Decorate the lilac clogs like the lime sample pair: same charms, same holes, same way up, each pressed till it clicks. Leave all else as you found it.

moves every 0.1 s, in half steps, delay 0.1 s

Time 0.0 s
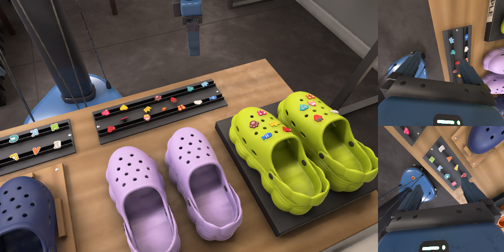C555 R399604343518598499482502402094e340567405 L509616401510599490503490401094e436576448

hold
B503501500
B509502500
B517504500
B524505500
B528506500
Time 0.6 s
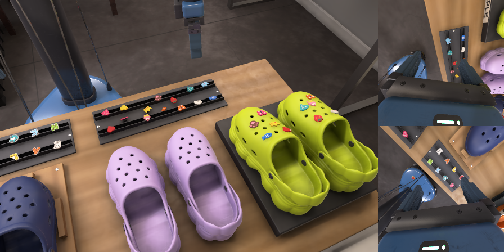C555 R400604339518598498482502402094e342567401 L510616398510599490503490401094e438576444

B527506500
B523505500
B515504500
B506502500
hold
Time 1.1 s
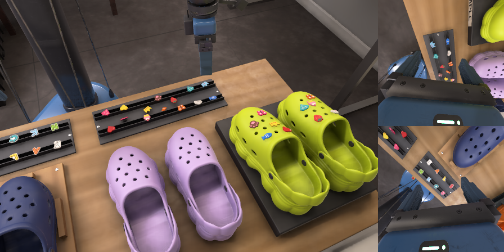C555 R406605325518598499482503402094e347566388 L516617384510599491503491400094e443576432

hold
hold
hold
hold
hold
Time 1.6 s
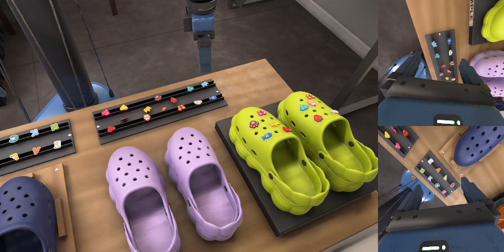C555 R405604327518598499482502402094e347567389 L515616386510599490503490401094e443576432

hold
hold
hold
R477498505486504497500 L491510503504492493460
R453500508473508492500 L484522501512484486460
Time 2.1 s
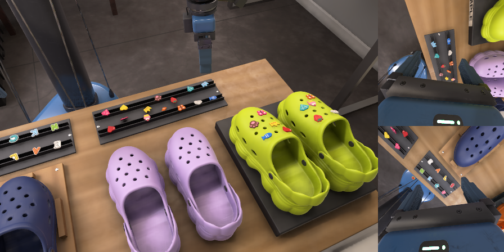C555 R405604327519598497481501402094e347567389 L515616386511599491504490401094e443576432

R443500509469510490500 L482528501513482482460
R440496509469510490500 L483530502512480481500
R434496512469510490500 L486536502512478481460
R432498515472512491500 L489540502512478481460
R434498512479512492500 L490542501509476481473
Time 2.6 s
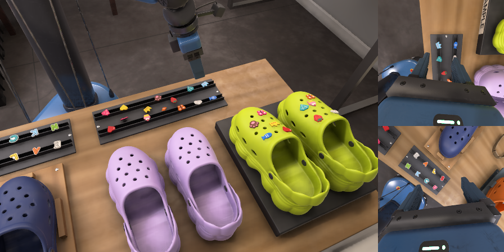C555 R388603330525591467471475408094e331576408 L511626386528596507522501402054e436577434

R443498509488512492500 L489546500506476480500
R467500506 L490550498505478482500
R490500501 L493548501502482485500
L496530501500488492500
hold
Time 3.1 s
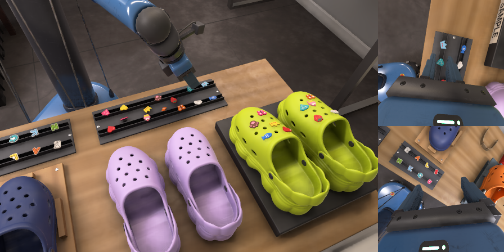C555 R378603332527587458463469412094e322578420 L508638386540590519541500409027e432577435

hold
L500498500
R499500501
hold
L500506500
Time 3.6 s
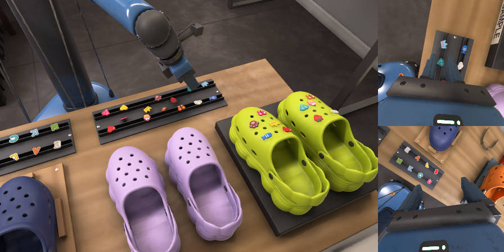C555 R378603332527587458464469412094e322578420 L508639386540589519542500409027e433577435

L501516499499498501500
L501518499
L500516500
L500512500
hold
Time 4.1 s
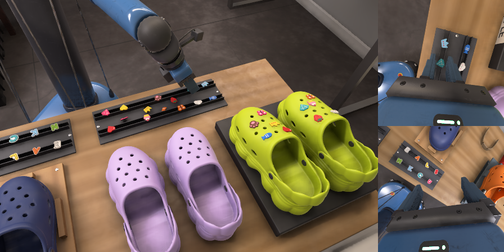C555 R378603332527587458464469412094e322578420 L509643386540590519543500410027e433577434

L499500499
L497500500500500500490
hold
hold
hold
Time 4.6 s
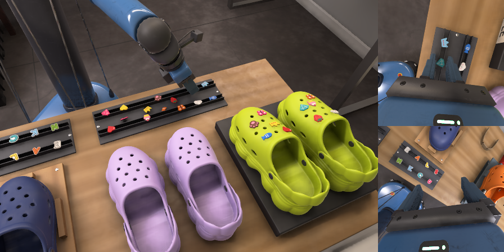C555 R378603332527587458464469412094e322578420 L508643386540590519543500410027e433577434

hold
hold
L501498501
L501490501
L500480497
L496462481496502493500
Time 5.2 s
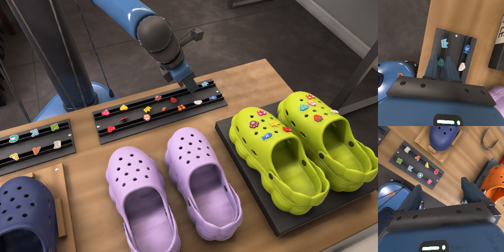C555 R378603332527587458464469412094e322578420 L509642386540590519543500410021e433577434

L494444464492506486500
L491442443491514481500
L486448426492520477500
L486456415494522476500
L486462409495522477500
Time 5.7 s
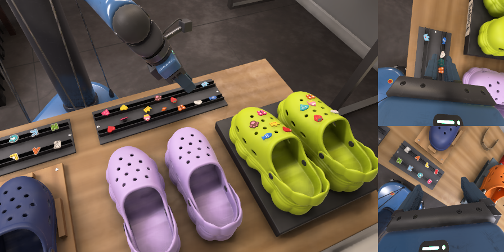C555 R378603332527587458464469412094e322578420 L506628371556583507531487406021e431578435

L486468403497522479500
L486474403498520480500
L486478403499516484500
L488482402502512487500
L489488403503510492500
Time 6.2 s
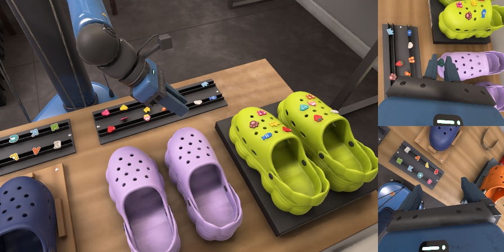C555 R378603332527587458464469412094e322578420 L502620345570571495511482402021e433576425

L492498409503510494500
L497510429506510497500
L503518453507508499500
L504512477
L500504494500502500500
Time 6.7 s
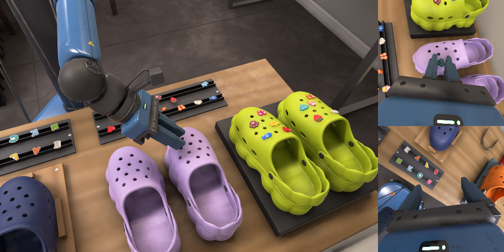C555 R378603331527587459464469412094e322578420 L501622325573568493502487401021e436570406

hold
hold
hold
hold
hold
L501504499
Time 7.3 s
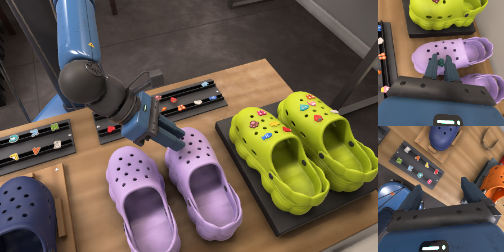C555 R378603332527587458464469412094e322578420 L501622325573568492502487401021e437569405

L503510500500498500500
L503510500
L503508500
L503508500
L501506499
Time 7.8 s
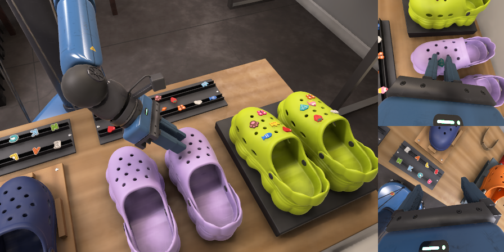C555 R378603332527587458464469412094e322578420 L502624325573568493503487401021e437569404

L501502499
hold
hold
L500500500500500500510
L500500500500500500508
hold
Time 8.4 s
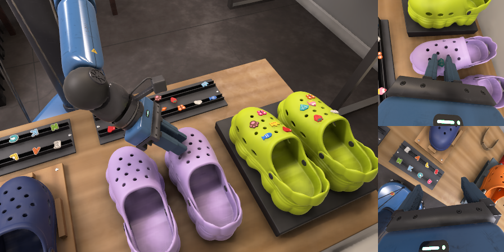C555 R378603332527587458464469412094e322578420 L502625325573568493503487401021e437568404

hold
L500498500
L501488501
L503480503
L501484504
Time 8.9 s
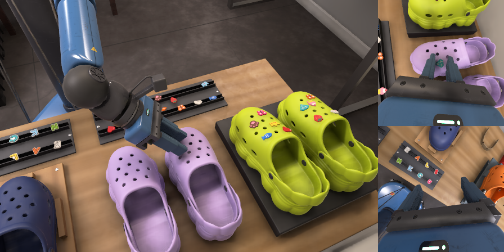C555 R378603332527587459464469412094e322578420 L502624324573568493503487401029e437569404

hold
hold
L500500500500500500471
hold
hold
hold
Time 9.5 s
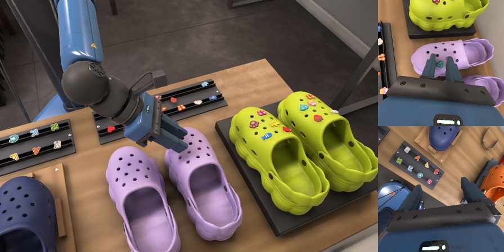C555 R378603332527587459464469412094e322578420 L503622325573568493503487401028e437569405

hold
hold
L500500500
L503504500
L504510499
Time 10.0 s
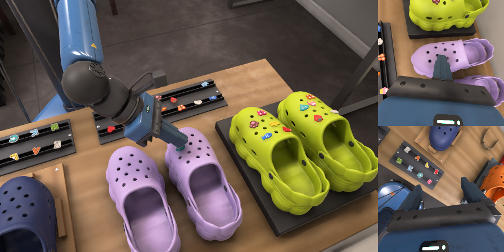C555 R378603332527587458464469412094e322578420 L503622325573568493503487401000e437569405

L504514499
L506516500
L504522502
L506528500
hold
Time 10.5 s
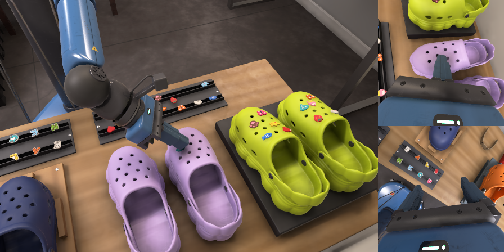C555 R378603332527587458464469412094e322578420 L503624325574567492503486401000e438568403

L504528502
hold
hold
L501508501
L496490507501500504528
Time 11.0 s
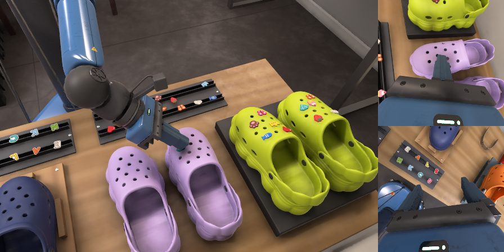C555 R378603332527587458464469412094e322578420 L503624325574567492503486401000e438568403

L488474528496496504500
L475466556493492504500
L466482581496492504500
L464502594498494507500
L465518595502494511500
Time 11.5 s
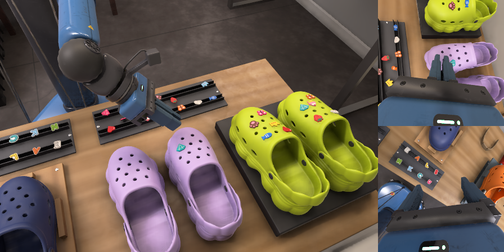C555 R378603332527587459464469412094e322578420 L498619338571570494508483402016e434574416

L471526592505494517500
L474534590506492521500
L473538588508490523500
L473544585508488526500
L473548580509488527500
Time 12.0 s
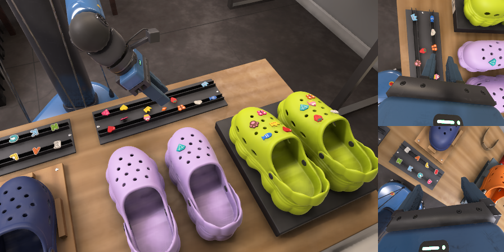C555 R378603332527587459464469412094e322578420 L489628363557582502517490402028e428578436

L479550563509490524500
L487548542509494519500
L495530518
L498510504503498503500
hold
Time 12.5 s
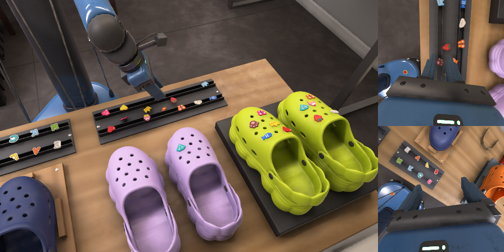C555 R378603332527587458464469412094e322578420 L485639376542590511524500403028e426578441

hold
hold
hold
L503508500499496501500
L504518502499492501500
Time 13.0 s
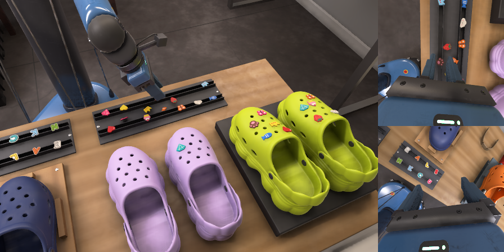C555 R378603332527587458464469412094e322578420 L485639376542590511525500403028e427578441

L503520500
L500514500
L499508501
hold
L500500500
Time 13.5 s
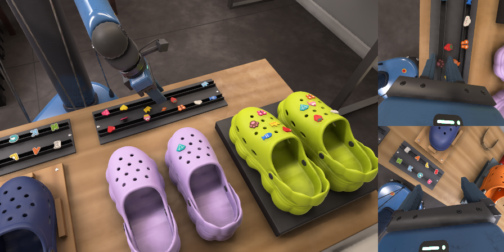C555 R378603332527587459464469412094e322578420 L486643376541590512528500404028e427578440

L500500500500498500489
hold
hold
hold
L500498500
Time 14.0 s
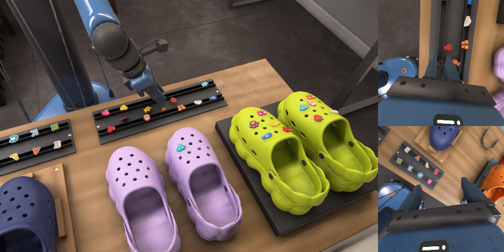C555 R378603332527587459464469412094e322578420 L486643376541590513529500404020e427578440

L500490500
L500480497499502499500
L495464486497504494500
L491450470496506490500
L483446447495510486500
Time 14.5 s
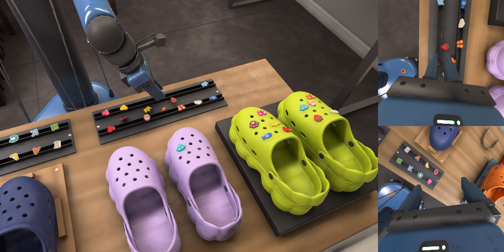C555 R378603332527587458464469412094e322578420 L485637374544589510527498404021e427578440

L478450430494514481500
L477458420495518480500
L476466416495518480500
L475470414496516481500
L475472414498514483500
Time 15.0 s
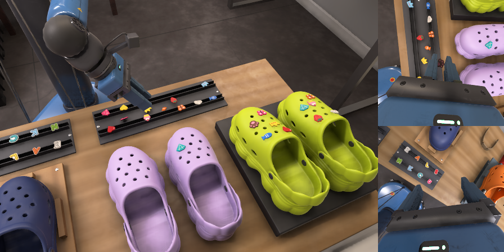C555 R378603332527587458464469412094e322578420 L480626356558581500513490401020e428578433

L475476411498510486500
L475480411499510487500
L476484410499508490500
L476488410500508492500
L479492413503508494500
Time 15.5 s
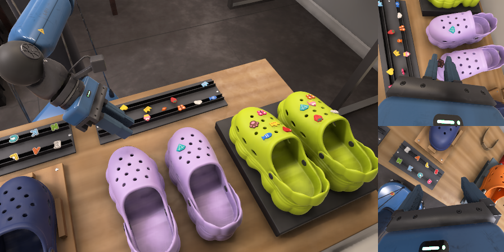C555 R378603332527587458464469412094e322578420 L472619328569572492501488401020e427574415

L484500419504508496500
L490510436504508499500
L496518457506508500500
L501512480
L502502496500502500500
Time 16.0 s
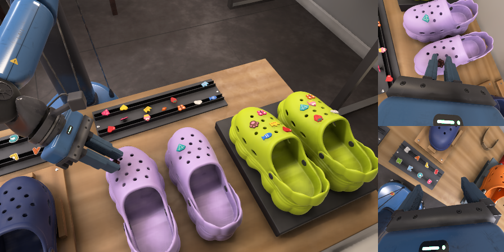C555 R378603332527587459464469412094e322578420 L469622311571570491494493400020e426565395

hold
L500500503
hold
hold
hold
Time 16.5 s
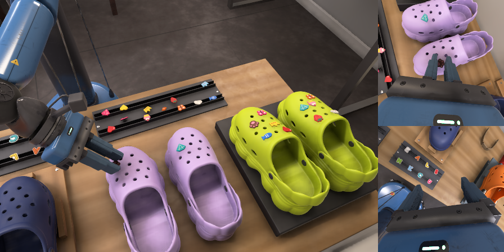C555 R378603332527587458464469412094e322578420 L469622311570570490493493400020e426564395

L501506499
L503510500
L503510500
L501508499
L501506499
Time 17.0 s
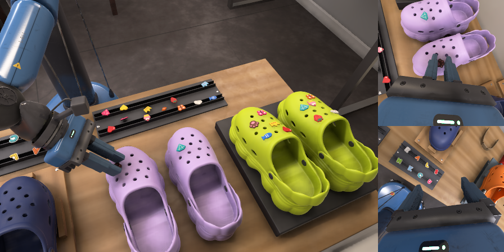C555 R378603332527587458464469412094e322578420 L470624311571570490494493400020e427564394

L503506500
hold
hold
hold
L500500500500498500510
L500500500500498500508
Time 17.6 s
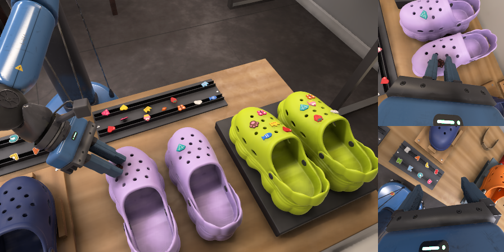C555 R378603332527587458464469412094e322578420 L470625310570570490494493400020e427564394

hold
hold
hold
hold
L500492503
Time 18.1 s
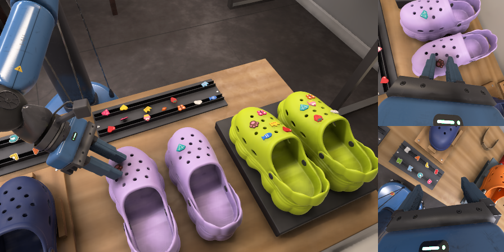C555 R378603332527587459464469412094e322578420 L470625310571570491494493400028e427563393

L500482503
L500484503
L500492503
hold
L500498500
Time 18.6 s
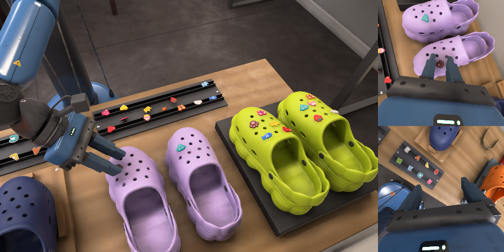C555 R378603332527587458464469412094e322578420 L470622311571570491494493400028e427564395

L500498500500500500472
hold
L500500500
hold
hold
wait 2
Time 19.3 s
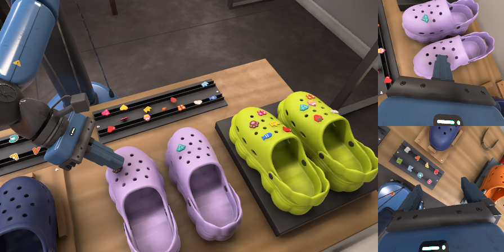C555 R378603332527587458464469412094e322578420 L470622311571570491494493400000e427564394

hold
L500502500
L503506500
L504512499
L504516499
L504518502
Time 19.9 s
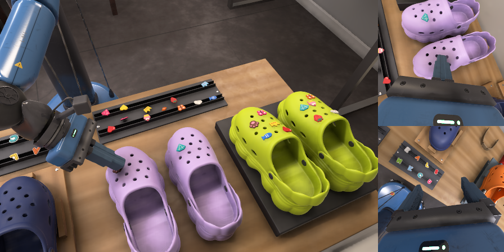C555 R378603332527587458464469412094e322578420 L471624311571570491494493400000e427564394

L506526503
L506528503
L506528503
hold
hold
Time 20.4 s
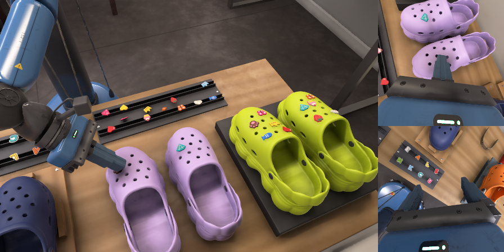C555 R378603332527587458464469412094e322578420 L471624311572569490494492401000e427563393

L501508501
L497490506501500504529
L500474527498496504500
L504468551493492504500
L509484577494492505500
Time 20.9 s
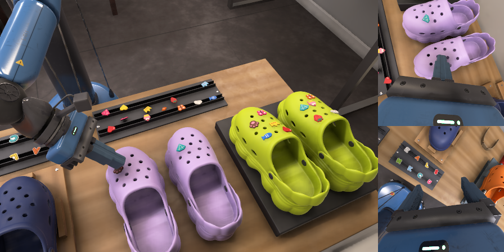C555 R378604331527587459464469412094e322578420 L471621313570571491496492400000e427566397

L515502590498494507500
L521518590503496509500
L522528586504494513500
L521534584505492517500
L520538583506492521500
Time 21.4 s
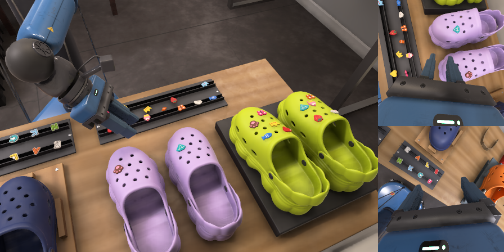C555 R378603332527587458464469412094e322578420 L475623336564576494502490401029e428575419

L518542578508490523500
L517546571508490523500
L512548554506492519500
L507546534507496516500
L505528514
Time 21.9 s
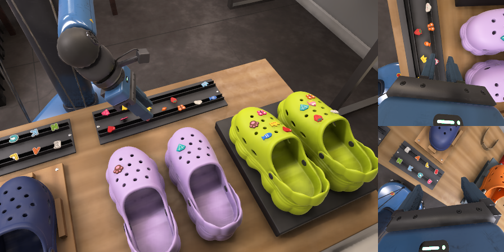C555 R378603332527587458464469412094e322578420 L480635356548588504512498401029e429577430

hold
L499500501500498500500
hold
L500498500500500500500
L500500500
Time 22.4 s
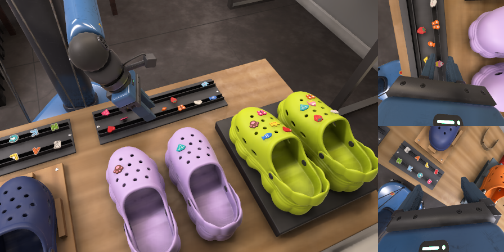C555 R378603332527587459464469412094e322578420 L480639358544590506513500401029e430577430

L500510500
L500520500500498500500
L500518500
L500514500
hold
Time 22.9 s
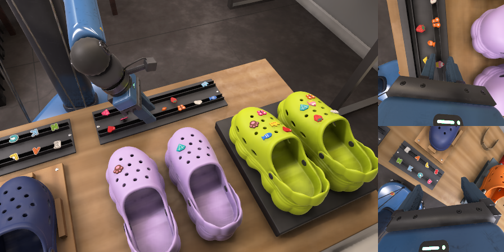C555 R378603332527587458464469412094e322578420 L480641358544590506514500401029e430577429

L500502500
L500502500500500500490
hold
hold
hold
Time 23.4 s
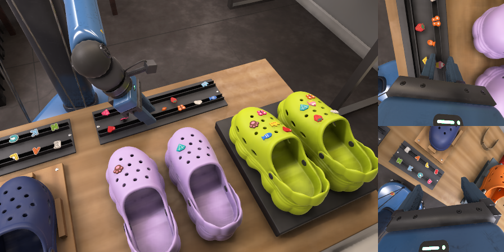C555 R378603332527587458464469412094e322578420 L481643358544590506514500401029e430577429

L500498500
L499490501
L500480500
L507462493496498498500
L516444485492494497500
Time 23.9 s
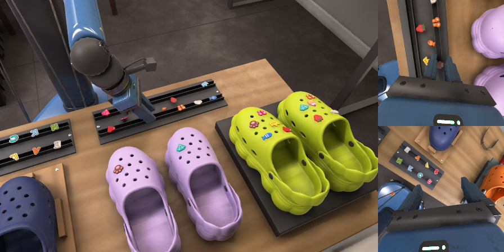C555 R378603332527587458464469412094e322578420 L480641358544590506514500401022e430577429

L531438471489492497500
L543440458485494495500
L551448449485496495500
L556456445486496494500
L559462443486496494500
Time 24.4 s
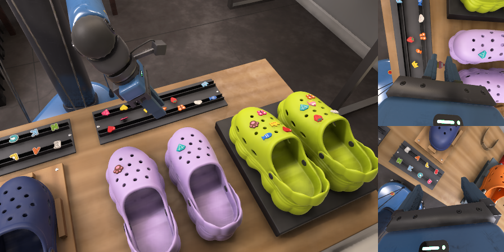C555 R378603332527587458464469412094e322578420 L490625349547588498519488403022e433576424

L559470443489498494500
L557482441490502495500
L554492444493504496500
L541508456497504497500
L524518470499504499500
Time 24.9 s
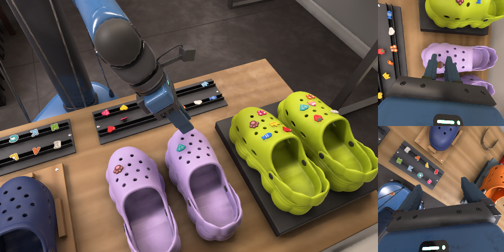C555 R378603332527587458464469412094e322578420 L506619333551585490518478404022e441571410

L510514485
L503504497500502500500
hold
hold
hold
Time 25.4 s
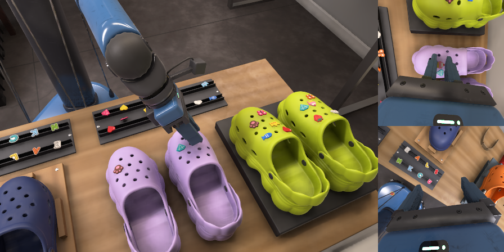C555 R378603332527587458464469412094e322578420 L509622328551585488516477404022e444569407

hold
hold
L500504500503500500500
L501510499506498500500
L500510497
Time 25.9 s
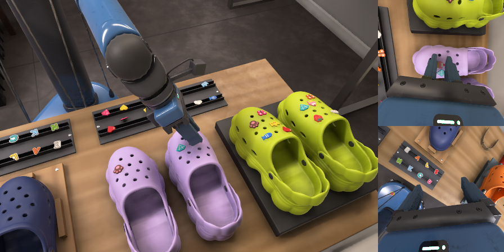C555 R378603332527587458464469412094e322578420 L509622328551585490516479404022e444568406

L500508497
L501508499
L501506499
hold
hold
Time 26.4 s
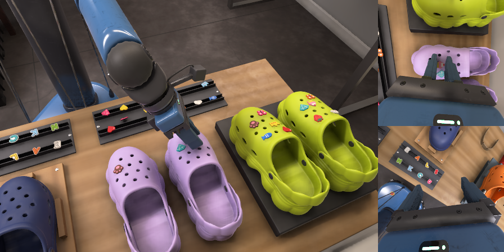C555 R378603332527587458464469412094e322578420 L510624328551585491517480404022e444567404

L500502500500500500510
L500502500500500500508
hold
hold
L501496501
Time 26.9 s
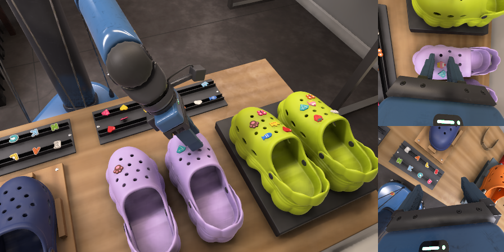C555 R378603332527587458464469412094e322578420 L509625328551585491517480404030e444567404

L500486503496500498500
L498482504494500500470
hold
hold
hold
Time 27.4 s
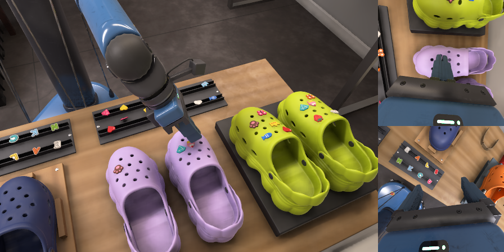C555 R378603332527587458464469412094e322578420 L509622328551585489517477404000e444569406

L501502499
L503508497
L500512497
L500514497
L501516499
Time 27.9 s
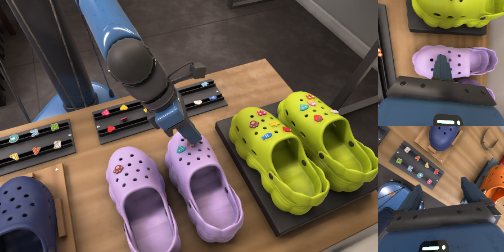C555 R378603332527587458464469412094e322578420 L510624328551585489517477404000e444568406

L500524500
L500526500
hold
hold
L500506503
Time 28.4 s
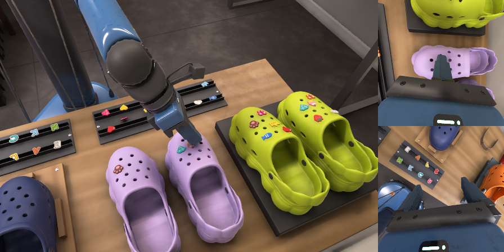C555 R378603332527587458464469412094e322578420 L510624328552584488517476404000e444568405

L500488508501498501531
L502472528491484503500
L504466554480466508500
L503484574476456512500
L503504579475452515500
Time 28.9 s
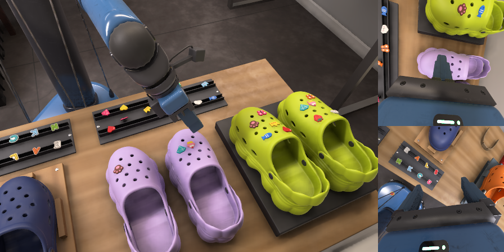C555 R378603331527587459464469412094e322578420 L510620335550586489534469411004e443571411

L503518574477450519500
L506524565479450522500
L506526560482450525500
L504526557485450528500
L504528557489450529500
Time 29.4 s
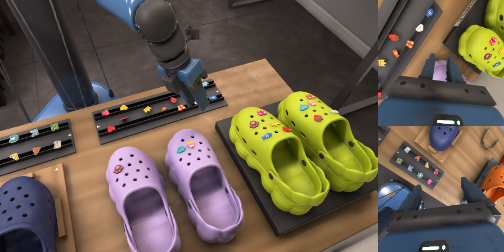C555 R378603332527587459464469412094e322578420 L512625355537593492577465446031e441574422

L505530555492450529500
L504534551495450530500
L504540548497452532500
L501544540502458531500
L502544528503466527500
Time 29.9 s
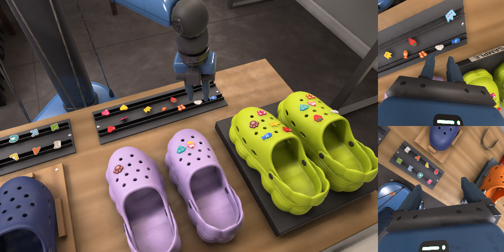C555 R378603332527587458464469412094e322578420 L513635369510599498599490490031e446574424

L501528516504480516500
hold
hold
hold
hold
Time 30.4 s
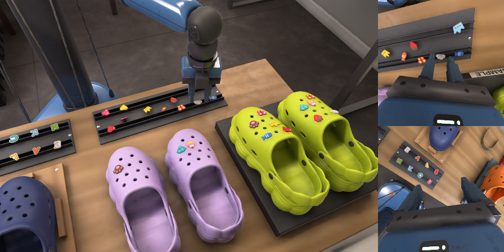C555 R378603332527587458464469412094e322578420 L513640372500600500600500503031e451572422

L500506500500512500500
L500510500499522501500
L500510500
L499510501500504500500
L499512501
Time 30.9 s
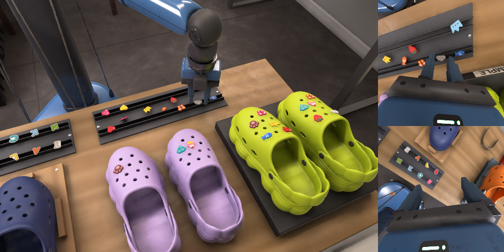C555 R378603332527587459464469412094e322578420 L513642372500600500600500493031e451572422

L500512500
L500506500
L500504500
L500502500500500500488
hold
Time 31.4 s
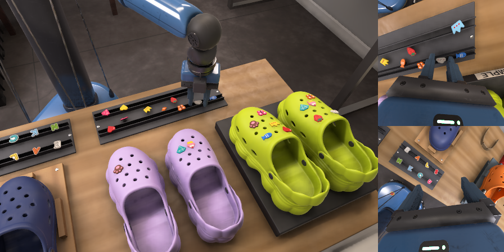C555 R378603332527587458464469412094e322578420 L513644372500600500600500492031e452572422

hold
L500500500
L500498500
L500492500
L499480499
L500462489493496504500
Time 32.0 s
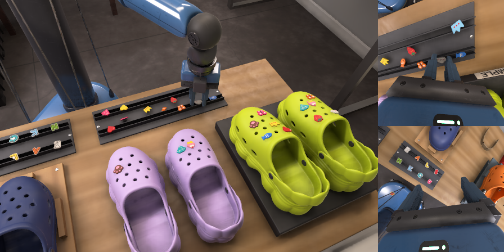C555 R378603332527587459464469412094e322578420 L513643372500600500600500492022e451572422

L504446475486492508500
L509442456481490512500
L509446439477490516500
L510452428474490519500
L510456423475490518500
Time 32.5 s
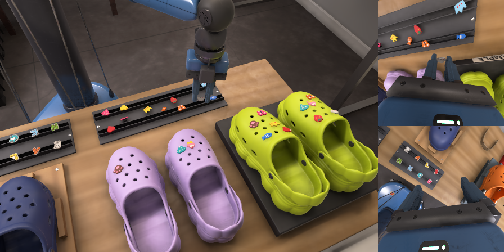C555 R378603332527587458464469412094e322578420 L514630362492599486600508499022e456570420

L510460417477490516500
L510464414480490513500
L510470411484490512500
L509476410488490511500
L507484411494490508500
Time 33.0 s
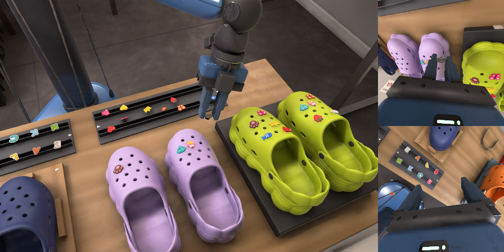C555 R378603332527587458464469412094e322578420 L517620339480592465597523505022e466561410

L504492417497490506500
L502504435498490504500
L500514456500492503500
L499510479
L499502496500498500500
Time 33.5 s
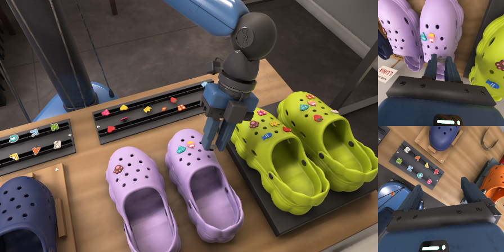C555 R378603332527587459464469412094e322578420 L518619319477589461595530513022e475548396

hold
hold
hold
L500500500
hold
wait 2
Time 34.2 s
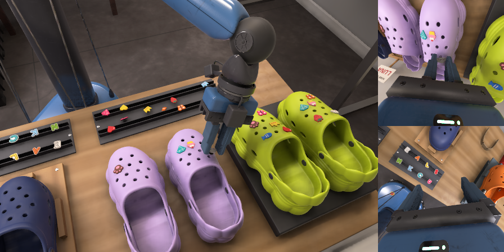C555 R378603332527587459464469412094e322578420 L517620318478589461594530514022e475547395

L497504500
L494510497
L496510496
L499508496
L497506497
L497506497
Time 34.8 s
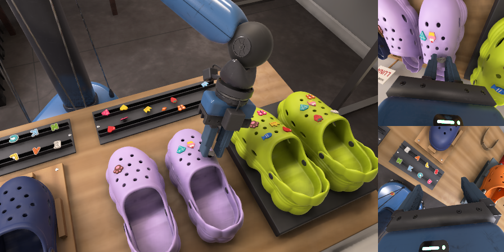C555 R378603332527587458464469412094e322578420 L517622318478589461594530514022e475546394

hold
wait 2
L500498500500500500510
L500498500500500500508
hold
hold
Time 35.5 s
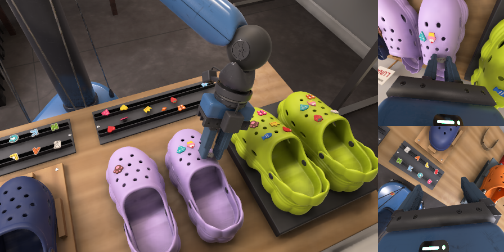C555 R378603332527587458464469412094e322578420 L516623317478589461594530514022e475545394

hold
hold
L500496503
L503490506
L504488502494498500500
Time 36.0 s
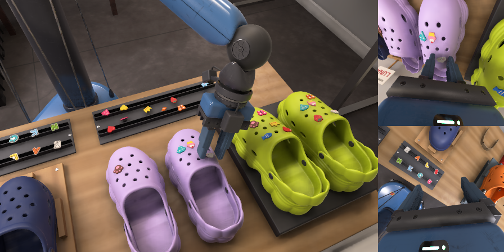C555 R378603332527587459464469412094e322578420 L516622317478589461594530514030e475546394

L504488496485496498500
L505490490477494496500
L505492487476492498500
L503494492482492498500
L502496496490496498500
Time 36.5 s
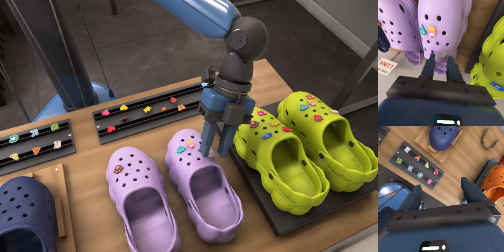C555 R378603332527587459464469412094e322578420 L518619316481583447594530514030e472553400

hold
hold
L500500500500500500470
hold
hold
hold
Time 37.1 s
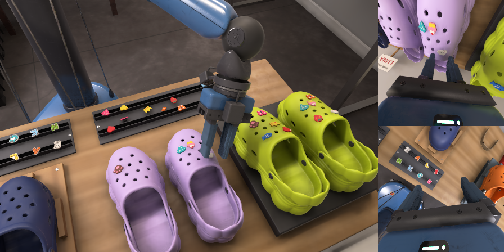C555 R378603332527587459464469412094e322578420 L518619315483581443594530514030e471554401

hold
hold
hold
hold
L499502499
L497508497
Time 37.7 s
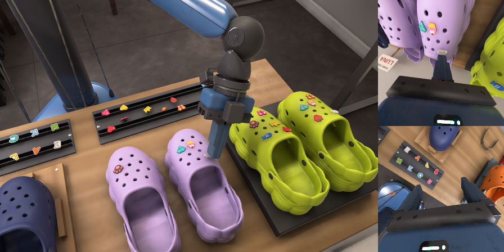C555 R378603332527587459464469412094e322578420 L518619315483581443594530514000e471554401

L496514496
L496516496
L496518496
L493524496
L493528496
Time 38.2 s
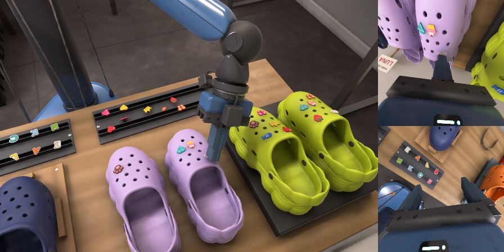C555 R378603332527587458464469412094e322578420 L518621314483580443594530514000e471553400

hold
hold
hold
L499508501
L504490510503500500529
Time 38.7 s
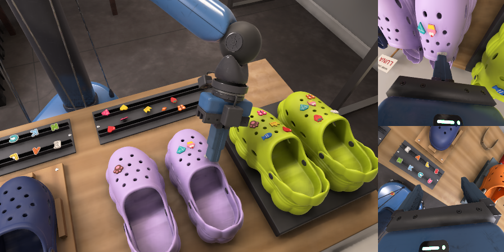C555 R378603332527587458464469412094e322578420 L517621314483580443594530514000e472553400

L509478536
L513470564501502499500
L510486589504500499500
L509504601510496499500
L509520601516494499500
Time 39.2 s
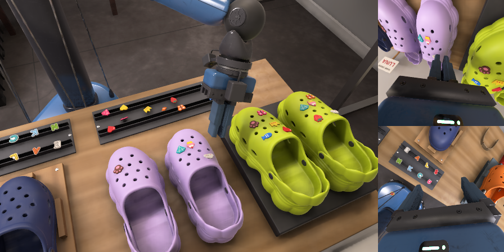C555 R378603332527587459464469412094e322578420 L520617330484582446595529515016e468561409

L509526598521496499500
L509532595527496497500
L508536594531494493500
L505536588533494491500
L504536584536496491500
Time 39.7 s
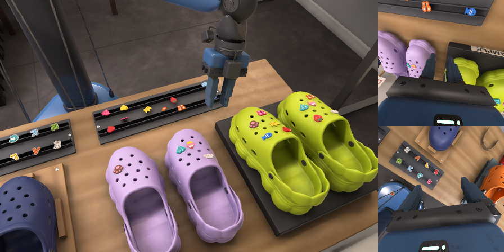C555 R378603331527587459464469412094e322578420 L522625356490593466594520526029e462567419

L504540578536498491500
L506544568534498490500
L504548554531500490500
L501548540527502491500
L501528521516502493500
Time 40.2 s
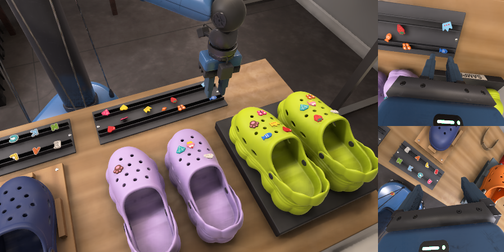C555 R378603332527587458464469412094e322578420 L524637375499600496595502531029e458569421

hold
L500500500
hold
hold
L500508500
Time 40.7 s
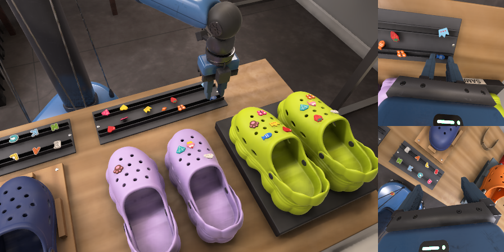C555 R378603332527587458464469412094e322578420 L524640377501600500595499530029e458569421

L499518501500500503500
L499518501
L500514500
hold
L500502500
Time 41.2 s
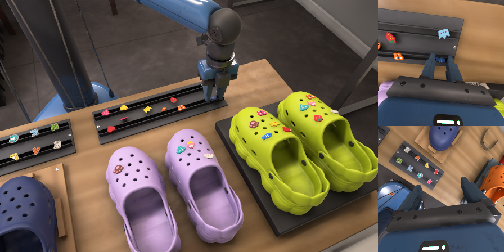C555 R378603332527587458464469412094e322578420 L524644377500600500595500530029e459569420

L500502500499500499489
hold
hold
hold
hold
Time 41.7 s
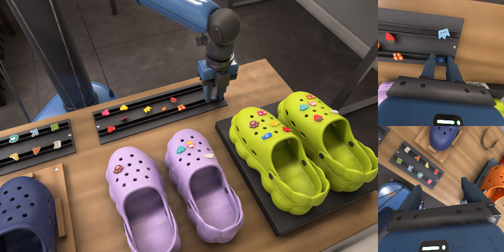C555 R378603332527587458464469412094e322578420 L524644377500600500595500530024e459569420

hold
L500498500
L500492500
L497482497
L486464485499500496500
L477450469499500490500
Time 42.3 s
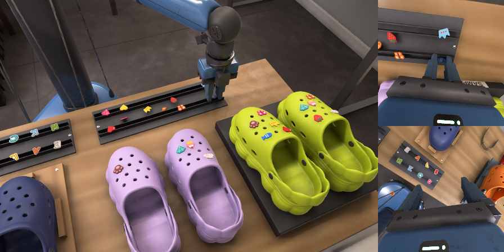C555 R378603332527587459464469412094e322578420 L524643376500600500595500530021e458569421

L464450452496502484500
L453456437495502480500
L447462429495502480500
L446466424495502480500
L446472424495502480500
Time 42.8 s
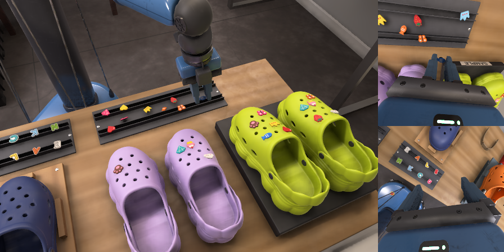C555 R378603332527587458464469412094e322578420 L513629362516599496595486530021e447573421

L447474426495502480500
L445476426495500483500
L443478424493498484500
L445480423495498486500
L446482422495498488500
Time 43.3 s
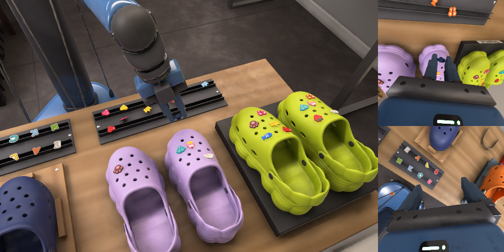C555 R378603332527587458464469412094e322578420 L497622341533594492591470530021e440573416

L446484422496498490500
L446486422496496493500
L446486422495496494500
L448488420496496496500
L449494422497498497500
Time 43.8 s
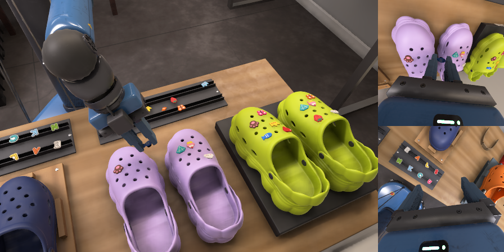C555 R378603332527587458464469412094e322578420 L484618321542590490587464534021e436568403

L453500426
L470508441
L483514458500502500500
L492510480
L499502496
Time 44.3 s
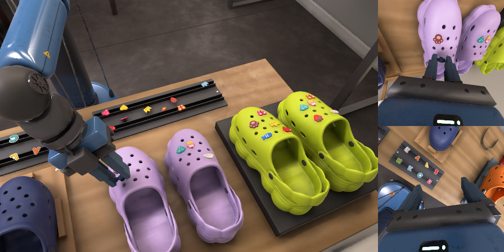C555 R378603332527587459464469412094e322578420 L472619301544589489585462535021e434558386

hold
hold
hold
hold
hold
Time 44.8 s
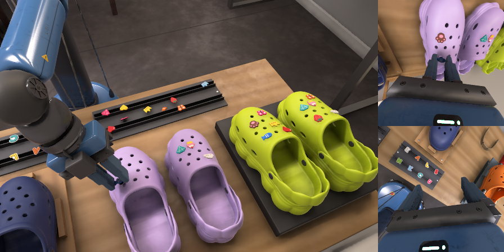C555 R378603332527587458464469412094e322578420 L472620301544589489586462535021e434558386

L501506499
L503510500
L503508500
L503508500
L504506499
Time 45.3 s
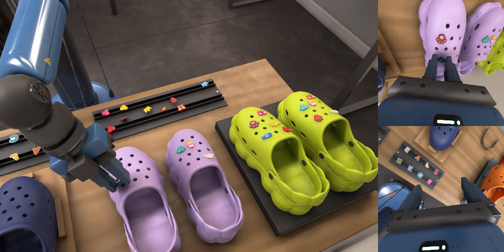C555 R378603332527587458464469412094e322578420 L472622301544589489586462535021e434557385

L504506499
hold
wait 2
L499500501500500500510
L499500501500500500508
hold
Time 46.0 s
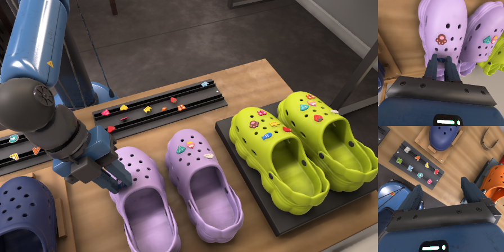C555 R378603332527587458464469412094e322578420 L473623300544589489586462535021e435557385

hold
hold
hold
L499496501
L496490501
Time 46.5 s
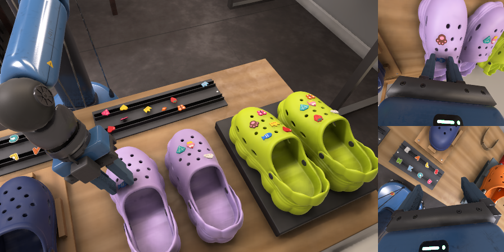C555 R378603332527587458464469412094e322578420 L473623300544589489586462535029e435557385

L494488500500500500471
hold
hold
hold
L501502501
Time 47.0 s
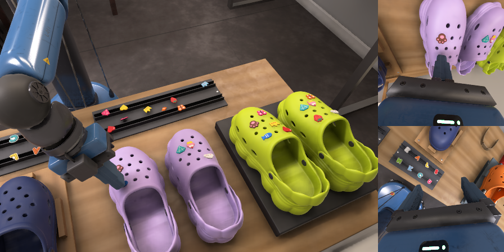C555 R378603332527587458464469412094e322578420 L472621300544589489586462535000e434557385

L504506502
L506512500
L506514497
L506516500
L507524502
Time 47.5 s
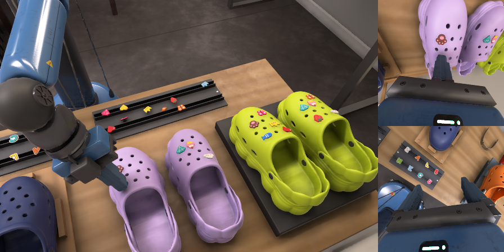C555 R378603332527587458464469412094e322578420 L473623300544589488586462535000e435556384

L507528502
hold
hold
L500508503
L496490507503500503530
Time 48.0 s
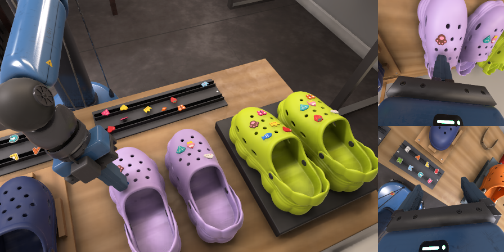C555 R378603332527587458464469412094e322578420 L473623300545589488585462536000e435556384

L493478531
L493470563
L497484590501500504500
L503502601503504506500
L508518602505506509500
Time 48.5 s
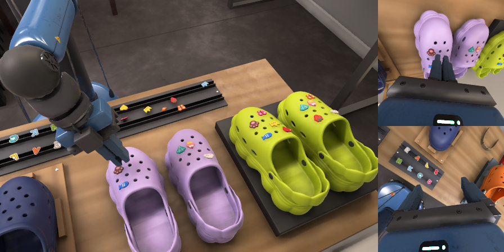C555 R378603332527587459464469412094e322578420 L472619315542590489587464535014e434566397

L509526598508506512500
L511530597508504514500
L509532595508504520500
L508534597506502524500
L509538595508500526500
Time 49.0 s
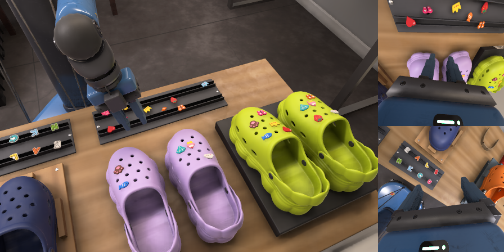C555 R378603331527587459464469412094e322578420 L475626342527596493593476528030e433575420

L509544592509498527500
L510546584507496529500
L506550565506494524500
L504548543506496519500
L502528523504498510500
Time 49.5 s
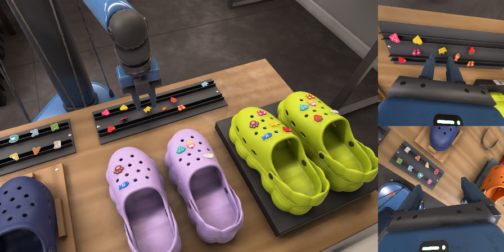C555 R378603332527587458464469412094e322578420 L477639364503600499595497530030e432577432

hold
hold
hold
L500510497500504500500
L500520494500508500500
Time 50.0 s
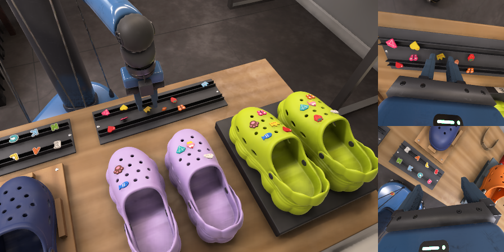C555 R378603332527587458464469412094e322578420 L477642366500600500595500530030e433577432

L499518496
L500512500
L500508500
L500504500
hold
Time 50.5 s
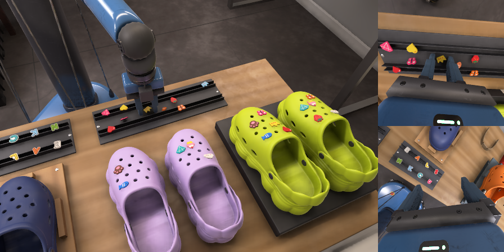C555 R378603332527587459464469412094e322578420 L477646365500600500596500527030e433577431

hold
L500500500500500500489
hold
hold
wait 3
L500492500
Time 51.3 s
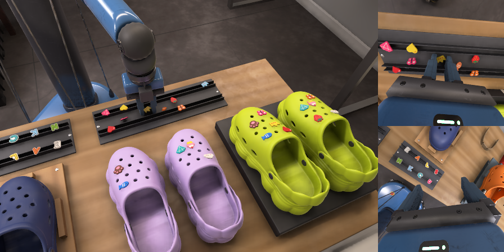C555 R378603332527587458464469412094e322578420 L477646365500600500596500527022e433577431

L500478500
L500462494497502500500
L499448482492504500500
L501442460485510498500
L502442441480516496500
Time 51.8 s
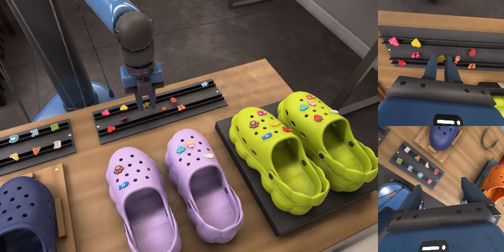C555 R378603332527587458464469412094e322578420 L477638363501600497597500526022e433577432

L503448427478520494500
L502454417478520494500
L502460414478522494500
L503466412482522492500
L505472411485522492500
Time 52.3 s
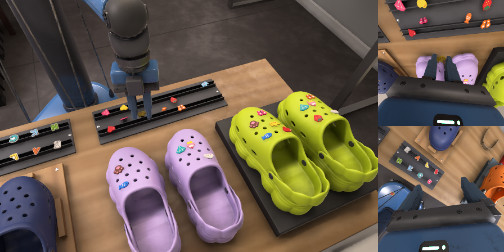C555 R378603332527587458464469412094e322578420 L478624343503597477600498508022e436576425

L503476410488522492500
L502482411492520491500
L503490412495518491500
L503500424497514494500
L503512445497510497500
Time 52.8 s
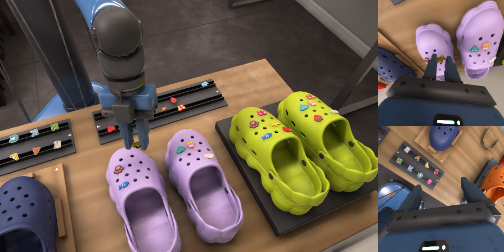C555 R378603332527587458464469412094e322578420 L479619318505594467599491488022e441570409

L501514469
L500508489
hold
hold
hold
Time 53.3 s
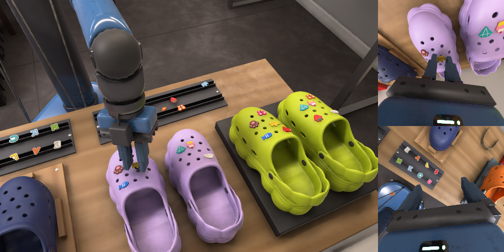C555 R378603332527587458464469412094e322578420 L479621309505594465598489484022e444567403

hold
hold
hold
L501504499
L503510497500502500500
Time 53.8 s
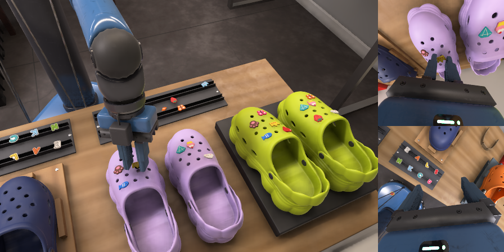C555 R378603332527587459464469412094e322578420 L479621309505594465598489484022e443567403

L502510496
L500508497
L500506497
L500506500
L500504500
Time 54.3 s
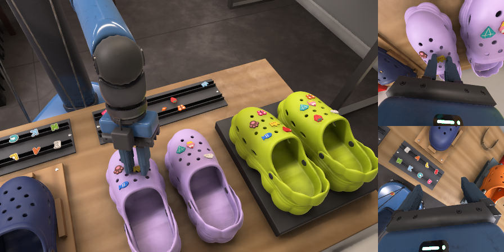C555 R378603332527587459464469412094e322578420 L479624308504594465598489483022e444566402

hold
hold
L500498500501500499510
L500500500501500499508
hold
hold
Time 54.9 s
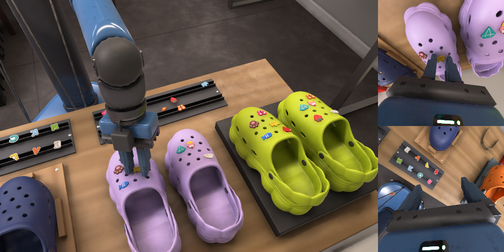C555 R378603332527587458464469412094e322578420 L479624308505594466598489483032e444566401

L499496501
L500492506
L501488510
L500492508
hold
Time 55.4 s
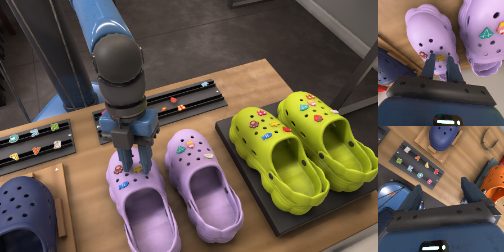C555 R378603332527587459464469412094e322578420 L479623309505594466598489483030e444567402

hold
L500500500500500500470
hold
hold
L500498500
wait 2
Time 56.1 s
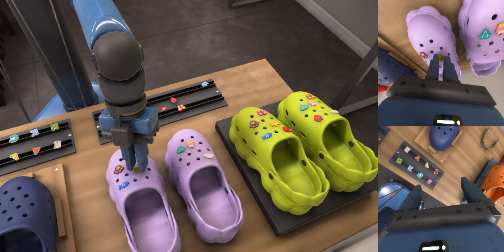C555 R378603332527587458464469412094e322578420 L479623310505594466598489483008e444567403

L500500500
L500504497
L500510497
L500514497
L500516497
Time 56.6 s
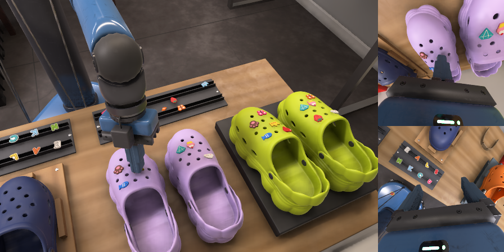C555 R378603332527587458464469412094e322578420 L479624309505594466598489483000e444567402

L500522497
L500528497
L500528497501500501500
R504502493500500500500
L500528500
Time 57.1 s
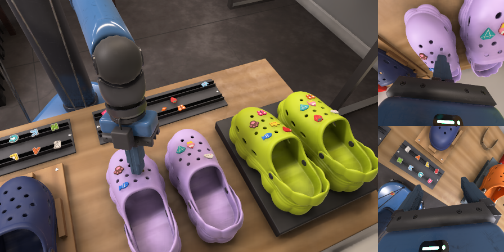C555 R378603333527587458464469412094e322578420 L479624309506593464598488483000e444566402

R503502494
L500524500
L500508503
L497490508504498502528
L485476528503488506500
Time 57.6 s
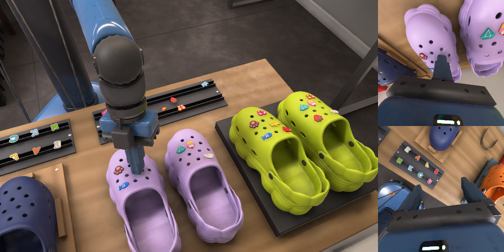C555 R378603332527587458463469412094e322578420 L479624309505593465598488483000e444566402

L471466549500478508500
L461482564501472510500
L458502566505468512500
L461516561507466513500
R501502499 L466522554508468512500
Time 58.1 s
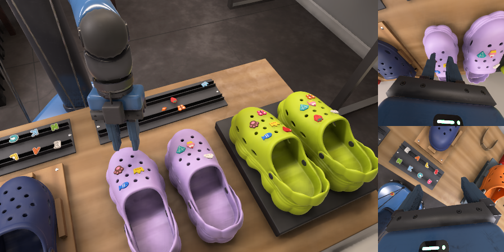C555 R378603332527587458464469412094e322578420 L473620320505594467600495501028e438572414

L467526550512468510500
L467526550514468512500
L469526548515470510500
L469530548518470508500
L469536548520470506500
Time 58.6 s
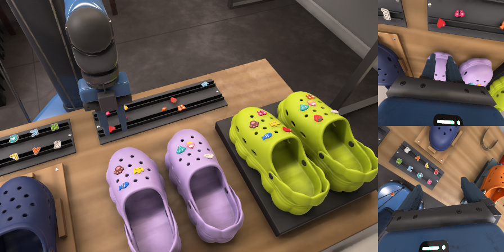C555 R378603332527587458464469412094e322578420 L462627336503598480594504535028e433576423

L470542544520472506500
L476546536520474506500
L481546526518478505500
L491530514510488502500
hold
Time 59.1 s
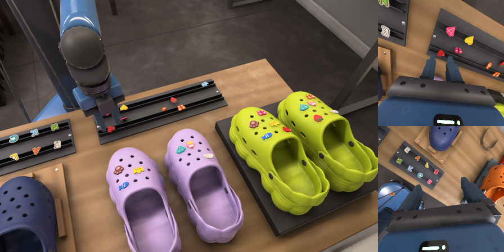C555 R378603332527587458464469412094e322578420 L455639347500600499581500558028e431576424

hold
hold
hold
L497510500
L496518501
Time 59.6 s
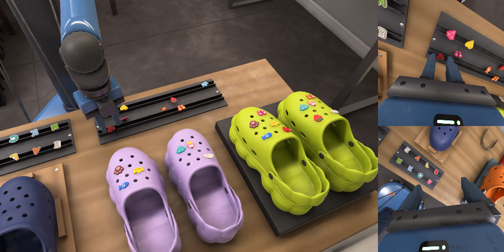C555 R378603332527587458464469412094e322578420 L455640348500600500581500559028e431576424

L499518501
L500514500
L500508500
hold
hold
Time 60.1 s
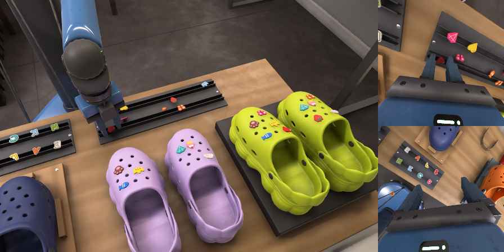C555 R378603332527587458464469412094e322578420 L454644348500600500581500559028e431576424

L500500500500500500490
hold
hold
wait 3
L500496500
L500488500
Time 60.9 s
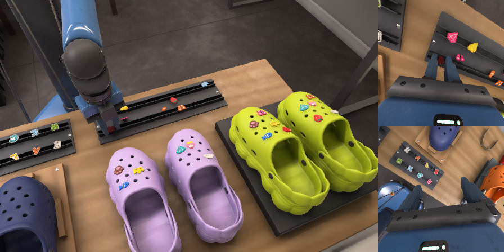C555 R378603332527587458464469412094e322578420 L454644348500600500581500559021e431576424

L504472496497500503500
L512452486490500507500
L522444474481502509500
L534444463476506512500
L543450452474508513500
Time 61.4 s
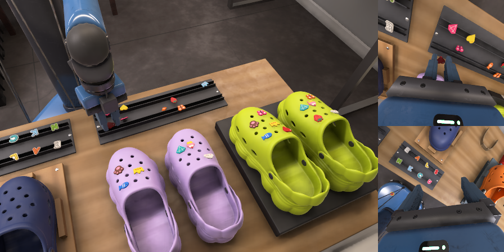C555 R378603332527587458464469412094e322578420 L457634345496600492581508558021e432576425

L549456444473510512500
L550460440473514509500
L552464435474516508500
L555468433477516505500
L556472431480516502500
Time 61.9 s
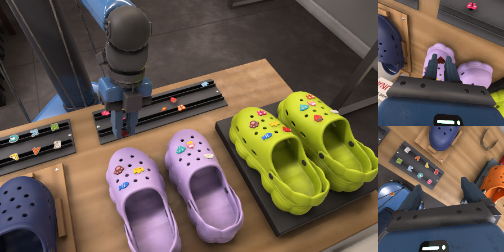C555 R378603332527587458464469412094e322578420 L470622329483593468585530544021e441573417

L553478428485516498500
L549486430489516497500
L539498439492512497500
L524512453497506497500
L511514471499504499500
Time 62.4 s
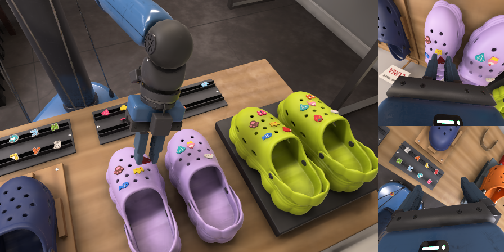C555 R378603332527587458464469412094e322578420 L484618310478589459590535526021e453563401

L503506489499502499500
hold
hold
hold
hold
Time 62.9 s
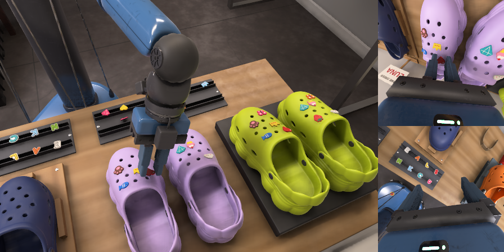C555 R378603332527587458464469412094e322578420 L486620306478589459591534525021e455560397

hold
hold
L499504499
L496508496500498500500
L497508494
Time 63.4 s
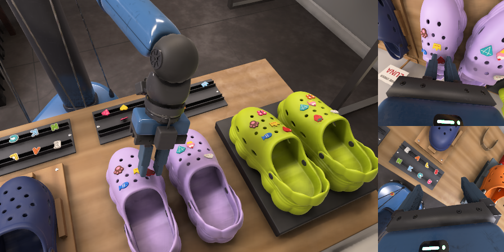C555 R378603332527587458464469412094e322578420 L486620306478589459591534525021e455560397

L499508496
L497508497
L497506497
hold
hold
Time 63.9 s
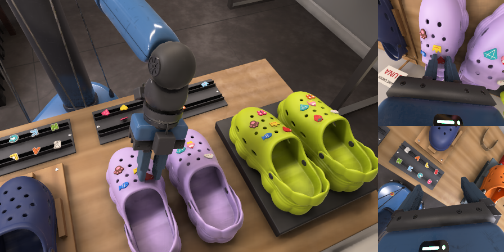C555 R378603332527587458464469412094e322578420 L485623305478589459591534526021e455559396

hold
L500500500500500500508
hold
hold
hold
L500496503
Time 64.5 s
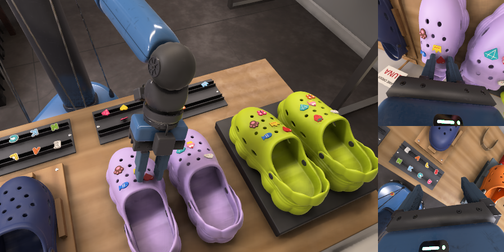C555 R378603332527587458464469412094e322578420 L485623304478589459591534525029e455559395

L501488504
L501488504500500500471
hold
hold
hold
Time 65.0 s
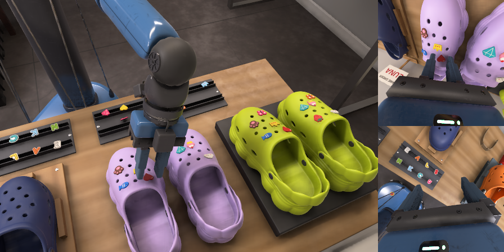C555 R378603332527587458464469412094e322578420 L485621305478589459591534525029e455560396

hold
hold
L500502500
L499506499
L497510497
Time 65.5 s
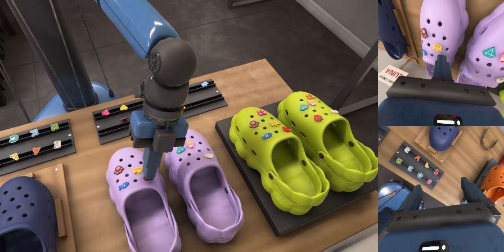C555 R378603332527587458464469412094e322578420 L485621305478589459591534525000e455559396

L496514496
L496518496
L494524497
L493528496
hold
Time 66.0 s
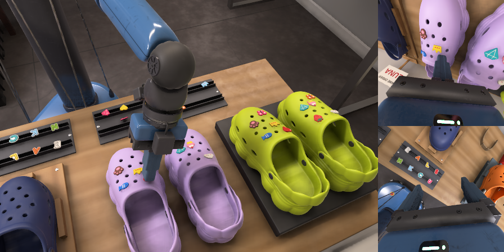C555 R378603332527587458464469412094e322578420 L485623304479588458591534525000e456558395

hold
L499508501
L504490510504498502528
L510476526507480507500
L517468544509458513500
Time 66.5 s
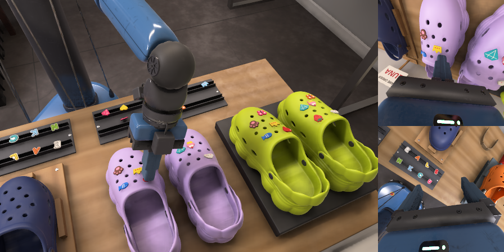C555 R378603332527587458463469412094e322578420 L485622305478589459590534526000e455560396

L516480556511446515500
L515492557511442517500
L514502550511440520500
L514506544511440520500
L513508543509440519500
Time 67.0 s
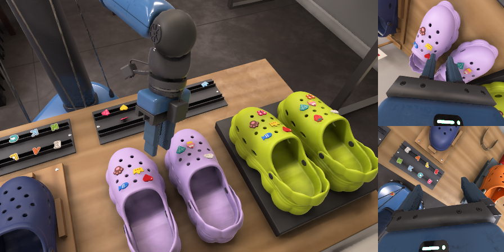C555 R378603332527587458464469412094e322578420 L489618319485590458560541568028e451567407

L513510543508440517500
L511510544506438519500
L510508543505438520500
L511508541504440519500
L513510540504440519500
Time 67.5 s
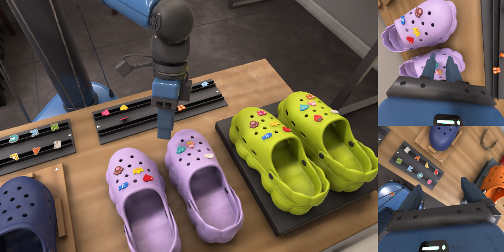C555 R378603332527587458464469412094e322578420 L493620330493591459504542591028e447572417

L511512539502438520500
L510514537501438518500
L509514539501440518500
L509512539499440520500
L511512539498440518500
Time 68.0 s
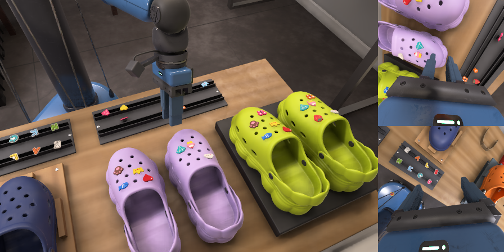C555 R378603332527587458464469412094e322578420 L496624341501591459446535576028e442575425

L510516540498438518500
L509518539496438520500
L511518539495440518500
L510518540495440518500
L510520540492438518500
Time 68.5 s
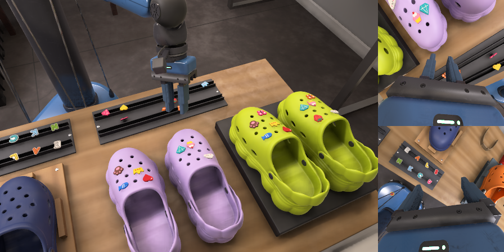C555 R378603332527587458464469412094e322578420 L499628352509591459408523531028e436577432

L510524540492438518500
L510528537492440518500
L507534531489444518500
L505538526490450515500
L504524516495468510500
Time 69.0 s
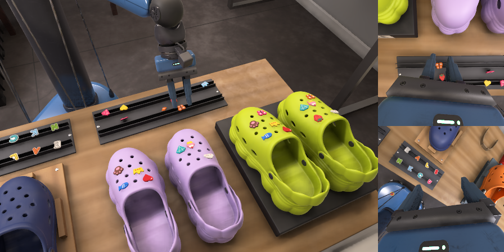C555 R378603332527587458464469412094e322578420 L501636363516590459404505473028e431578438

hold
hold
hold
L500500500
L500502500
L500510500
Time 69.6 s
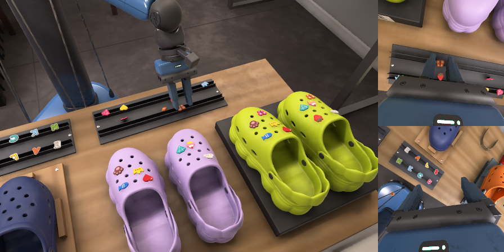C555 R378603332527587458464469412094e322578420 L502639365518590459408500460028e430578439

L499516499499498501500
L499516499
L500514500
L500508500
hold
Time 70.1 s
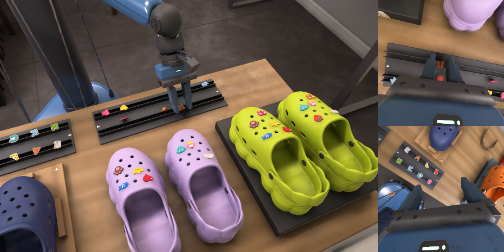C555 R378603332527587458464469412094e322578420 L502643364518589459409500459028e430578439

L499502501
L499500501500500500490
L500500500
hold
hold
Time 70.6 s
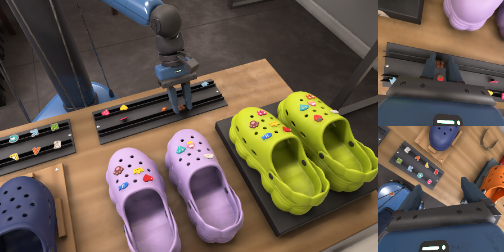C555 R378603332527587458464469412094e322578420 L502643364518589459409500459028e430578439

hold
hold
L499498501
L499490501
L501480499
L503458489493502501500
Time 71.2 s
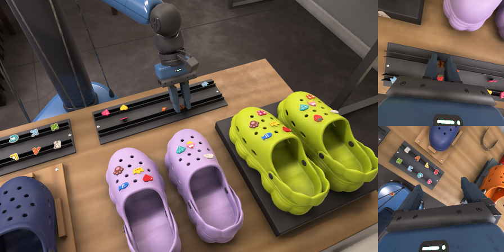C555 R378603332527587458464469412094e322578420 L502642365518589459409500459021e430578439

L505440479486502502500
L510434461480502502500
L515434440477504502500
L517442424479508501500
L519454417482510498500
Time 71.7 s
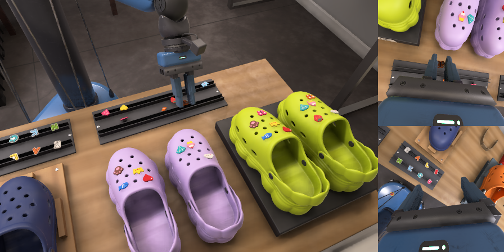C555 R378603332527587458464469412094e322578420 L504625354515582445408492463021e432578437

L520470413486510497500
L519484417490508495500
L512502437494504497500
L507518461497500500500
L502516482
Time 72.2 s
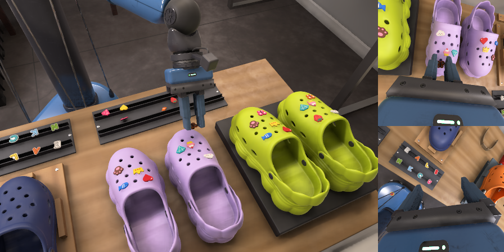C555 R378603332527587458464469412094e322578420 L509621333513576436405491470021e443575426

L500504494
hold
hold
hold
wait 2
L500506497503502503500
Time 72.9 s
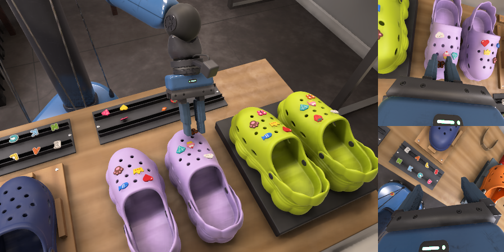C555 R378603332527587458464469412094e322578420 L509623331513576436405491470021e444574425

L499510496506502503500
L499510496506500503500
L500508497
L500506497500500500500
L499506499
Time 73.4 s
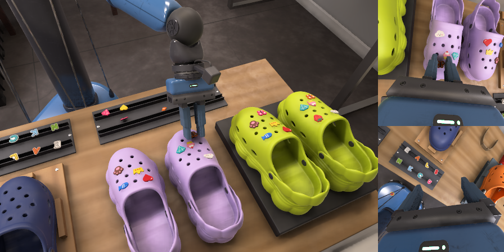C555 R378603332527587458464469412094e322578420 L509625330511578438405490470021e446573423

L500504500
hold
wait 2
L500500500500500500510
L500500500500500500508
hold
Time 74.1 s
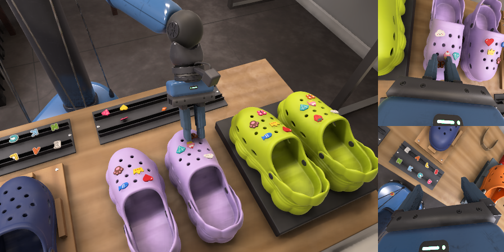C555 R378603332527587458464469412094e322578420 L509626330511578438405490470021e446573423

hold
hold
hold
L500494500
L499484501501500499500
L500482503500500497471
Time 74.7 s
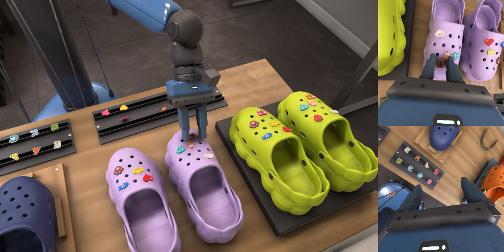C555 R378603332527587458464469412094e322578420 L509626330511578438405490470029e446573422

hold
hold
hold
L500502497
L500506497
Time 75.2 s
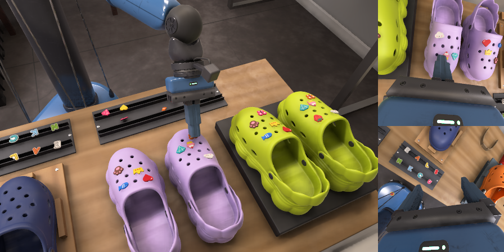C555 R378603332527587458464469412094e322578420 L509623330512578438405491470000e445574423

L500512497
L499516499
L497520500
L496526498
L496530498
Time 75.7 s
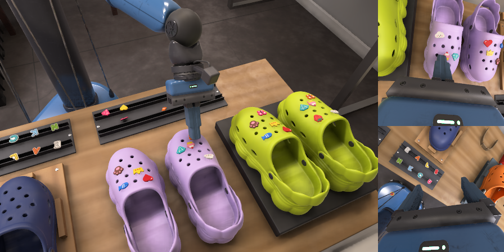C555 R378603332527587458463469412094e322578420 L509625330513577437405491470000e446573422

hold
hold
L499510501
L500492508506500503523
L493476534
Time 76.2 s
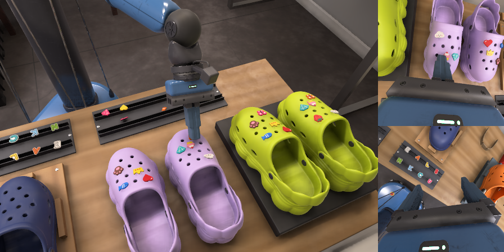C555 R378603332527587458463469412094e322578420 L509625330513577437405491470000e446573423

L485468563503498500500
L473488588506496500500
L468512598510492502500
L470530599513490502500
L473542594515492502500
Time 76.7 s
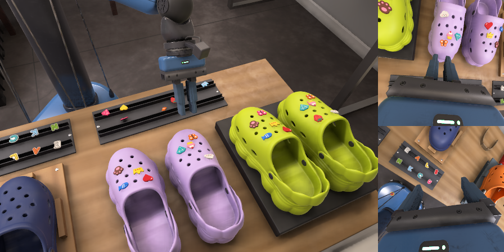C555 R378603332527587458463469412094e322578420 L504622348514581442406492466023e436577434

L474552587518492502500
L474556581520492498500
L479558563519494496500
L486554541514496498500
L492534521
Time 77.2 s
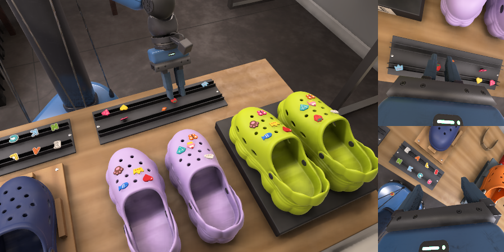C555 R378603332527587458464469412094e322578420 L497636370518589457409498458023e423578444

hold
hold
hold
hold
hold
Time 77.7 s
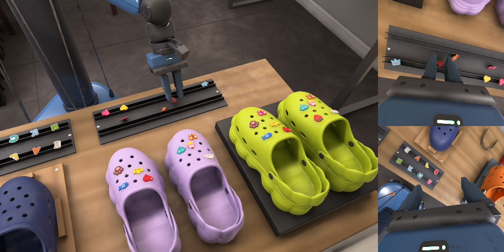C555 R378603332527587458464469412094e322578420 L496640373519590460409500457023e423578445

hold
hold
hold
L500508500
L499518499500498500500
L499518499
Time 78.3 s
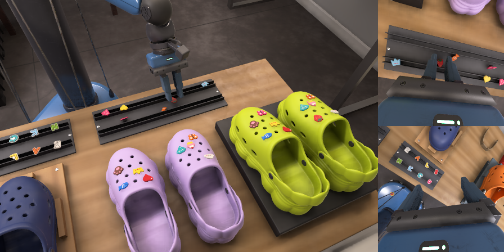C555 R378603332527587458464469412094e322578420 L496641373519590460409500457023e423578445

L500514500
L500508500
L500504500
hold
hold
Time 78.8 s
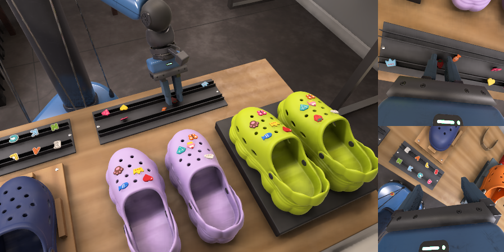C555 R378603332527587458464469412094e322578420 L496645373519590460410500457023e423578445

L500500500500500500490
hold
hold
hold
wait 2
L500496500
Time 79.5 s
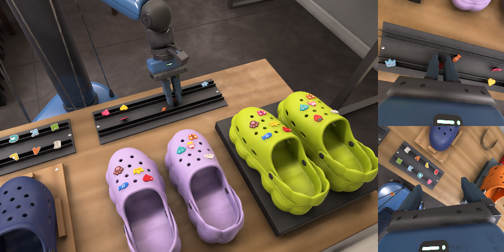C555 R378603332527587458464469412094e322578420 L496645373519590460410500457017e423578445

L500484500
L500472500
L501456486499504493500
L503442468496508484500
L503440445494512479500
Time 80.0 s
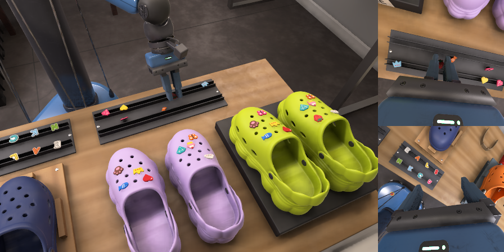C555 R378603332527587458464469412094e322578420 L496638371520589460409502458017e422578445

L504444428491514473500
L504452417493514471500
L506458410494516470500
L508464408495514472500
L508466405497512476500
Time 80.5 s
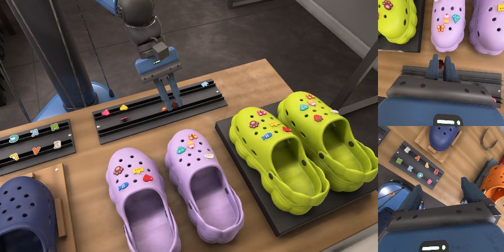C555 R378603332527587458464469412094e322578420 L498623349538578450408526470017e426578442

L509472404498512480500
L510478406499510484500
L512484407500508489500
L514492413502506490500
L517504433
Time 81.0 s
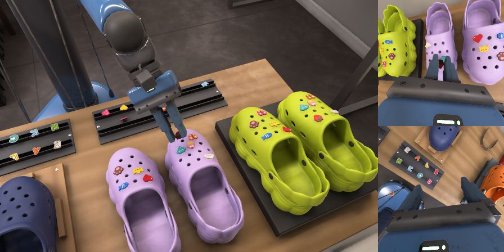C555 R378603332527587458464469412094e322578420 L501617322545571446411540478017e435576426

L516514455501502499500
L511512479500502500500
hold
hold
hold
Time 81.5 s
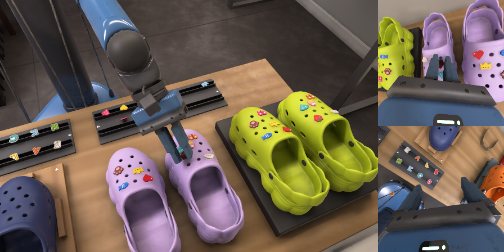C555 R378603332527587458464469412094e322578420 L503619314545571446411542480017e440573416

hold
hold
hold
hold
L503498486
L507500472
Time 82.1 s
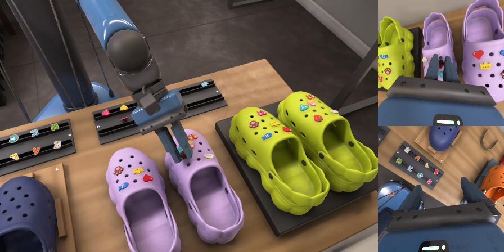C555 R378603332527587458464469412094e322578420 L503619314545571446411542480017e439573416

L506502478
L503504492
L501504499
L503506500
L503506500
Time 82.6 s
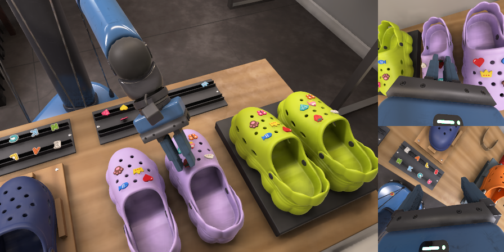C555 R378603332527587458464469412094e322578420 L505620310545571446411542480017e441571412

L503506500
hold
hold
hold
hold
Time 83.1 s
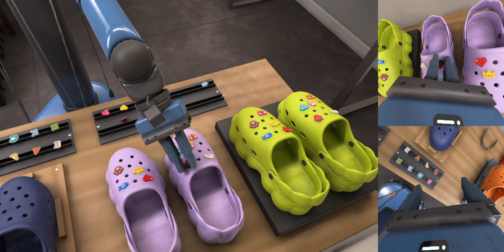C555 R378603332527587458464469412094e322578420 L505622310545571446411542480017e442571412

L500498500500502500510
L500500500500502500508
hold
hold
hold
hold
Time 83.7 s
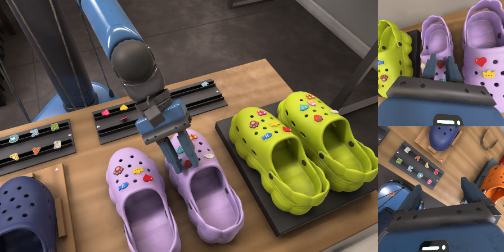C555 R378603332527587458464469412094e322578420 L505622309545571445411542481025e442571412

L497494500
L494484500
L493484498500500500475
L494492500
hold
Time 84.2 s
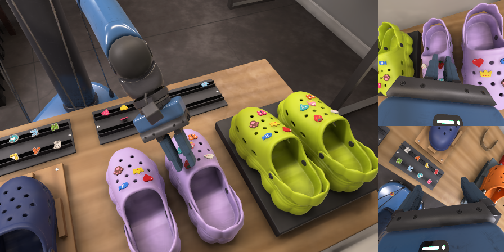C555 R378603332527587458464469412094e322578420 L504619309545571445411542481011e441571412

hold
L501502499
L504506499
L507510499
L506516500
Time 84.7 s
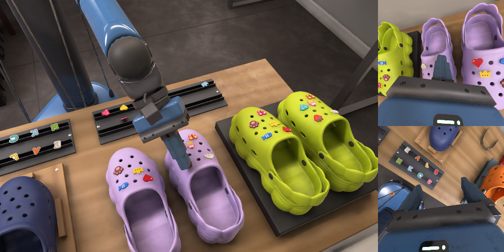C555 R378603332527587458464469412094e322578420 L504620309545571445411542481000e442571412

L506518500
L507526502
L507528502
hold
hold
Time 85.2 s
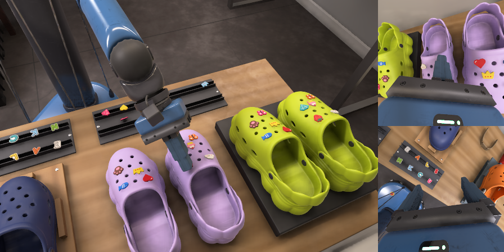C555 R377603332527587458463469412094e322578420 L505621309546569444412542480000e442571411

L499510501
L491492505506502500528
L478478518513516488500
L462470533522532477500
L455482545528542471500
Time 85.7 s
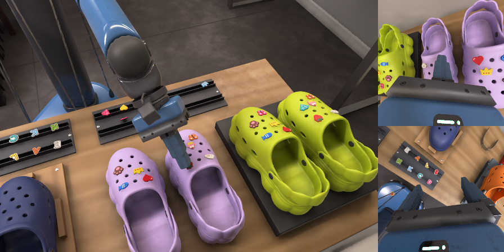C555 R379603331527587458464469412094e322578420 L503619311545571446412547487000e440572414

L456494547532546467500
L462506544534546469500
L466512540535546470500
L467514538535546470500
L467512538536548472500
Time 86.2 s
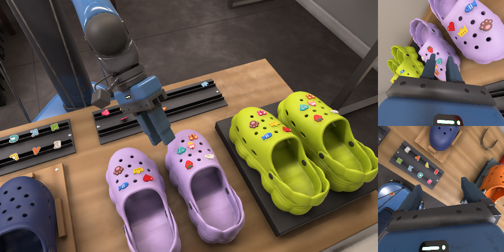C555 R378603332527587458463469412094e322578420 L492618323544574449435566539028e433576426

L467512538539548475500
L467514538539548477500
L469514537538548479500
L469516537539550480500
L469516534540550484500
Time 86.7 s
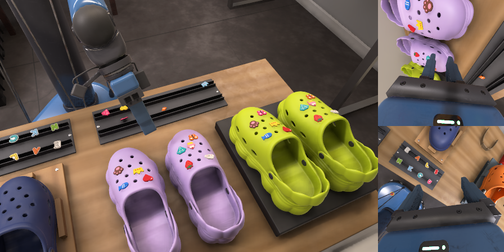C555 R378603332527587458464469412094e322578420 L483621334540581457479554582028e430577433

L469518534540550487500
L472516534540552487500
L470518536540552490500
L470518536540552493500
L470520536540552496500
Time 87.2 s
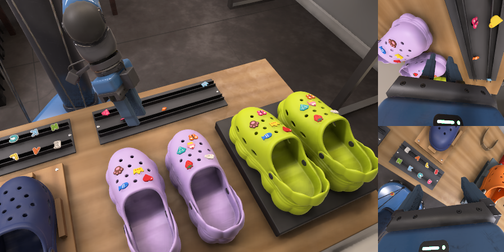C555 R378603332527587458464469412094e322578420 L474626343534590471530519594028e428578436

L470522536541552500500
L470524536539552504500
L472526534538554506500
L472530534538554508500
L473536533535550511500
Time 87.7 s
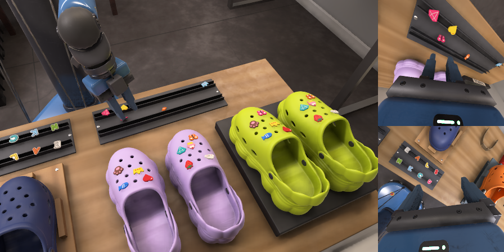C555 R378603332527587458464469412094e322578420 L466633353524597492573488568028e428578434

L478538526531544512500
L487524515519528509500
hold
hold
hold
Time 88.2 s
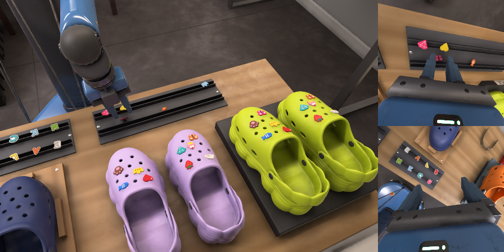C555 R378603332527587458464469412094e322578420 L461640359516598507591483537028e429577431

L500510500500498500500
L497522500500496500500
L497522500
L500516500
L500508500
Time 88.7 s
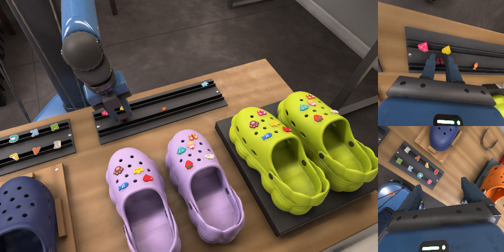C555 R378603332527587458464469412094e322578420 L461644359516598508590483539028e429577431

L500504500500500500490
L500502500
hold
hold
hold
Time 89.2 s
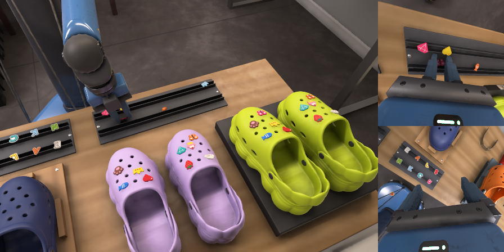C555 R378603332527587458464469412094e322578420 L461645359516598508590483539021e429577430

hold
L500498500
L500484500
L501470499500504497500
L512472495497520491500
L522480491496540484500
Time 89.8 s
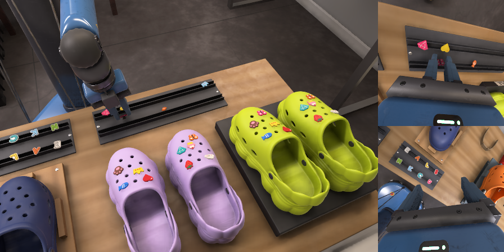C555 R378603332527587458464469412094e322578420 L462641358518598507591481536021e429577431

L524488488499554479500
L526492487501558477500
L524494488505558476500
L522496488508560476500
L522496488512560475500
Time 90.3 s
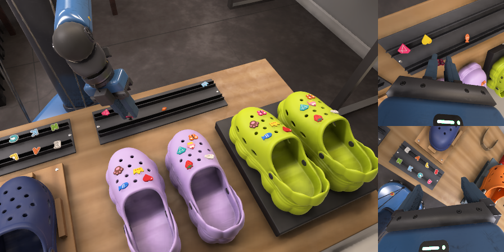C555 R378603332527587458464469412094e322578420 L468638356535593495593464492021e427578436

L523498489514556474500
L522498488517556474500
L520498489521556475500
L522500491522554474500
L522500491525554474500
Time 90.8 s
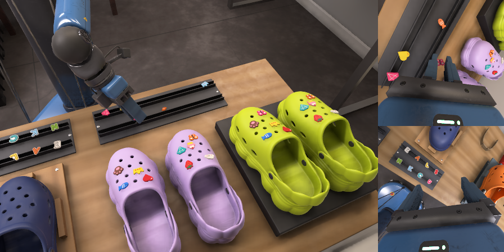C555 R378603332527587458464469412094e322578420 L474638352552584483558451436021e427578439

L520500489528552474500
L522500488528552474500
L522500488529550476500
L523502489532548476500
L526504487533548474500
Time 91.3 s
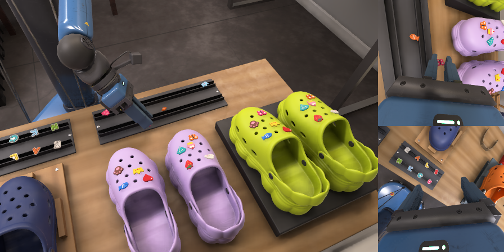C555 R378603332527587458464469412094e322578420 L481638349562575476507465407021e427578439

L527506488536548474500
L524510488536546477500
L522516488533540480500
L513518493522524488500
L504518499
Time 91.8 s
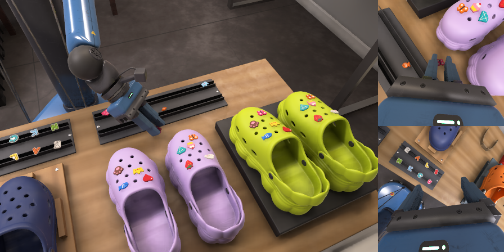C555 R378603332527587458464469412094e322578420 L487641345566570473463499407021e428578436

L500516500
L499514501
L499508501
L500504500500500500508
hold
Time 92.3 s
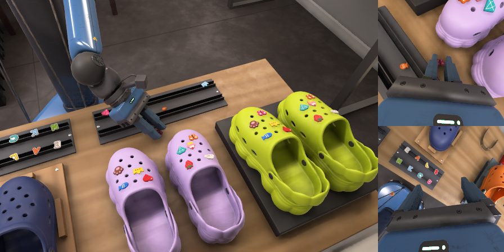C555 R378603332527587458464469412094e322578420 L487645345566570473462500408021e428578434

hold
hold
hold
hold
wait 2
L500482500
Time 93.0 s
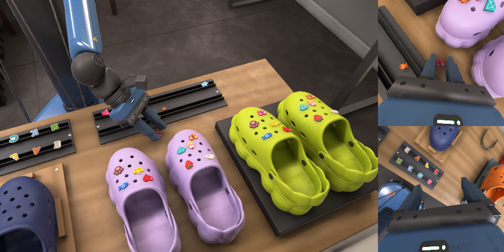C555 R378603332527587458464469412094e322578420 L487645345566570473462500408029e428578434

L500468500500500503500
L501476501502500511500
L504492499506502521500
L503500497510506526500
L502502496513508526500
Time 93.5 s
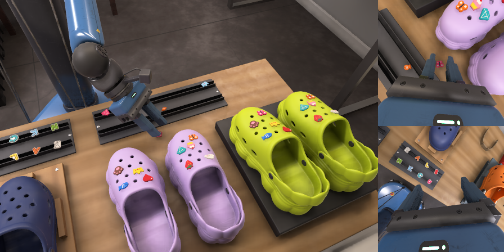C555 R378603332527587458464469412094e322578420 L488640345560576474461499408029e428578434

L501506499513510526500
L501504499512510524500
L499502501508506514500
hold
hold
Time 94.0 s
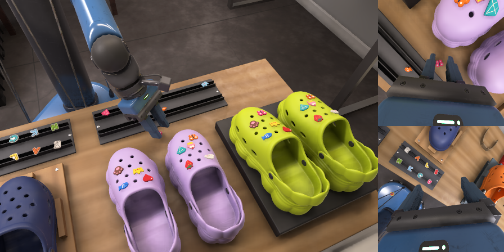C555 R378603332527587458464469412094e322578420 L488641345540589479454500411029e432577429

L500500500
L500502500
L500510500500498500500
L500518500499494499500
L500518500
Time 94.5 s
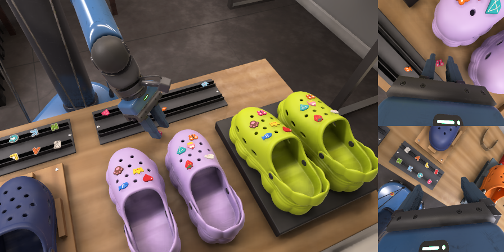C555 R378603332527587458464469412094e322578420 L488643345540589480455500411029e432577429

L499514501
L500506500
L500502500500500500489
hold
hold
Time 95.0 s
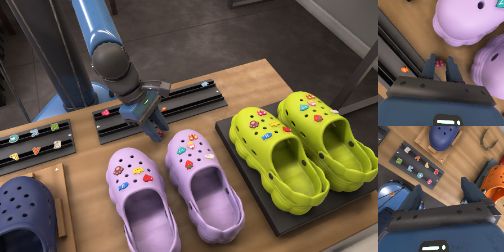C555 R378603332527587458464469412094e322578420 L488646345541589480457500410029e432577428

hold
hold
hold
L500498500
L500486500
L500472500499496501500
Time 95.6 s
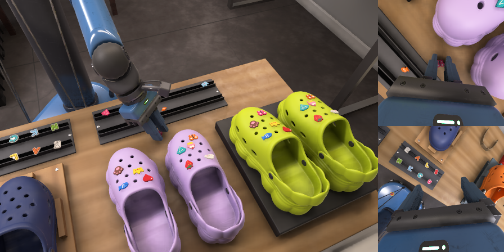C555 R378603332527587458464469412094e322578420 L488645345541589480457500410020e432577428

L499462499493482504500
L496458496487464509500
L493460493481450515500
L490464490480444516500
L489468488481442518500
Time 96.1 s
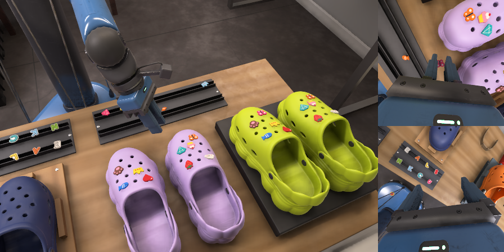C555 R378603332527587458464469412094e322578420 L487635344540590482486486402020e432577428

L489470485484442518500
L489474485485440519500
L488476484487438518500
L485478484491438519500
L485478484494440520500
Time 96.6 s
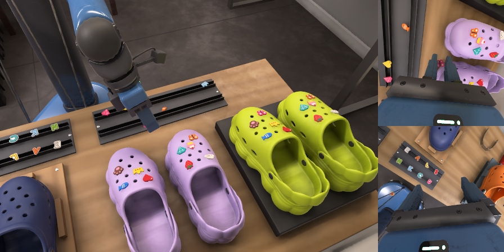C555 R378603332527587458464469412094e322578420 L483627340532594489545475414020e434575421

L485480481496440520500
L484484480499438520500
L481484477501438518500
L481486477505438517500
L481492474511438517500
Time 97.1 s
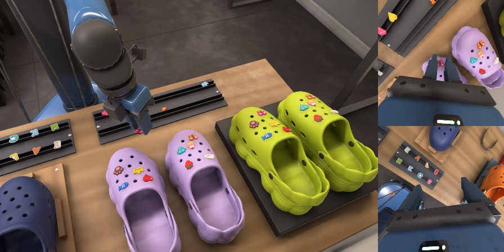C555 R378603332527587458464469412094e322578420 L479623334517599503589486456020e439570408

L480500472514440517500
L484512474515444516500
L489520477515452513500
L493514487510472507500
hold
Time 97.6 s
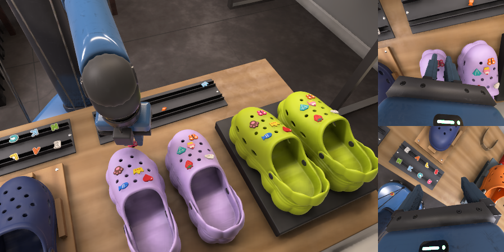C555 R378603332527587458464469412094e322578420 L475625327498598519600501502020e446558390

hold
hold
hold
hold
L501500499
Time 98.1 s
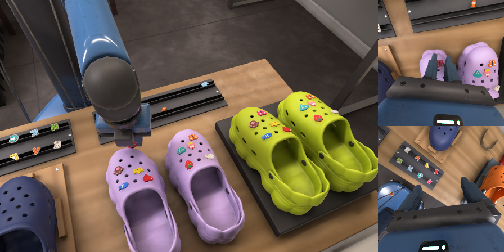C555 R378603332527587458464469412094e322578420 L474625327497598520600502506020e447557389

hold
hold
hold
L499496482500494500500
L500496465500490503500
L501498472
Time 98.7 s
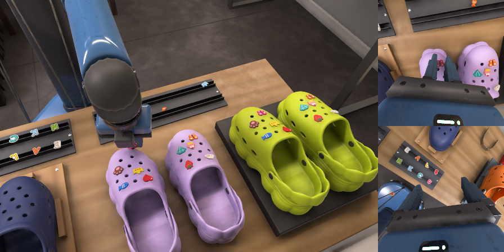C555 R378603332527587458464469412094e322578420 L474625325496598520600502507020e448556387

L500504489
L500506497
L500506500
L500506500
L500506500
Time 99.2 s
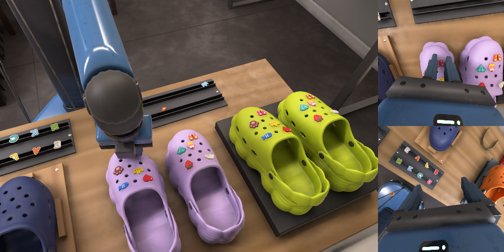C555 R378603332527587458464469412094e322578420 L475626321494598520599504510020e449551382

L500508500
hold
L500500500
hold
L499498501500500500508
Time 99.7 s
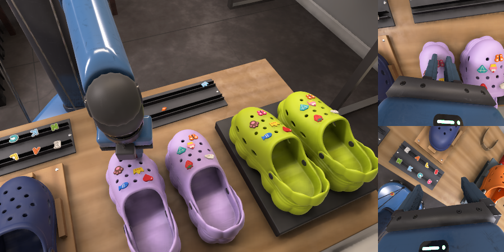C555 R378603332527587458464469412094e322578420 L475627321494598520599504510020e449551382

hold
L500500500
hold
L500498500
L498490507
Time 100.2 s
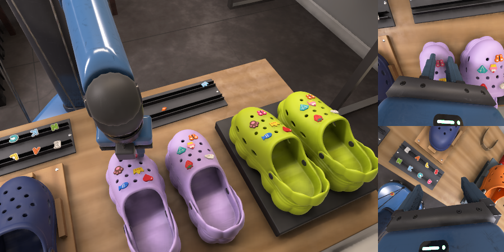C555 R378603332527587458464469412094e322578420 L474627321494598520599504510028e449551382

L497484511
L498488510
hold
hold
L501500499500500500471
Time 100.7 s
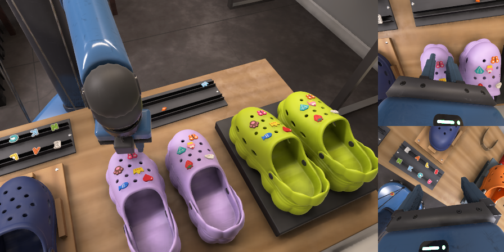C555 R378603332527587458464469412094e322578420 L474625323494598520599504510028e448553385

hold
hold
hold
hold
hold
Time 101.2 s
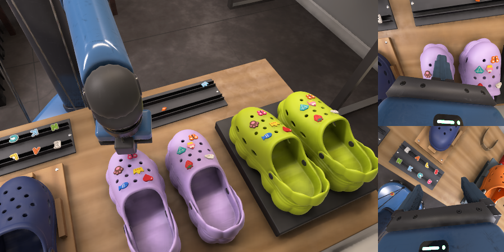C555 R378603332527587458464469412094e322578420 L474625323494598520599504510000e449553384

hold
L499504499
L499510499
L499514499
L500518497
L499522499
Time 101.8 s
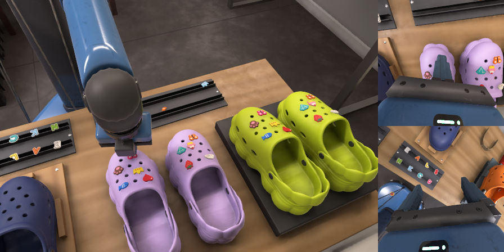C555 R378603332527587458464469412094e322578420 L474626323494598520599504510000e449552384

L499526499
L499526499
hold
hold
L499508501
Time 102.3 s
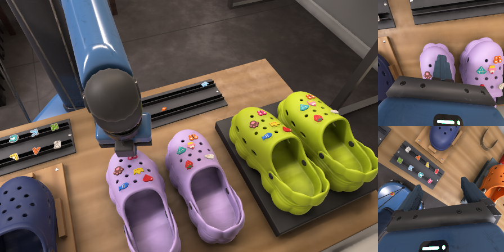C555 R378603333527587458464469412094e322578420 L474627322495598519599503510000e449551382

L500488506500500500540
L497464514496498498540
L492444527489498497540
L483440543485500495540
L480446554482500492540
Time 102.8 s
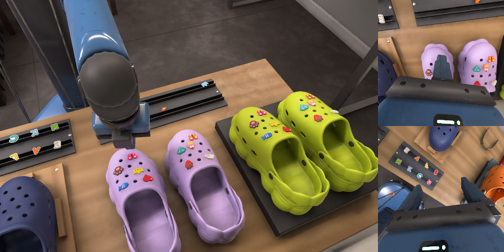C555 R378604331527587458464469412094e322578420 L474620324496599515599502511004e446559390

L477454560478500491540
L474458566475500491540
L471462568475500491540
L472468564479500492532
L477476552485500495500
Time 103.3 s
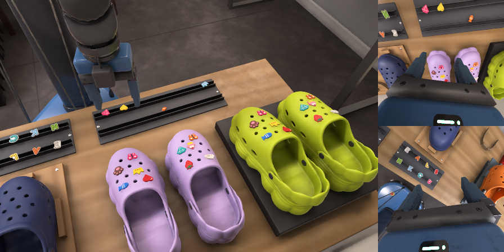C555 R378603332527587458464469412094e322578420 L467607341505600493599496511076e436573416

L488486528492500497500
hold
hold
hold
hold
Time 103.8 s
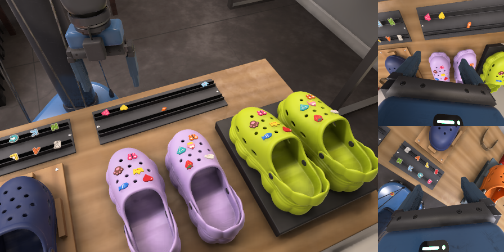C555 R378603332527587458464469412094e322578420 L464604348507599486599494511094e432576425

hold
hold
hold
hold
hold
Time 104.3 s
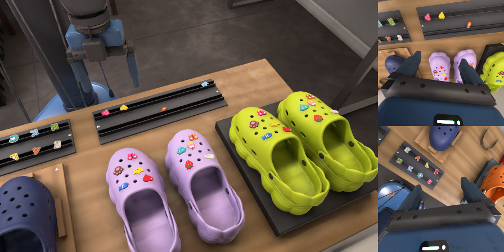C555 R378603332527587458464469412094e322578420 L464604348507599486599494511094e433576425

hold
L500500500
hold
hold
hold
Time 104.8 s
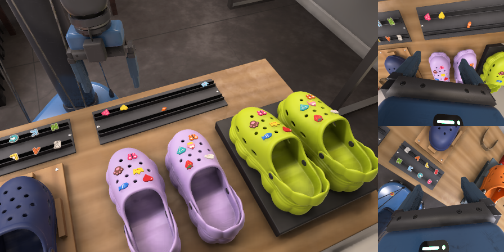C555 R378603332527587458464469412094e322578420 L464604348507599486599494511094e433576425

hold
hold
hold
hold
hold
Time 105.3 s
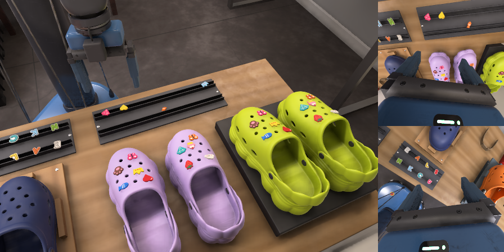C555 R378603332527587458464469412094e322578420 L464604348507599486599494511094e433576425

done
